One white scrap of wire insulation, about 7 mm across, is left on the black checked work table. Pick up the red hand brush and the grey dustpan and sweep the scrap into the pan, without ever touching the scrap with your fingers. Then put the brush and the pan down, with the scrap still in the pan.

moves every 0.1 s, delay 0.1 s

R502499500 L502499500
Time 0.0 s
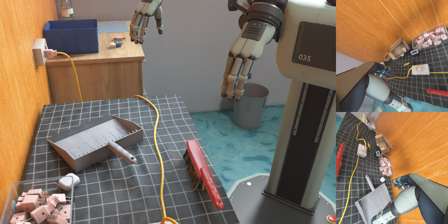C532 R490577477499600500444500417081t513490603i518589604m503590605r489590602e558508483 L537572390500600499556500583080t513510603i518411604m503411605r489410602e617522427

R502501500 L502502500
R501507500e499509499 L502508501e498510500
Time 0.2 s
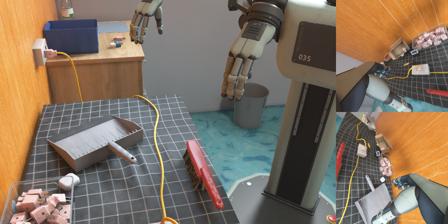C532 R490577477499600500443500417081t513490603i518589604m503590605r489590602e558508483 L537571390500600499556500583080t513510603i518411604m503411605r489410602e617522427

R501516501e499518500 L501516501e498519501
R501522500e499523500 L501523500e499524500
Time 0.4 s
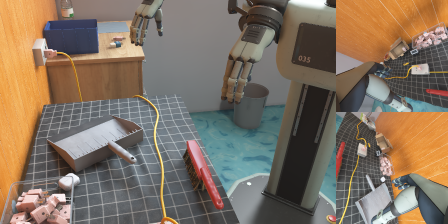C532 R490580477499600500443500417081t513490603i518589604m503590605r489590602e558509483 L537574390500600499556500583080t513510603i518411604m503411605r489410602e617523426

R501526500e497523498 L501526500e499523498
R502524500e497522498 L502524501e499522498
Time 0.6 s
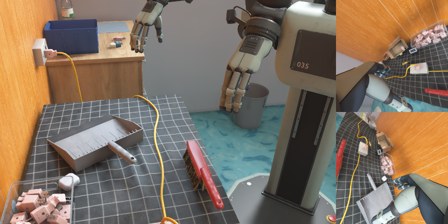C532 R489585477499600500444500417081t513490603i518589604m503590605r489590602e558514483 L537580390500600499556500583080t513510603i518411604m503411605r489410602e617528427

R502520501e499521499 L502520501e499521499
R502518501e499521500 L502519500e499521500
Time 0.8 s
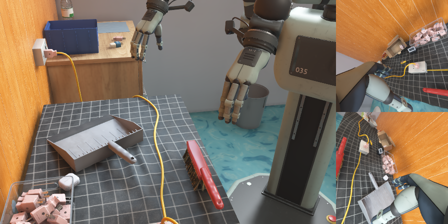C532 R490591477499600500444500417081t513490603i518589604m503590605r489590602e557521482 L537586390500600499556500583080t513510603i518411604m503411605r489410602e617535426

R502519501e499521500 L502519500e499522500
R501519500e499521500 L502519500e499522500
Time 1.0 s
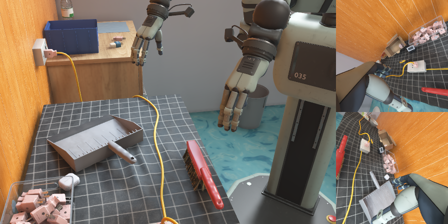C532 R490595477499600500444500417081t513490603i518589604m503590605r489590602e557523482 L537589390500600499556500583080t513510603i518411604m503411605r489410602e617537426

R501518500e500521500 L502518500e499522500
R501515500e501521500 L502515500e498522502
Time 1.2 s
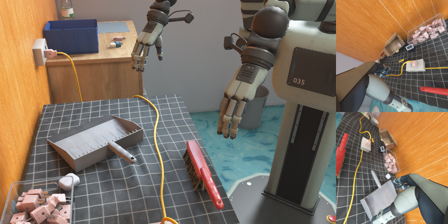C532 R490599477499600500444500417081t513490603i518589604m503590605r489590602e557527482 L537593390500600499556500583080t513510603i518411604m503411605r489410602e617541426

R502508500e501514500 L501508501e498515503
hold
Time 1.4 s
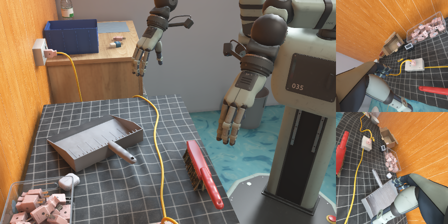C532 R490602477500600501444500417081t513490603i518589604m503590605r489590602e558533483 L537597390500600499556500583080t513510603i518411604m503411605r489410602e617547427

hold
hold
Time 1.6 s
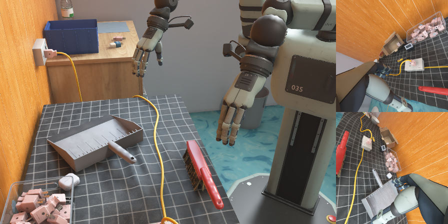C532 R490602477499600500444500417081t513490603i518589604m503590605r489590602e558533483 L537596390500600499556500583080t513510603i518411604m503411605r489410602e617547427

hold
R499502498501500501500m500499500 L501502500501501501500
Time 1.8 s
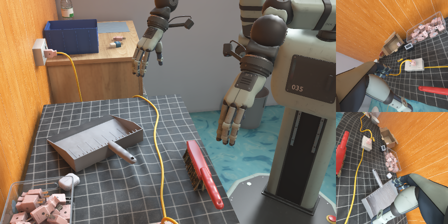C532 R490602477499600500444500417081t513490603i518589604m503590605r489590602e558533483 L537596390500600499556500583080t513510603i518411604m503411605r489410602e617547427

R497505494503501502500t500502501i500498501m500498500r500498500 L501504501502502502500t500499500i500501500m500501500r500502500
R495511488505502504500t500504501m500499500 L501508501503505502500t500495501i500503501
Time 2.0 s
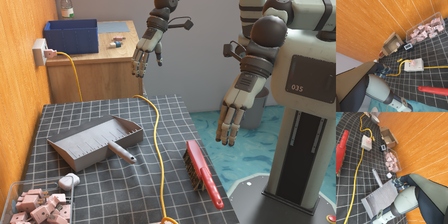C532 R489603476498600502443501418081t513490603i518589604m503589605r489589602e558534481 L536597391499600501557500582080t513510603i518411604m503411605r489410602e618547425

R492516483507502506500t500511503i500494502m500497501r500496500 L500512501505507503500t500499500i500501500r500501500
R488522477509503508500t500503501i500498501m500497500r500498500 L499516502507509505500t500497501i500503501r500502500
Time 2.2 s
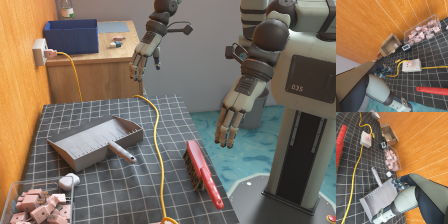C532 R487606473496600506442502418081t513492604i518587605m503588605r490588602e558535478 L536599391498600503560499580080t513507604i518413605m503411605r489412602e618547424

R487524475510504508500t500504501i500497501m500498500r500498500 L499518502508510506500t500500501i500501500m500503500
R492516483507503505500t500513502i500492502m500496500e506510485 L500512502505507504500
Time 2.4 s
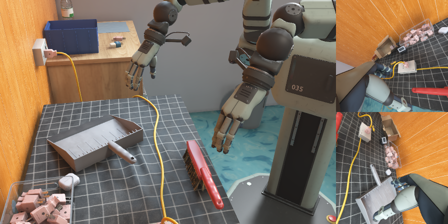C532 R484611468490599513440504420076t513496605i518584606m503586606r490586602e559539471 L535603391495599509566497575080t513507604i518414605m503411605r490413602e621548419

Rt500498500i500500499m500499500e505491510
R501498502500500501500t500503500i499500500m500498500e504482524
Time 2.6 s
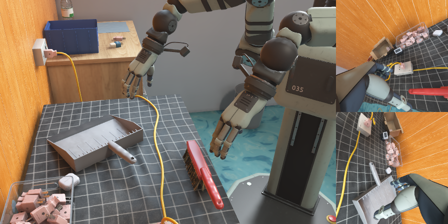C532 R482614465488598518438506421067t513503607i518580607m503584606r490585602e561540469 L535606391493599512569496572080t513507604i518414605m503414605r490413602e624549414

Rt500492498i500506498m500501500e502482527 L501498503500500500500
Rt500497500m500500499e500484528
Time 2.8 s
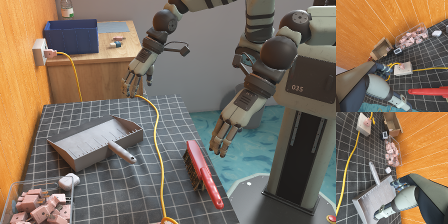C532 R482613466487598517438506421070t512499606i517581607m503584606r490585602e562537472 L535605392493599512569496572080t513507604i518414605m503414605r490413602e624549414

R501500498t500505501i500499500m500497500r500496500e498486529 Lt500501500i500501500
R496509489504501504500t500499499i500502499m500497500r500497500e497498507 L500507500503503502500t500498500i500502500m500502500r500503500
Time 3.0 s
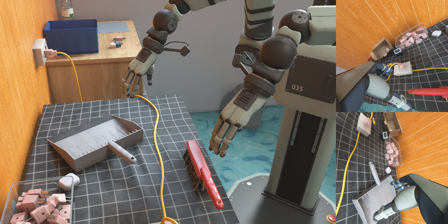C532 R482614466487598517438506421073t513497605i517582606m503584605r490585602e562534478 L535605392493599512569496572080t513507604i518414605m503414605r490413602e624549414

R487522476510503508500t500499499i500502499r500497500e496514474 L499516503507509505500t500497501i500504501r500505500
R481532465514504511500t500499498m500496500r500495500e495527454 L498524501510513507500t500488502i500509501m500505500
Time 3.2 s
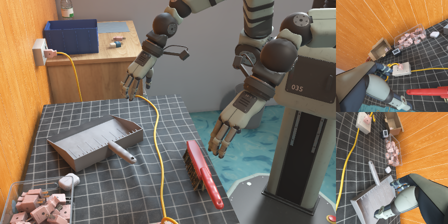C532 R479618462483596524436508423069t513499605i517580607m503581605r490582602e561535478 L534608393491598517573495568076t513505605i518416605m503415605r490416602e626551410

R479536461515505512500t500502499i501503498m500496500e492532455 L497528501512515508500t500498500i500503500m500503500r500502500
R481535465514505512500t500504500i501499499m500495500r500495500e488530466 L496527503512515508500t500498499i500502499m500505500r500503500
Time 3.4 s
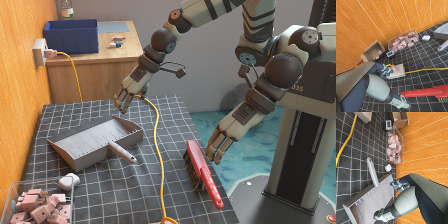C532 R476624455478592533434510425068t513499605i517579607m503580605r490580602e561538472 L534613393489596524579494561068t513500606i518421606m503418605r490418602e627553406

R483531469513504511500t500504500i500496498m500496500r500496500e484529473 L496525505511515507500r500503500
R485526474511504509500t500504500i500507498m500499500r500499500e483529477 L497525506511514507500t500498499i500503500m500505500r500505500
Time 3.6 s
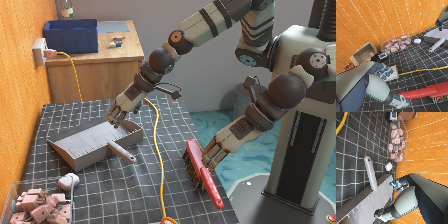C532 R471631448472586543431512429063t513501604i518577607m503577605r490577602e558544465 L532619394487593534585493552067t513501605i518421605m503420605r490419602e629559400

R487521479509503508500t500514500i500502500m500497500e485527480 L497526504511514508500t500497500i500504500m500502500r500505500
R491515485506502506500t500502500i500505499m500497500r500497500e490523484 L497526502510514508500t500488501i500509501m500504500
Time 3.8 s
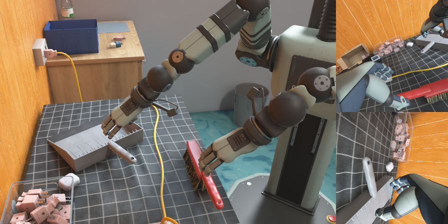C532 R468636443468580550428514432061t513504604i518580606m503576605r490576602e555550460 L532624395486589543591494542064t513499604i518423605m503423605r490422602e630565395

R495510490504501504500i500497499r500497500e495518488 L497524503509513507500t500498500i500502500m500502500r500501500
R498505496502501502500t500496500i500495499 L498520504508510505500t499500500i500501500m500501500r500502500
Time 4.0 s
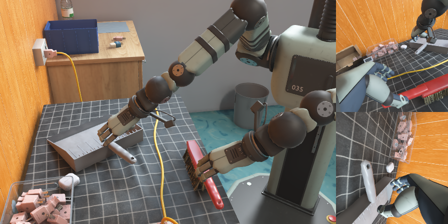C532 R466640439465577554427514434056t513508605i518580606m503573605r490574602e552556456 L530631396486584552596497529054t513493605i518428606m504425605r490425602e630575390

Ri500492499 L498515503507508504500t500495500i500504500m500502500r500502500
Rt500509500i500499501m500497500 L498511503505506503500t500501500i500501500
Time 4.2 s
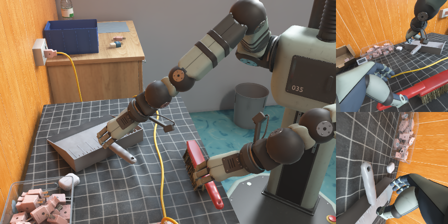C532 R465640439465576555426514434056t513506605i518576605m503573605r490573602e552557455 L530635397487581557597499523055t513494605i518428605m504425605r490426602e629580389

R501499500t500500499i500501500m500499500 L499507502503504503500t500498500i500502500
Rt500498500i500498500m500501500 L500503501502502502500t500502499i500498500m500501500
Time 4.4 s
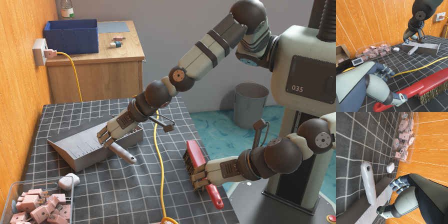C532 R466640439465576555426514434051t513510605i518576606m504572605r490573602e552557455 L529636397488580559598499521053t513493605i518429605m504426605r490426602e628582389

Rm500501500 L501501500m500501500
Rm500501500
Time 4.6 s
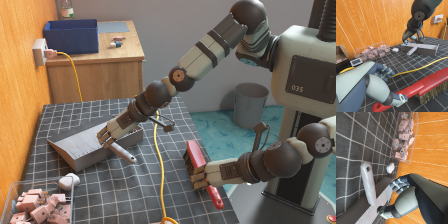C532 R466640439465576555426514434054t512506605i517574606m503572605r490573602e552557455 L529637397488579561598500519053t513494604i518428605m504427605r490426602e628584389

hold
hold
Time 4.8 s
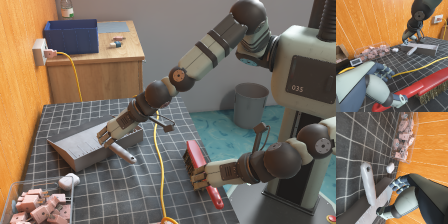C532 R466640439465576555426514434054t512506605i517573606m503572605r490573602e552557455 L529637397488579561598501519054t513494604i518428605m504427605r490426602e628584389

hold
hold
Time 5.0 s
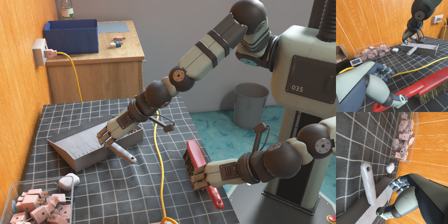C532 R466640439465576555426514434054t512506605i517573606m503573605r490573602e552557455 L529637397488579561598500519054t513494604i518428605m504427605r490426602e628584389

R501498502 L502498501
hold
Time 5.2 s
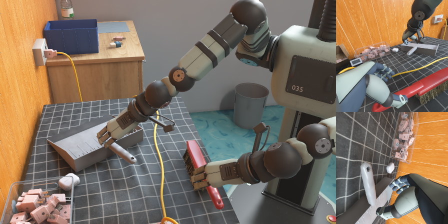C532 R466640439465576555426514434054t512506605i517573606m503573605r490573602e552557455 L529637397488579561598500519054t513494604i518428605m504427605r490426602e628584389

hold
hold
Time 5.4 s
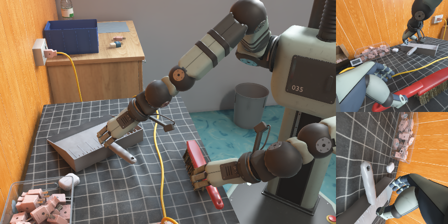C532 R466640439465576555426514434054t512506605i517573606m503573605r490573602e552557456 L529637397488579560598500519054t513494604i518428605m504427605r490426602e628583389

R500504501
R500510501 L501501501
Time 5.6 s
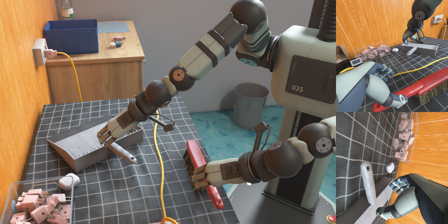C532 R466640439465576555426514434054t512506605i517573606m503573605r490573602e552557456 L529637397488579560598500519054t513494604i518428605m504427605r490426602e628583389

R501518502t500503500m500499500 L501507502
R501523502t501508500i500496500m500497500r500497500 L501514502t500499500i500501500m500501500r500502500
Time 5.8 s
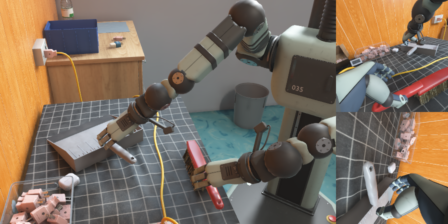C532 R465643440465576555426514434054t512506605i517573606m503573605r490573602e552558455 L529637397488579560598501520054t513494604i518428605m504427605r490426602e628583389

R502524503t500502500i500498500 L501522503
R504522503t500503500r500496500 L501528503t500497500m500502500
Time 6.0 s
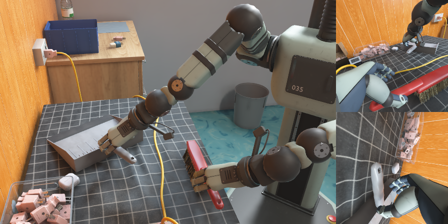C532 R465649440465576555426514434048t513510605i517571606m504571605r490572602e550560454 L529641398488579560598500519053t513494604i518428605m504427605r490427602e628585388

R505520505t500513498i500493499m500495499r500496500 L503528503t500495500i500504500m500505500r500504500
R505516505t500502500i500498500m500497500r500498500 L504524502t500493500i500503500m500502500r500506500
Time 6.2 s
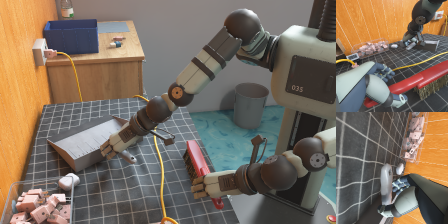C532 R466653441465576555426514434047t513511605i517570606m504570605r490570602e549563453 L530648398488579561598500519051t513493604i518429605m504429605r490428602e627588388

R504511504t500501500i500499500m500499500r500497500 L504517501500500500500t500498500i500501500r500501500
R503507502t500496500i500499500m500499500 L503512501t500497500i500502500m500503500r500502500
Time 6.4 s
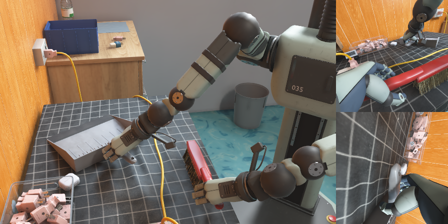C532 R467657442465576555426514434040t513515604i517568605m504567605r490568602e548565451 L530653399488579561598500519045t513488604i518431605m504431605r490432602e627592388

R502504501t500498500 Lt500495500i500503500m500502500r500502500
R501501501 L502502501t501484498i500509499m500505499
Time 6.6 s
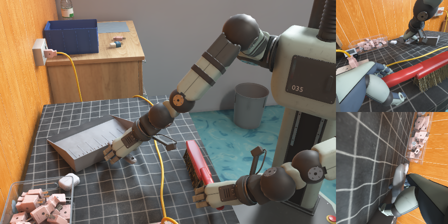C532 R467658442465576555426514434040t513514604i517567605m504567605r490567602e548566451 L531654399488579560598500519043t513488604i518432606m504432605r490432602e627593388

Lt499500500i500502500m500502500
Rt500501500i500498500m500499500r500498500 Lt500495500i500504500m500504500r500503500
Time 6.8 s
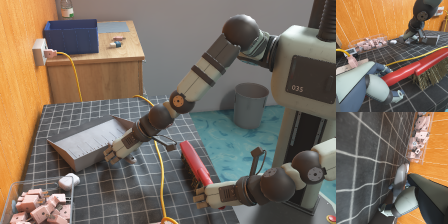C532 R467658442465576555426514434040t513513604i517566605m504566605r490566602e548566451 L531655399488579560598500519031t513479604i518437605m504435605r490434602e627593388

Rt500505500i500495500m500495500r500495500 Lt499503501i500501500m500501500r500501500
Rr500495500 Lt500498500i500505500m500504500r500504500
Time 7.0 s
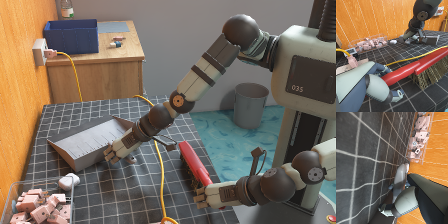C532 R467658442465576555426514434039t513514604i517565605m504566605r490565602e548566451 L531655399488579560598500519032t513481604i518437605m504436605r490435602e627593388

Rt500504500i500495500m500496500r500495500 Lt500497500i500505500m500505500r500505500
Rt500504500i500495500m500496500r500495500 Li500505500r500505500
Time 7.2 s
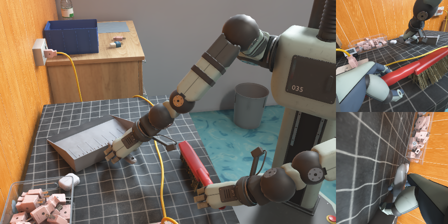C532 R467658442465576555426514434032t513517604i517561605m504562605r490562602e548566451 L531655399488579560598500519029t513481604i518440605m504437605r490437602e627593388

Rt500504500i500495500m500496500r500495500 Lt500497500i500505500m500505500r500505500
Rt500504500i500495500m500496500r500495500 Lt500497500i500505500m500505500r500505500
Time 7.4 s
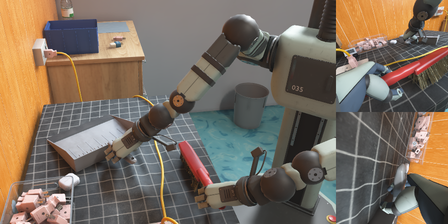C532 R467658442465576555426514434027t513519604i517558605m504560605r490559602e548566451 L531655399488579560598500519024t513478604i518443605m504441605r490440602e627593388

Rt500504500i500495500m500496500r500495500 Lt500497500i500505500m500505500r500505500
Rt500504500i500495500m500496500r500500499 Lt500497500i500505500m500505500r500505500
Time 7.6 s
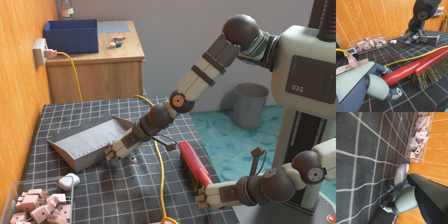C532 R467658442465576555426514434022t513521604i517555605m504557605r490557603e548566451 L531655399488579560598500519019t513477604i518446605m504444605r490443602e627593388

Rt500504500i500495500m500496500r500501500 Lt500497500i500505500m500505500r500505500
Rt500504500i500495500m500496500 Lt500497500i500505500m500505500r500505500
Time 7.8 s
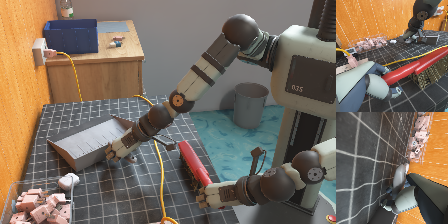C532 R467658442465576555426514434017t513524605i517552605m504555605r490556602e548566451 L531655399488579560598500519014t513475604i518449605m504447605r490446602e627593388

Rt500504500i500495500m500496500 Lt500496500i500505500m500505500r500505500
Rt500504500i500495500m500496500 Lt499496500i500506500m500505500r500505500
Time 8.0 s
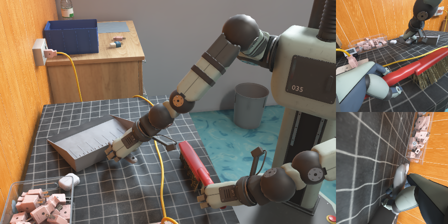C532 R467658442465576555426514434011t513527605i517548605m504552605r490557602e548566451 L531655399488579560598500519009t513473604i518452606m504451605r490450602e627593388

Rt500505500i500494500m500496500 Lt499500500i500504500m500505500r500505500
Rt500505500i500495500m500495500 Lt500501500i500501499m500505500r500505500
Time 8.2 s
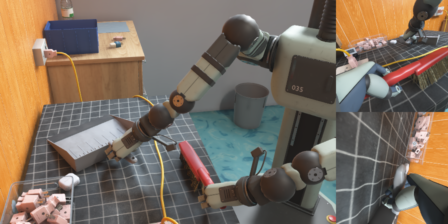C532 R467658442465576555426514434007t513528605i517546606m504550605r490557603e548566451 L531655399488579561598500519007t513473605i518453606m504453605r490453602e627593388

Rt499503500i500499499m500495500 Lt500496499i500506498m500500499r500506500
Rt500500499m500495500 L501499501t502483495i499511496m500502498r500506500
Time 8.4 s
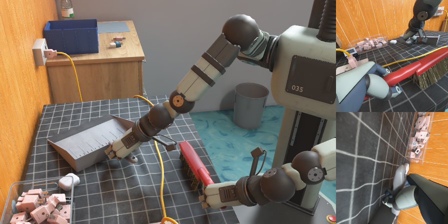C532 R467658442465576555426514434006t513529605i518547607m504547605r490557603e548566451 L531655399488579561598500519007t513474605i518453606m504456605r490456602e627593388

Rt500503499i500496498m500497500r500499500 Lt503474490i499516494m500504497
Rt501515495i499488496m500499498r500498499 Lt503472487i498519491m500506497
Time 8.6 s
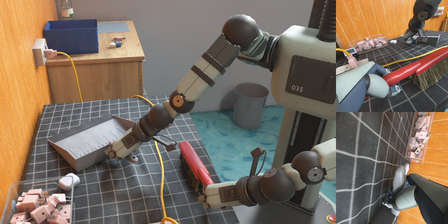C532 R467658442465576555426514434006t513527605i518547607m504544605r490557603e548566451 L531655399488579561598500519002t513470604i518454606m504456604r490459603e627593388

Rt503526490i499483493m500497497r500496499 Lt502476489i496520491
Rt504532484i498479490m500495496r500496499 Li494519491
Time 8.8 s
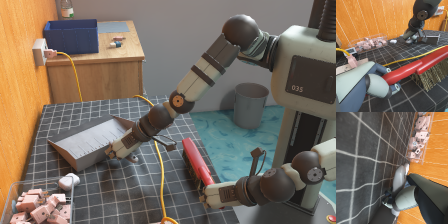C532 R467659442465576555426514434003t513529604i517545606m504543604r490555602e548566451 L531655399488579560598500519000t514467602i521455606m504460602r490461602e627593388

R501495500t504530486 L501495501t502479490
R501491500m500497499r500497499 L501491501i497520490
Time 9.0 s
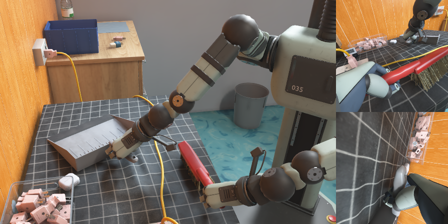C532 R467658442466576555426514434000t513533603i517541605m504541602r490554602e548566451 L531654399488579560598500519000t514466602i518454606m504461602r490461602e627592388

R501484500t503526488i499485493r500496499 L501485500
R501479501 L501479500t501480491i498519491
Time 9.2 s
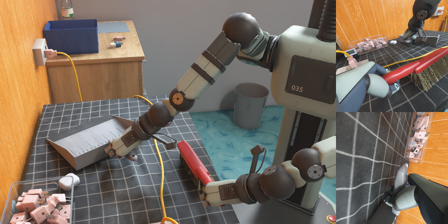C532 R467657442466576555426514434000t513533603i518541605m503541603r489554602e549565452 L531653399488579560598500519000t514466602i518455605m504461602r490461602e627592388

R501473501 L502473500
R502471501501500501500 L502471501
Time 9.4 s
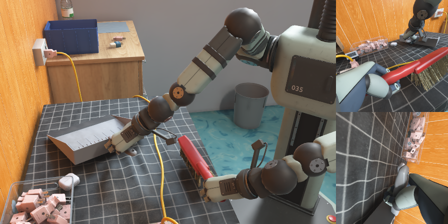C532 R467652442466577554426514434000t514533603i517542605m503541603r489554602e550562453 L531648399488579560598500519000t514466602i518455605m504461602r490461602e628589388

R502472500e505486507 L501472501
R501476500t501525488m501496498r501496499e500487509 L501476501
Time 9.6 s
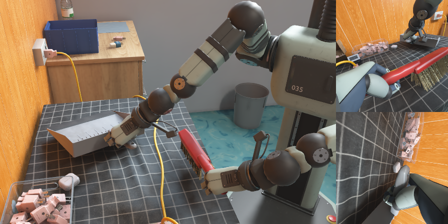C532 R468645442465576555426514434000t514533603i517542605m503541603r489553602e552557455 L531641399488579560598500519000t514466602i518455605m504461602r490461602e629584388

R500483500501500501500e499492507 L501483500
R501489500 L501489500
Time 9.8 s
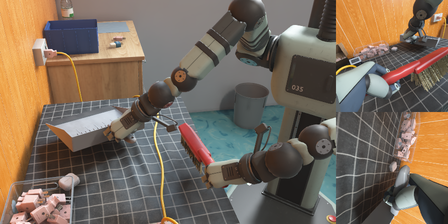C532 R467641442465576555426514434000t514533603i517542605m504541603r490553602e552555457 L531638399488579560598500519000t514466602i518455605m504461602r490461602e629583388

L501494500
R502496501
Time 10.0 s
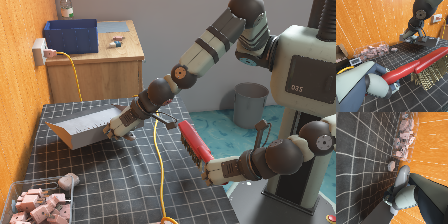C532 R467640442465576555426514434000t514533603i517542605m505540602r490553602e552554458 L531636399488579560598500519000t514466602i518455605m504461602r490461602e629582388

L502498501
Rt500525488r500495498
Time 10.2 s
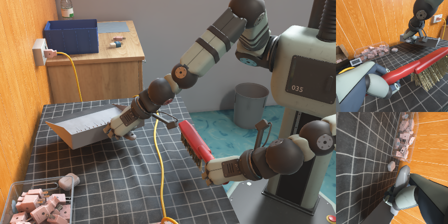C532 R468640442465576555426514434000t514533603i517542605m505540602r490553602e552554458 L531636399488579560598500519000t514466602i518455605m504461602r490461602e629582388

L502498500
R502498503501498501500 L503499496
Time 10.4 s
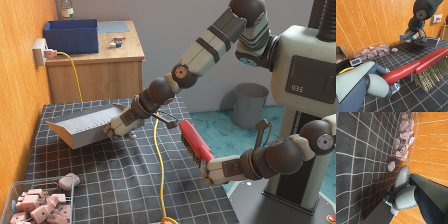C532 R468640442465576555426514434000t514533603i517542605m505540602r490553602e552553458 L531636399488579560598500519000t514466602i518455605m504461602r490461602e630582388

R504498506501496501500 L504499490
R507498513501492501500 L506499481
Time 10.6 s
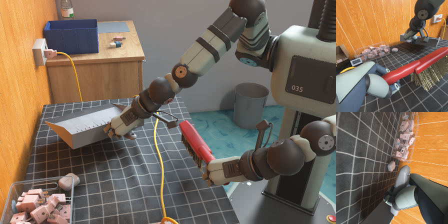C532 R468640443464576554428514432000t514533603i517542605m505540602r490553602e552553458 L531636397488579560598500519000t514466602i518455605m504461602r490461602e630582388

R509497518501488501500 L507498474501499501500
R511497523502484501500 L507499473500496503500
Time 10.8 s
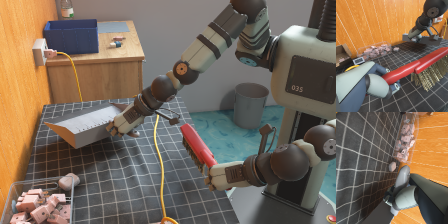C532 R469640446460576552432514428000t514533603i517542605m505540602r490553602e553551460 L532636393488579560598500520000t514466602i518455605m504461602r490461602e630582388

R513497526502482501500 L506500477499493504500
R514497528501481500500 L503501485498490505500
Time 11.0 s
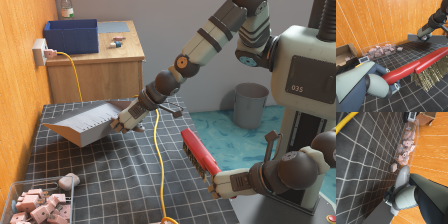C532 R471639450454575547442515420000t514533603i517542605m505540602r490553602e553548463 L533636387484579559597502523000t514466602i518455605m504461602r490461602e631583387

R514497528501481500500 L499500493497487507500t500480491e514507492
R512498528501482500500t499524489i499485493r501495498 L497500498496486508500e515508492
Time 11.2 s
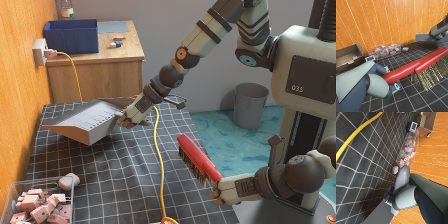C532 R474639456448575541454515413000t514533603i517542605m505540602r490553602e553543468 L533637384477580556595507531000t514466602i518455605m504461602r490461602e634584386

R511498527501481501500 L497500499495485508500
R510498525501481501500 L496500500495484507500i497520491
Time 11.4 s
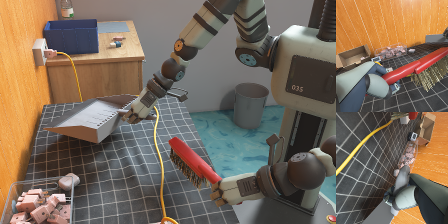C532 R476638462443575534466516407000t514533603i517542605m505540602r490553601e550540475 L532637383466580550591513540000t514466602i518455605m504461602r490461602e638585384

R509497524501481500500 L495499502495484507500
R508498523502481500500 L494499503494485507500
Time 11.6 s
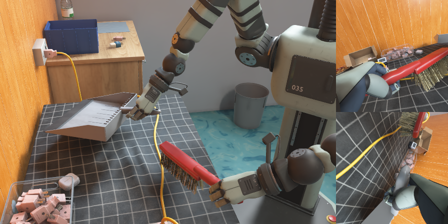C532 R478638468439575524482516403000t514533603i517542605m505540602r490553601e544536488 L530637383455580539583521552000t513467602i518455606m504461602r490461602e640585383

R507498522501481501500e482499536 L494498503494485507500
R507498521501481501500e485503527 L493499503494485506500
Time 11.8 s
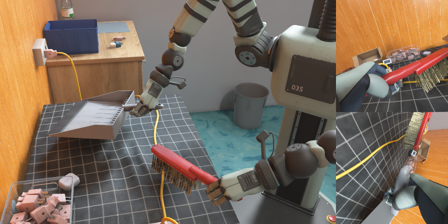C532 R479638473436575516496517402000t514533603i517542605m505540602r490553601e540535497 L528637383447580530575528560000t513467602i518455606m504461601r490461602e640585383

R506498521501481500500e487505521 L493499503494485506500
R505498520501481500500e487507516 L492499504493485505500
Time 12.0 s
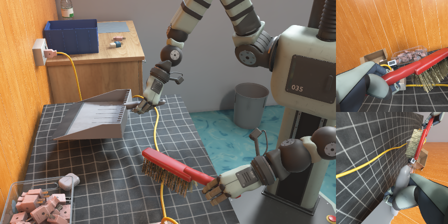C532 R480638476435576510506518402000t514533603i517542605m505540602r490553601e539535500 L526637383443579522569532565000t513467602i518455606m504461601r490461602e639585383

R504498518501480501500e486507512 L491498505492485505500
R503498515501481501500e486509506 L489498506492485504500
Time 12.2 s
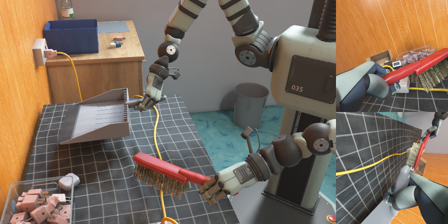C532 R481638481435576498524519405000t514533603i517542605m505540602r490553601e535537505 L523637384438578508558540571000t513467602i518455606m504461601r490461602e634586385

R502498513501482501500t498524489i499486494m499497498e486511502 L489499506492485504500
R501498510500482501500e485511500 L488499506492484504500
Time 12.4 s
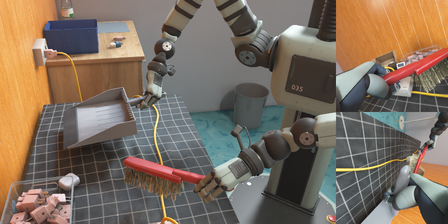C532 R481638483436576490537519409000t514533603i517542605m504540602r490553601e532538506 L521637385436576496550545574000t513467602i518456606m504461601r490461602e629587388

R501498508500481501500e485511505 L488500506492484504500
R500498508501481501500e487510510 L487501506491485503500
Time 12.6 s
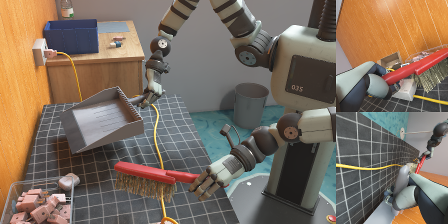C532 R481638484438576484546519413000t513533603i519543606m503540602r490553601e531539506 L518637385435575487542550576000t513467602i518456606m504461601r490461602e625588389

R500498508501481501500e488510511 L486501506491485502500
R500498507500482501500e488510510 L485502507491485502500
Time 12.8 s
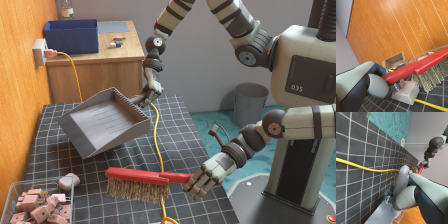C532 R481638486442577474561520424000t513533603i520543606m503541602r490553601e527542509 L514638386437572472531557576000t513468602i518456606m504461601r490461602e615594396

R500499506501482501500 L485505507492485501500
R498500504501482501500 L485507506492486500500
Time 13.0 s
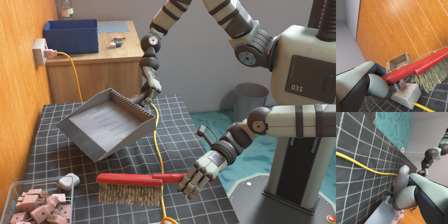C532 R481638487445577468568520430000t512533603i520543606m503541602r490553601e526543509 L512639387439570463524561576000t513468602i518456606m504461601r490461602e612596399

R497501500501482500500 L487509505493487500500
R497503498501482500500 L491511504494490501500
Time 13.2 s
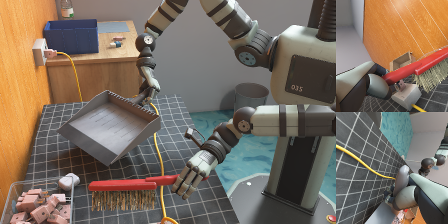C532 R480638487450578462577521440000t512533603i520543606m503541602r490553601e524545511 L508640388444568453517565574000t513468602i518456606m504461601r490461602e605601406

R496504495502482500500t500523489m501496497 L494511503496494501500i497520490
R496504494502482500500 L498508502498497501500
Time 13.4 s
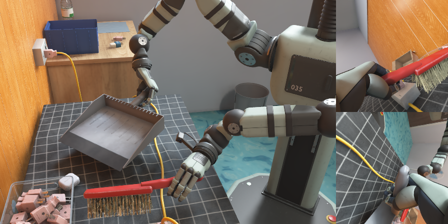C532 R479640486456579457585521452000t512533603i520543606m503541602r490553601e521548511 L506643388447566447512568573000t513468602i518456606m504461601r490461602e601604413

R496505494502482500500e487516504 L501505501
R497506495501485500500 L502502501499500502500
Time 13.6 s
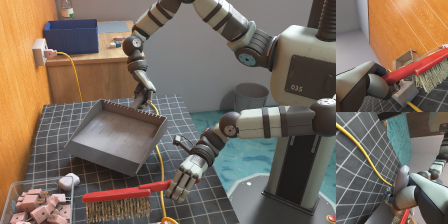C532 R478642484464581453592522468000t513533603i520543606m504540602r490554601e517552511 L506645389448566445511569572000t513468602i518457605m504461601r490461602e599606416

R498507496501488501500
R499509497500492501500
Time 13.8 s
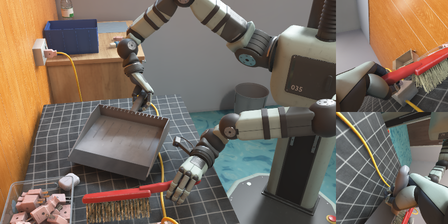C532 R478643483468581451594522475000t513533603i520543606m504540602r490554601e516554511 L506646389448565445511569571000t513468602i518457605m504461601r490461602e599607416

R500511498500495500500t501523490r500494497 L502498500
R501511499
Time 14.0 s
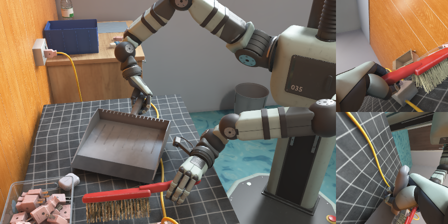C532 R477645483471581450596522480000t513533603i520543606m504540602r490554601e514556511 L505646389448565445511569571000t513468602i518457605m504461601r490461602e599607416

R501509501
R502506501
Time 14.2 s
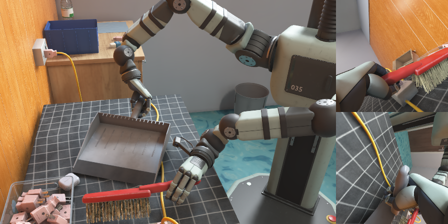C532 R477648483472582450596522482000t513533603i520543606m504540602r490553601e513558510 L505646389448565445511569571000t513468602i518457605m504461601r490461602e599607416

R502503500 Lt503479492i497520490
hold
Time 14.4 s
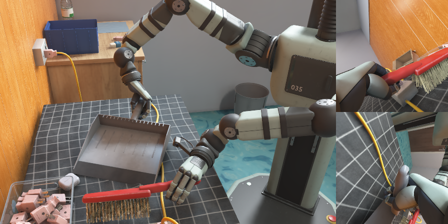C532 R477650483472582450596522482000t513533603i520543606m504540601r490553601e512560510 L506646389448565445511569571000t513468602i518457605m504461601r490461602e599607416

hold
hold
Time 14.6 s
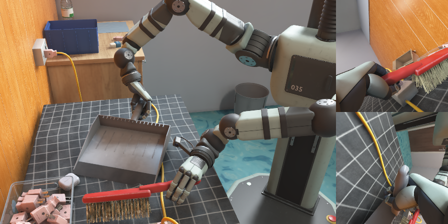C532 R477650482472582450596522481000t513533603i520543606m504540601r490553601e512560510 L506646389448565445511569571000t513469603i518457605m504461601r490461602e599607416

hold
hold
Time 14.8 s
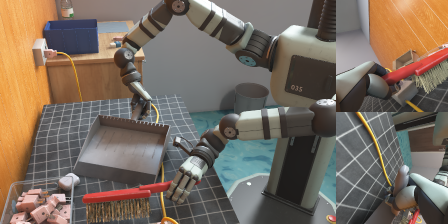C532 R477650482472582450596522481000t513533603i520543606m504540601r490553601e512560510 L506646389448565445511569571000t513469603i518457605m504461601r490461602e599607416

hold
L503498501
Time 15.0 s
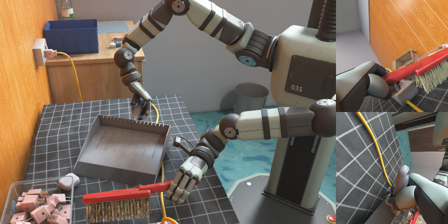C532 R477650482472582450596522481000t513533603i520543606m504540601r490553601e512560510 L506646389448565445511569571000t513469603i518457605m504461601r490461602e599607416

hold
Ri496484492 L502498500
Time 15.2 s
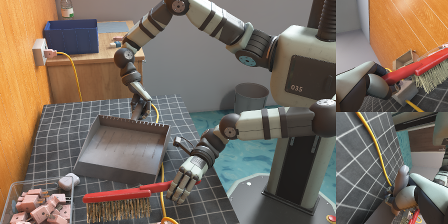C532 R477650482472582450596522481000t513533603i520543606m504540601r490553601e512560510 L506646389448565445511569571000t513469603i518457605m504461601r490461602e599607416

hold
hold
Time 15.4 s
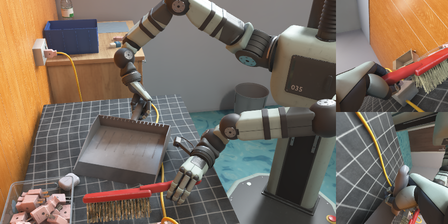C532 R477650482472582450596522481000t513533603i519540604m504540601r490554601e512560510 L506646389448565445511569571000t513469603i518457605m504461601r490461602e599607416

R502499500500500500500t501522491i498489495 L502501501502498502500e500506502
L502504501503496503500
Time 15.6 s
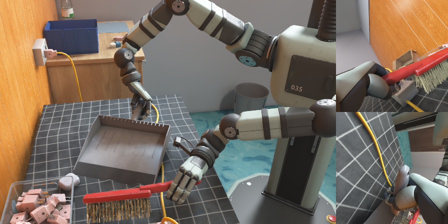C532 R477650482472582450596522482000t513533603i518540604m504540602r490554601e512560510 L506646389448565445510569572000t513469603i518457605m504461601r490461602e599607416

R501498500500500499500 L502508500503496503500e500513505
R501498501i501486494 L501511502503497503500
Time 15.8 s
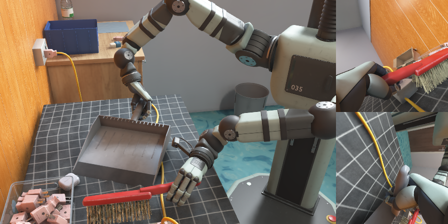C532 R477650482472582450596521482000t512533603i515542605m504540601r489553601e512560510 L506647389448566445507567574000t513469603i518457605m504461601r490461602e599609416

R501499501499500498500 L502514503502498503500
L501513505
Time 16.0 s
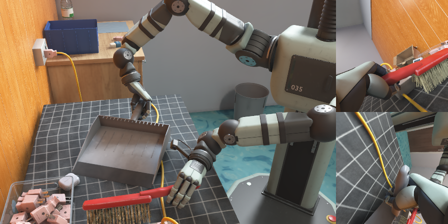C532 R477650482473582450596520482000t512533603i515542605m504539601r490553600e512560510 L506650389449566445504566575000t513469603i518457605m504461601r490461602e599611417

L501510503
L502508502
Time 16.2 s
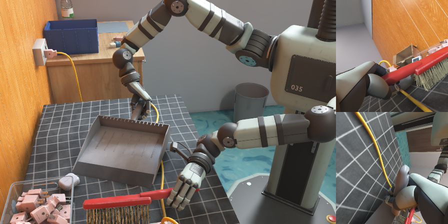C532 R477650483474582450596519482000t512533603i516542605m504539601r490553600e511561511 L505653390448566445503566575000t513468603i518457605m504461601r490461602e598613419

R502499500500500499500
hold
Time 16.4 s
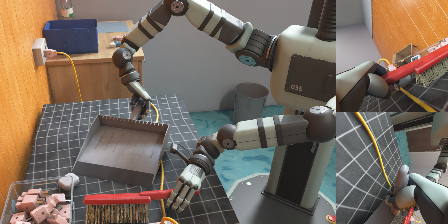C532 R477650483474582450596519482000t512533603i516542605m504539601r490553600e511561511 L506655390448565445503566575000t512467603i518457605m504461601r490461602e598614420

hold
hold
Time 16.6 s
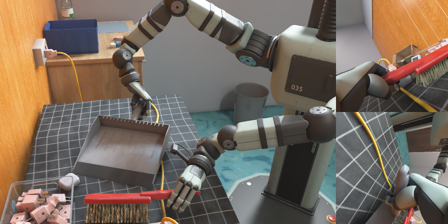C532 R477650483475583450597518482000t512533603i516542605m504539601r490553600e511561511 L506655390448565445503566575000t512467603i518457605m504461602r490461602e598614420

R502498500500500501500 L501500506500502499500
R502498500500500502500 L501500512500505499500
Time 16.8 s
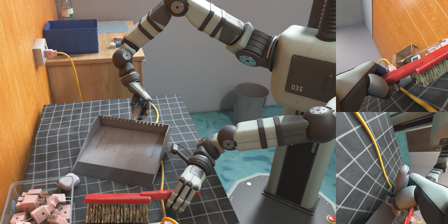C532 R477650483474583450597519482000t512533603i516542605m504539601r490553600e511561511 L506655390447565445503566575000t512467603i518457605m504461602r490461602e598614420

L500499519500507500500
L500498524500508500500
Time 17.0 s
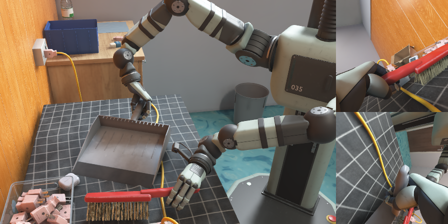C532 R477650482473582450596520482000t512533603i516542605m504539601r490553600e512560510 L505655395445565448508566575000t513467603i518456606m504461602r490461602e599614419

L500498527500509500500
Ri500484493m500498499 L500499527500510500500
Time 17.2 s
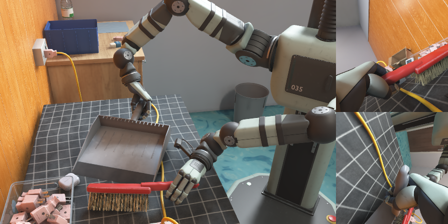C532 R477650482473582450596520482000t512533603i516542605m504539601r490553600e512560510 L505655399442565451511566574000t513467603i518456606m504461602r490461602e599613418

L501499526500510500500
L502498526500509499500t504480492i497521489
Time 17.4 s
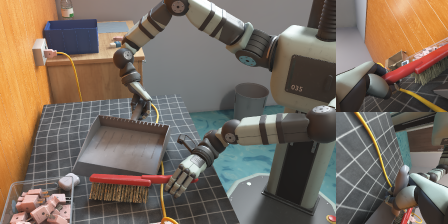C532 R477650483473583450596520482000t512533603i518543606m504539601r490553600e512560510 L505655406438565456517566573000t513467603i518456606m504461602r490461602e599612417

L503497527501508499500
L503496526501507500500
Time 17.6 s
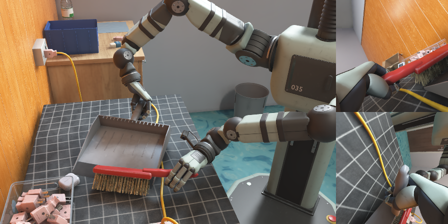C532 R477650483473583450596520482000t513533603i518543606m504539601r490553600e512560510 L505655412436565459522566572000t514467603i518457605m504461602r490461602e599611417

L505495525501504500500
L507493525502502499500
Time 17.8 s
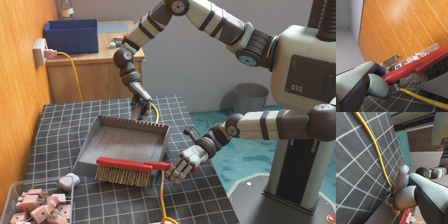C532 R477650483473583450596520481000t513533603i518543606m504539601r490553600e512560510 L506654417435565462524566571000t514467603i518457605m504461602r490461602e599611417

L507492526502502499500
L507492525502502500500
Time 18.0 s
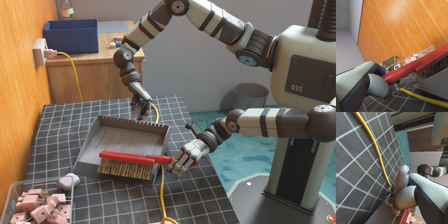C532 R477650483473583450596520481000t513533603i518543606m504539601r490553600e512560510 L507653421435566463525565572000t514467603i518457605m504461602r490461602e599611417

L506491522504501499500
L505487515507500499500
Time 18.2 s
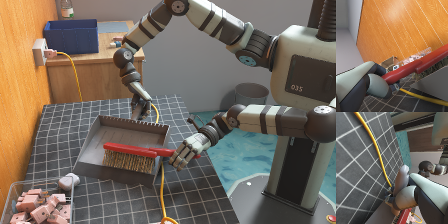C532 R477650483473582450596520481000t513533603i518543606m504539601r490553600e512560510 L508651428435568466526563574000t513467603i518457605m504461602r490461602e599613418

L503481508509500498500
L502475502510500498500
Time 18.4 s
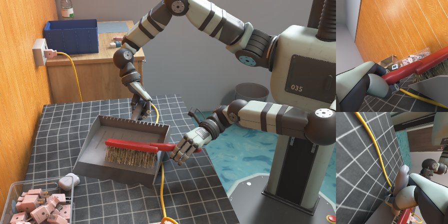C532 R477650483473583450596520481000t513533603i518543606m504539601r490553600e512560510 L508648430436571470527557577000t513467603i518457605m504461602r490461602e600615417

L501468495510500499500
L502465491509501499500
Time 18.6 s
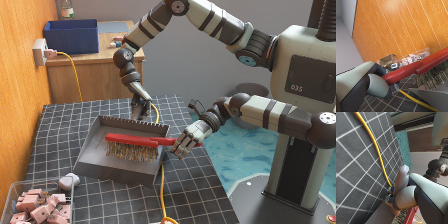C532 R477650483473583450596520482000t513533603i518543606m504539601r490553600e512560510 L508643430437573474528552580000t513467603i518457605m504461602r490461602e601616416

L506470486507507500500
L512479483506512502500
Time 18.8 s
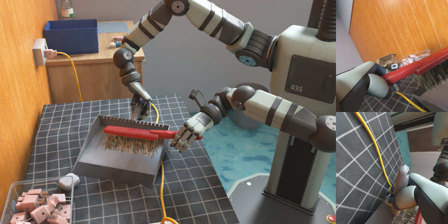C532 R477650483473582450596520482000t513533603i518543606m504539601r490553600e512560510 L509635427437576482532546583000t513467603i518457605m504461602r490461602e604617412

L516484480505516503500
L517487480504518502500e534494462
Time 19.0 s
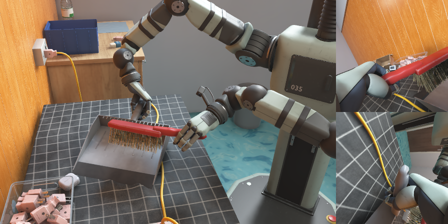C532 R477650482473583450596520482000t513533603i518543606m504539601r490553600e512560510 L511633424435576489538544581000t513467603i518457605m504461602r490461602e607617408

L518488480504519502500e537490465
L517489481504518503500
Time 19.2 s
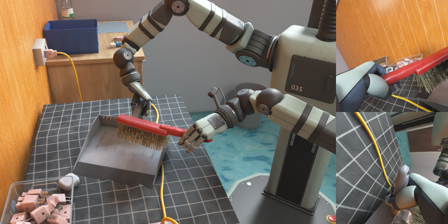C532 R477650482473583450596520482000t513533603i518543606m504539601r490553600e512560510 L514631420434576500549542576000t513467603i518457605m504461602r490461602e614616400

L514489484503515503500
L511492488502511502500
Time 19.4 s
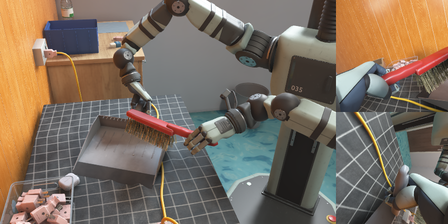C532 R477650482473583450596520482000t513533603i518543606m504539601r490553600e512561510 L518629416434574511558541571000t513467603i518457605m504461602r490461602e622613392

L507495494502506501500
Rt503523491m500499500r501494497
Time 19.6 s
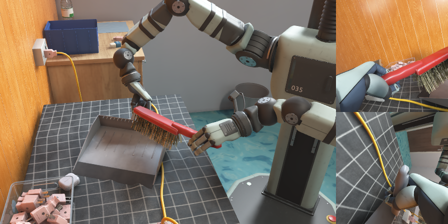C532 R477650482473583450596520482000t513533603i518543606m504539601r490553600e512561510 L520628414435574516562541567000t513467603i518457605m504461602r490461602e627611388

hold
hold
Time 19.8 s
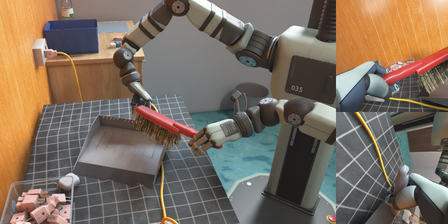C532 R477650483473583450596520482000t513532604i518543606m504540602r490553600e512561510 L520627414435574517563540567000t513467603i518457605m504461602r490461602e628611388

hold
Rt502523490m500498499r500495498
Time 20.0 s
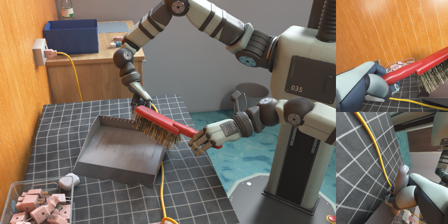C532 R477650483473583450596520482000t513532604i518543606m504540602r490553600e512561510 L520627414435574517563540567000t513467603i518457605m504461602r490461602e628611388

hold
L501499500
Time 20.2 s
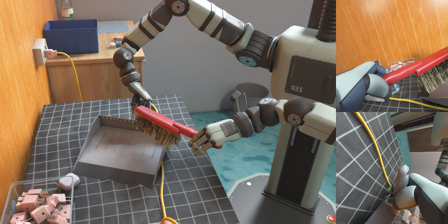C532 R477650482473583450596520482000t513533604i518543606m504540602r490553600e512561510 L520627414435574517563540567000t513467603i518457605m504461602r490461602e628611388

hold
hold
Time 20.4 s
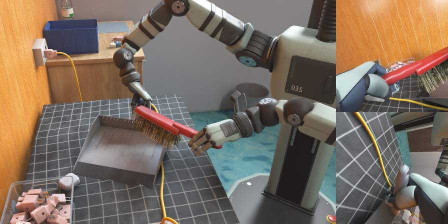C532 R477650483473583450596520482000t513533604i518543606m504540602r490553600e512561510 L520628414435574517563540567000t513467603i518457605m504461602r490461602e628611388

hold
R501498502498500501500 L502499499501502501500
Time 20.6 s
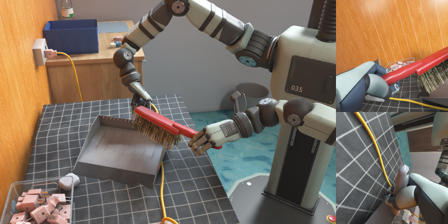C532 R477650483473583450596520482000t513533604i518543606m504540602r490553600e512561510 L520628414435574517563540567000t513467603i518457605m504461602r490461602e628611388

R500498504496500501500 L503499496501505501500
R496498507494499502500 L505500492500508501500
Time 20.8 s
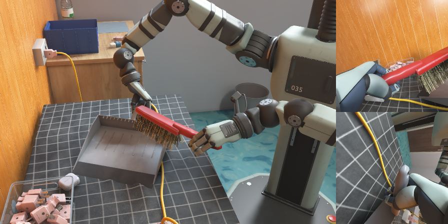C532 R477650483473581448596520481000t513533604i518543606m504540602r490553600e512561512 L520628413435574519565540565000t513467603i518457605m504461602r490461602e630611387

R491498510493499502500 L507501488499512501500e517501493
R484500514493499502500 L509503485499516501500e521503492
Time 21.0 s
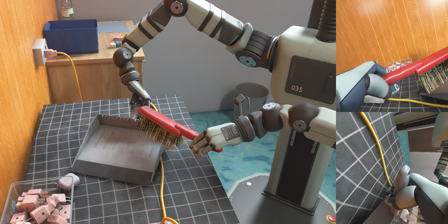C532 R475650485472579445596521481000t514533604i518543606m504540602r490553600e510563515 L521628411437574524570541559000t513467603i518457605m504461602r490461602e633611385

R479501516493499502500 L510505483499518501500e520503493
R474503516495499502500 L509509482499519501500e515503495
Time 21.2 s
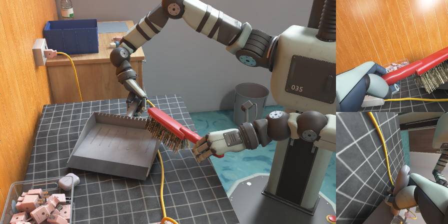C532 R472650487472577442596521481000t514533604i518543606m504540602r490553600e509565518 L522629409440574529575541551000t513467603i518457605m504461602r490461602e636611384

R472504516496499501500 L508514483499519501500e511505497
R474505515 L508521483499519501500t504481492i498521488e506509500
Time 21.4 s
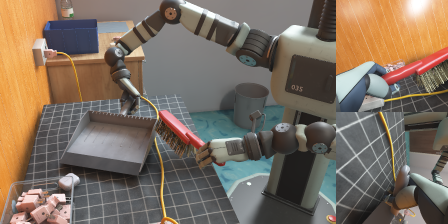C532 R466651491472575440596521482000t514533604i518543606m504540602r490553600e507572526 L524632405445575536582542539000t513467603i518457605m504461602r490461602e640611383

R479505513498500501500 L508526485500517502500
R485504509i498483492m500497498r500496499 L507529489500515502500
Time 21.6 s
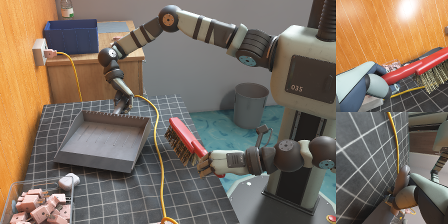C532 R460653494473574439596520482000t514533604i518543606m504540602r490553600e506581532 L525637402450575543586542527000t513467603i517458605m504461602r490461602e641613383

R490505506 L506529491500512502500
R494507504 L504525495500508501500
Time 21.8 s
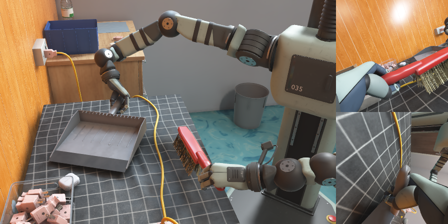C532 R457654495473574438596521482000t514533604i518542605m504540602r490553600e506586535 L526644399453575547588544518000t513467603i517459604m504461602r490461602e641615383

R498508502t500522490i499486493 L503522498501505500500
R500506501 L502515499
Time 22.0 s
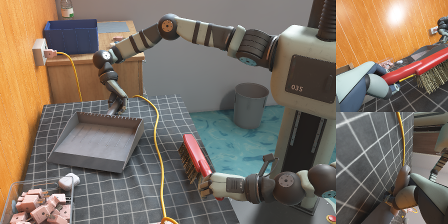C532 R455657496473574438596521482000t514533604i517541605m504540602r490552600e506589536 L527649398456575549589544513000t513467603i517459604m504461602r490461602e640617384

R500504500500500501500 L502511500
R500502500 L502505500
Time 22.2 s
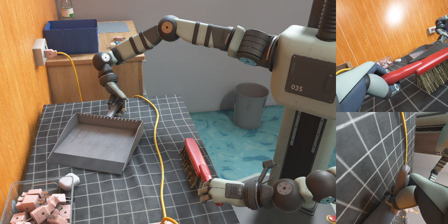C532 R455658496472574438596521482000t513533603i517541605m504540602r489553600e505590536 L527653398457575550589544512000t513467603i517459604m504461602r490461602e639618385

R501501500500500500500 L502502501
L501500500
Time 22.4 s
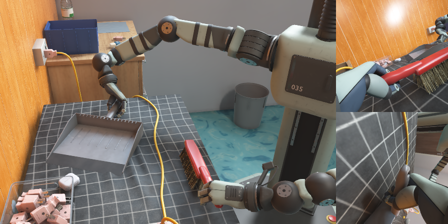C532 R454659496472574439596522483000t513533603i517541605m504540602r489553600e505591536 L527654398456575550589544512000t513467603i517459604m504461602r490461602e639619385

hold
hold
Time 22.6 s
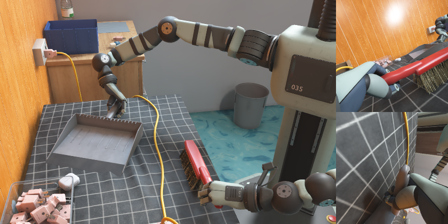C532 R454659496472574439596521483000t513533603i517541605m503540602r489553600e505591536 L527654398456575550589544513000t513467603i517459604m504461602r490461602e639619385

hold
L502499501
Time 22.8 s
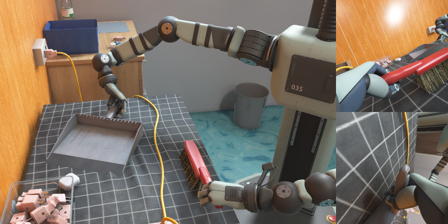C532 R454659496472574439596521483000t513533603i517541604m503540602r489553600e505591536 L527654398456575550589544513000t513467603i517459604m504461602r490461602e639619385

R503499500t501516494i500490496 L502500501500500500500t502485495i499515493
Rt500506498i500497499m500499499r500499500 Lt501495499i500505498
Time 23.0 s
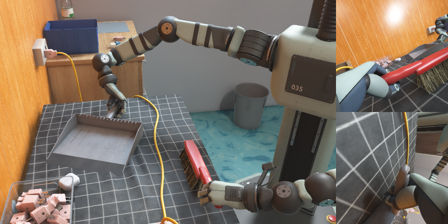C532 R454659496472574439596521483000t513533603i517541605m503540602r489553600e505591536 L527654398456575550589544512000t513467603i517459604m504461602r490461602e639619385

Rt500499500i499500500m500501500r500501500 L501499500t500501500i499500500m500499500
Ri498500500 Li500500499r500499500
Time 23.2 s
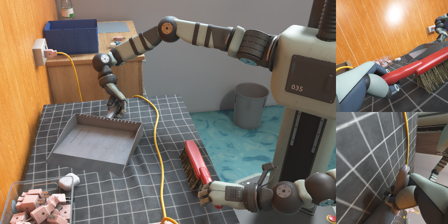C532 R454659496472574439596521483000t513532604i518542605m503540602r489553600e505591536 L527655398457575550589544512000t512469603i518457605m504461601r490461602e639619385

R502499501500500500500i500500499m500501500r500501500 Li500501499m500498500r500498500
Rt500500499i500501499m500501500r500501500 Lt501499499i500500499m500498500
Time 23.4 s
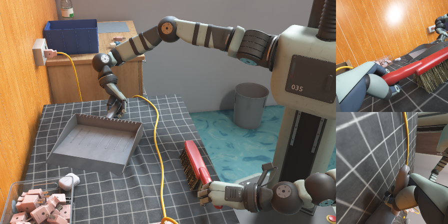C532 R454659496473574439596521483000t513530604i517543605m503541602r489554600e505591536 L527655398457575550589544512000t512470603i517456604m504460601r490460602e639619385

Rt500498499i500504499m500503500r500503500 Lt501502500i500498500m500497501r500496500
R502499500500500500500t500493500i500510500m500510501r500508501 Lt501507500i500490500m500490502r500494500
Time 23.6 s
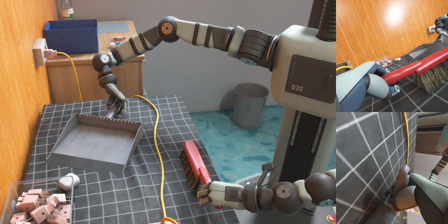C532 R454659496473574439596521483001t513530603i517544604m503542602r489555600e505591536 L527655398457575550589544512001t513471603i517456604m504459602r490458602e639619385

Rt500487501i500514501m500512502r500512501 Lt500514501i500486500m500488502r500484501
Rt500483501i500515501m500515503r500513502 Lt500515501i500484500m500486502r500483501
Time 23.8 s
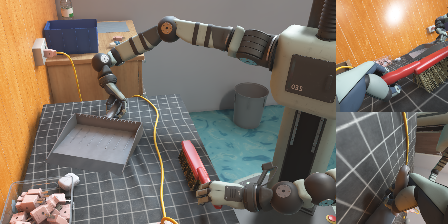C532 R454659496473574439596521483009t513526603i517549604m503548603r489560601e505591536 L527654398456575550589544512009t513474603i517451604m504453603r490455602e639619385

Rt500486501i501514501m500514502r500513501 Lt500509501i500489501m500487502r500488500
Ri501510500m500512501r500510500 Lt500503501r500493499
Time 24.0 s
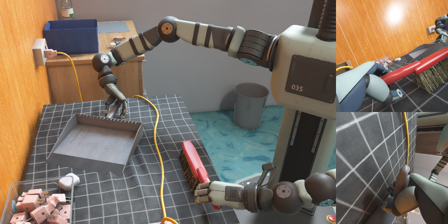C532 R454659496473574439596521483029t513516604i517559605m503557605r489568602e505591535 L527654398457575550589543513028t513484604i517441604m504445604r490443603e639619385

Rt500497500r500505500 Lt500499501m500495501r500495499
Rt500501500r500501500 Lt500498500
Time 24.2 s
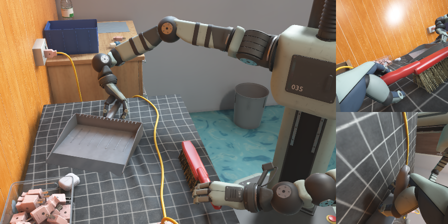C532 R454659496473574439596521483041t512511605i518565605m503564605r489575602e505591535 L527655398457575550589543513034t513485604i517437605m504439605r490439602e639619385

Rr500499500 Lt500499500m500499500
Rt500501500r500498500
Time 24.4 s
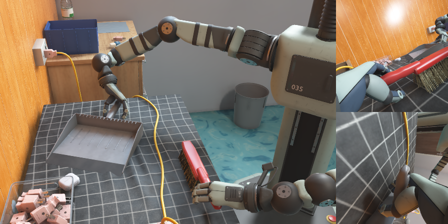C532 R454659496473574439596521483042t512511605i518566605m503566605r489575602e505591535 L527655398457575550589543513034t513484605i517437605m504438605r490437602e639619385

Rr500497500
Rr500497500
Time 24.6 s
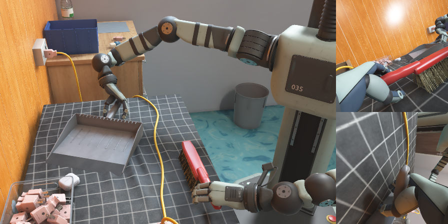C532 R454659496473574439596521483042t513512605i518566605m503566605r489574602e505591535 L527655398457575550589543513034t513484605i517437605m504438605r490437602e639619385

Rr500497500
Rr500497500
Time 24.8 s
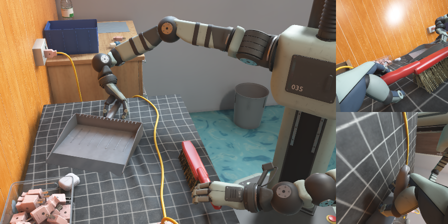C532 R454659496473574439596521483042t513512605i518566605m503566605r489572602e505591535 L527655398457575550589543513034t513484605i517437605m504438605r490437602e639619385

Rr500497500
Rt500498500i500502500m500502500r500499500 Lt500501500i500499500m500498500r500499500
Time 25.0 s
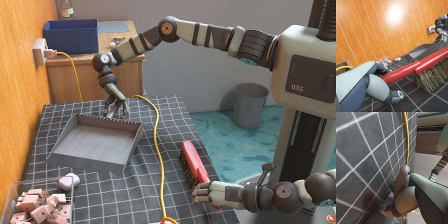C532 R454659496473574439596521483042t513512605i518566605m503566605r489570602e505591535 L527655398457575550589543513034t513484605i517437605m504438605r490437602e639619385

Rt500495500i500505500m500505500r500503500 Lt500505500i500495500m500494500r500495500
Rm500505500r500503500 Lt500508500i500493500m500492500r500493500
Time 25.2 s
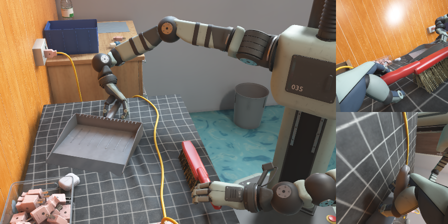C532 R454659496473574439596521483043t512511605i518567605m503567605r489570602e505591535 L527655398457575550589543513035t513485605i517436605m504437605r490436602e639619385

Lr500494500
hold
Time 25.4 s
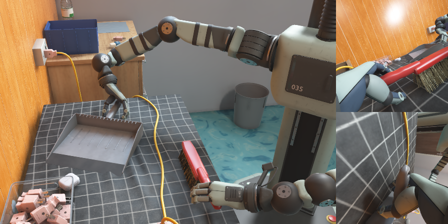C532 R454659496473574439596521483051t512508605i518571605m503571605r489572602e505591535 L527655398457575550589543513047t513491605i517431605m504430605r490430602e639619385

hold
R502498500t500499500i500501500m500501500 Li500499500r500499500
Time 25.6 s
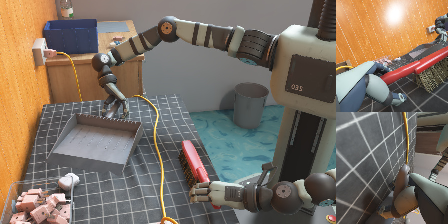C532 R454659496473574439596521483051t512507605i518571605m503571605r489572602e505591535 L527655398457575550589543513049t513492605i517430605m504430605r490429602e639619385

R502496500 L502496500t500501500i500498500m500499500r500499500
R502492500t500499500i500501500m500501500r500501500 L502492500
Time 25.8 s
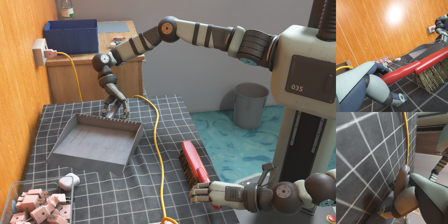C532 R454659496473574439596521483052t512507605i518572605m503572605r489572602e505591535 L527654398457575550589543513050t513492605i517429605m504429605r490429602e639619385

R503486500t500497500i500503500m500503500r500503500 L503486501t500503500i500496500m500496500r500496500
R503481500t500498500i500502500m500501500r500502500 L504481501t500502500i500498500m500498500r500498500
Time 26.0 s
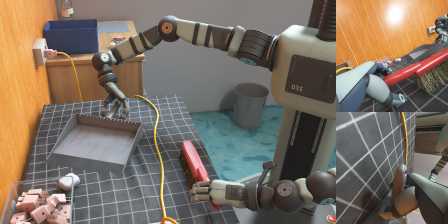C532 R454657496473574439596521483053t512507605i518572605m503572605r489573602e505590536 L528653398457575550589543513051t513493605i517428605m504429605r490428602e640618385

R503477500t500496500i500504500m500504500r500504500 L504477501t500505500i500496500m500495500r500495500
R503474500t500498500i500501500m500501500r500501500 L504474501t500502500i500499500m500498500r500498500e502491497
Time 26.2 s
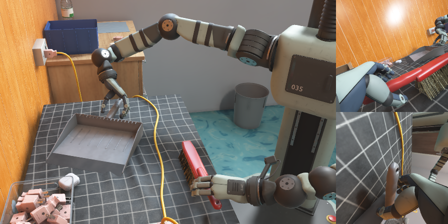C532 R455653496473574439596521483056t512505605i518574605m503574605r489574602e506589536 L528648398456575550589543513055t513494605i517426605m503427605r490426602e640616384

R503468500t500496500i500504500m500504500r500504500 L503469501t500505500i500496500m500496500r500496500e501489497
R503462500t500498500i500501500m500501500r500501500 L503463501t500502500i500498500m500498500r500498500
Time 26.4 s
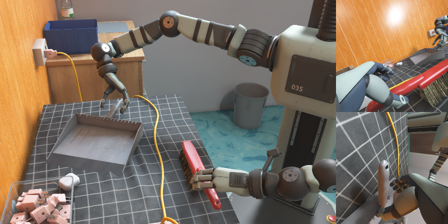C532 R455647496472574439596521482059t512503605i518575605m503575605r489576602e506586536 L529643399457575550589543513059t513497605i517425605m503425605r490424602e641614383

R502458500t500496500i500504500m500505500r500504500 L503457500t500505500i500495500m500495500r500495500
R502458500500499500500t500498500i500501500m500502500r500501500 L502458500t500502500i500498500m500498500r500498500
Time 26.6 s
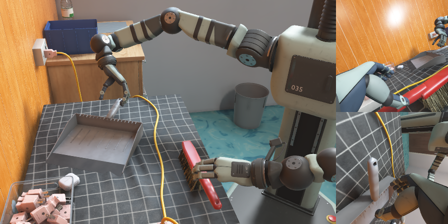C532 R455637496472574439596521482064t512501605i518577605m503577605r489578602e508582538 L529632399456575550589544513064t513499605i517422605m503422605r489422602e642608382

R502467500t500496500i500505500m500505500r500504500 L501467501t500505500i500495500m500495500r500495500
R502479500t500496500r500504500 L501479501
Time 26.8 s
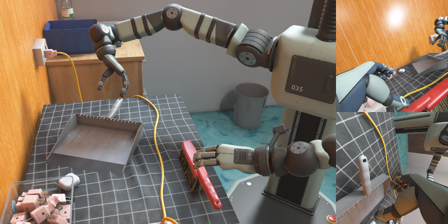C532 R455629496473574439596521483068t512499605i518579605m503580605r489579602e509580539 L529625399456575550589544513069t513502605i517420605m503420605r489420602e642604381

R502490500 L501489500
L501496500
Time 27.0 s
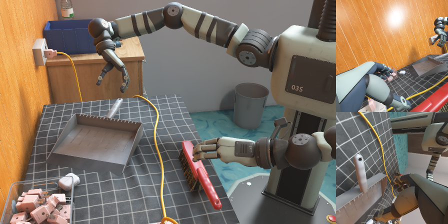C532 R455627496473574439596521483073t512497605i518582605m503582605r489582602e509580540 L529622399456575550589543513073t512504605i517417605m503418605r489417602e642603381

R502499500
hold
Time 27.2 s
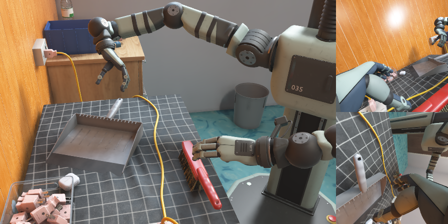C532 R455627496473574439596521483074t512496605i518582605m503582605r489583602e509580540 L529622399456575550589543513074t512504605i517417605m503417605r489417602e642602381

hold
hold
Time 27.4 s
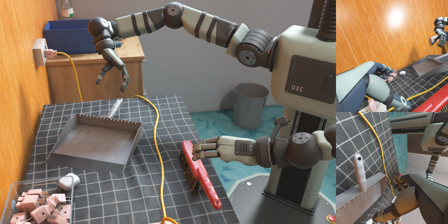C532 R455627496473574439596521483074t512496605i518582605m503582605r489583602e509580540 L529622399456575550589543513074t512504605i517417605m503417605r489417602e642602381

hold
hold
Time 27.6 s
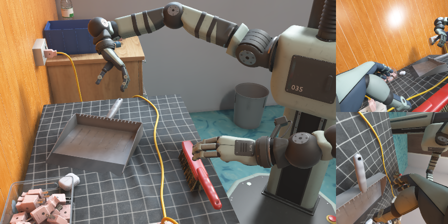C532 R455627496473574439596521483074t512496605i518582605m503582605r489583602e509580540 L529622399456575550589543513074t512504605i517417605m503417605r489417602e642602381

hold
hold
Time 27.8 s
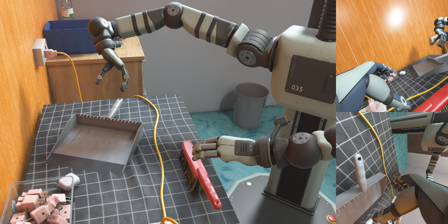C532 R455627496473574439596521483074t512496605i518582605m503582605r489583602e509580540 L529622399456575550589543513074t512504605i517417605m503417605r489417602e642602381

hold
hold
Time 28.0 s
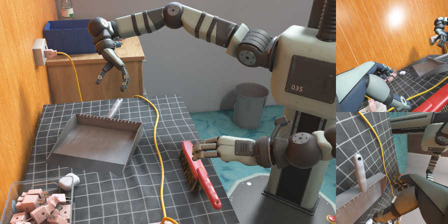C532 R455627496473574439596521483074t512496605i518582605m503582605r489583602e509580540 L529622399456575550589543513074t512504605i517417605m503417605r489417602e642602381

hold
hold
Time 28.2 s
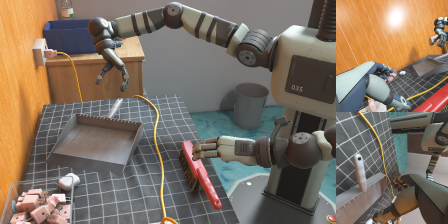C532 R455627496473574439596521483074t512496605i518582605m503582605r489583602e509580540 L529622399456575550589543513074t512504605i517417605m503417605r489417602e642602381

hold
hold
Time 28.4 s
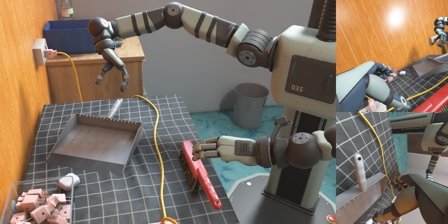C532 R455627496473574439596521483074t512496605i518582605m503582605r489583602e509580540 L529622399456575550589543513074t512504605i517417605m503417605r489417602e642602381

done
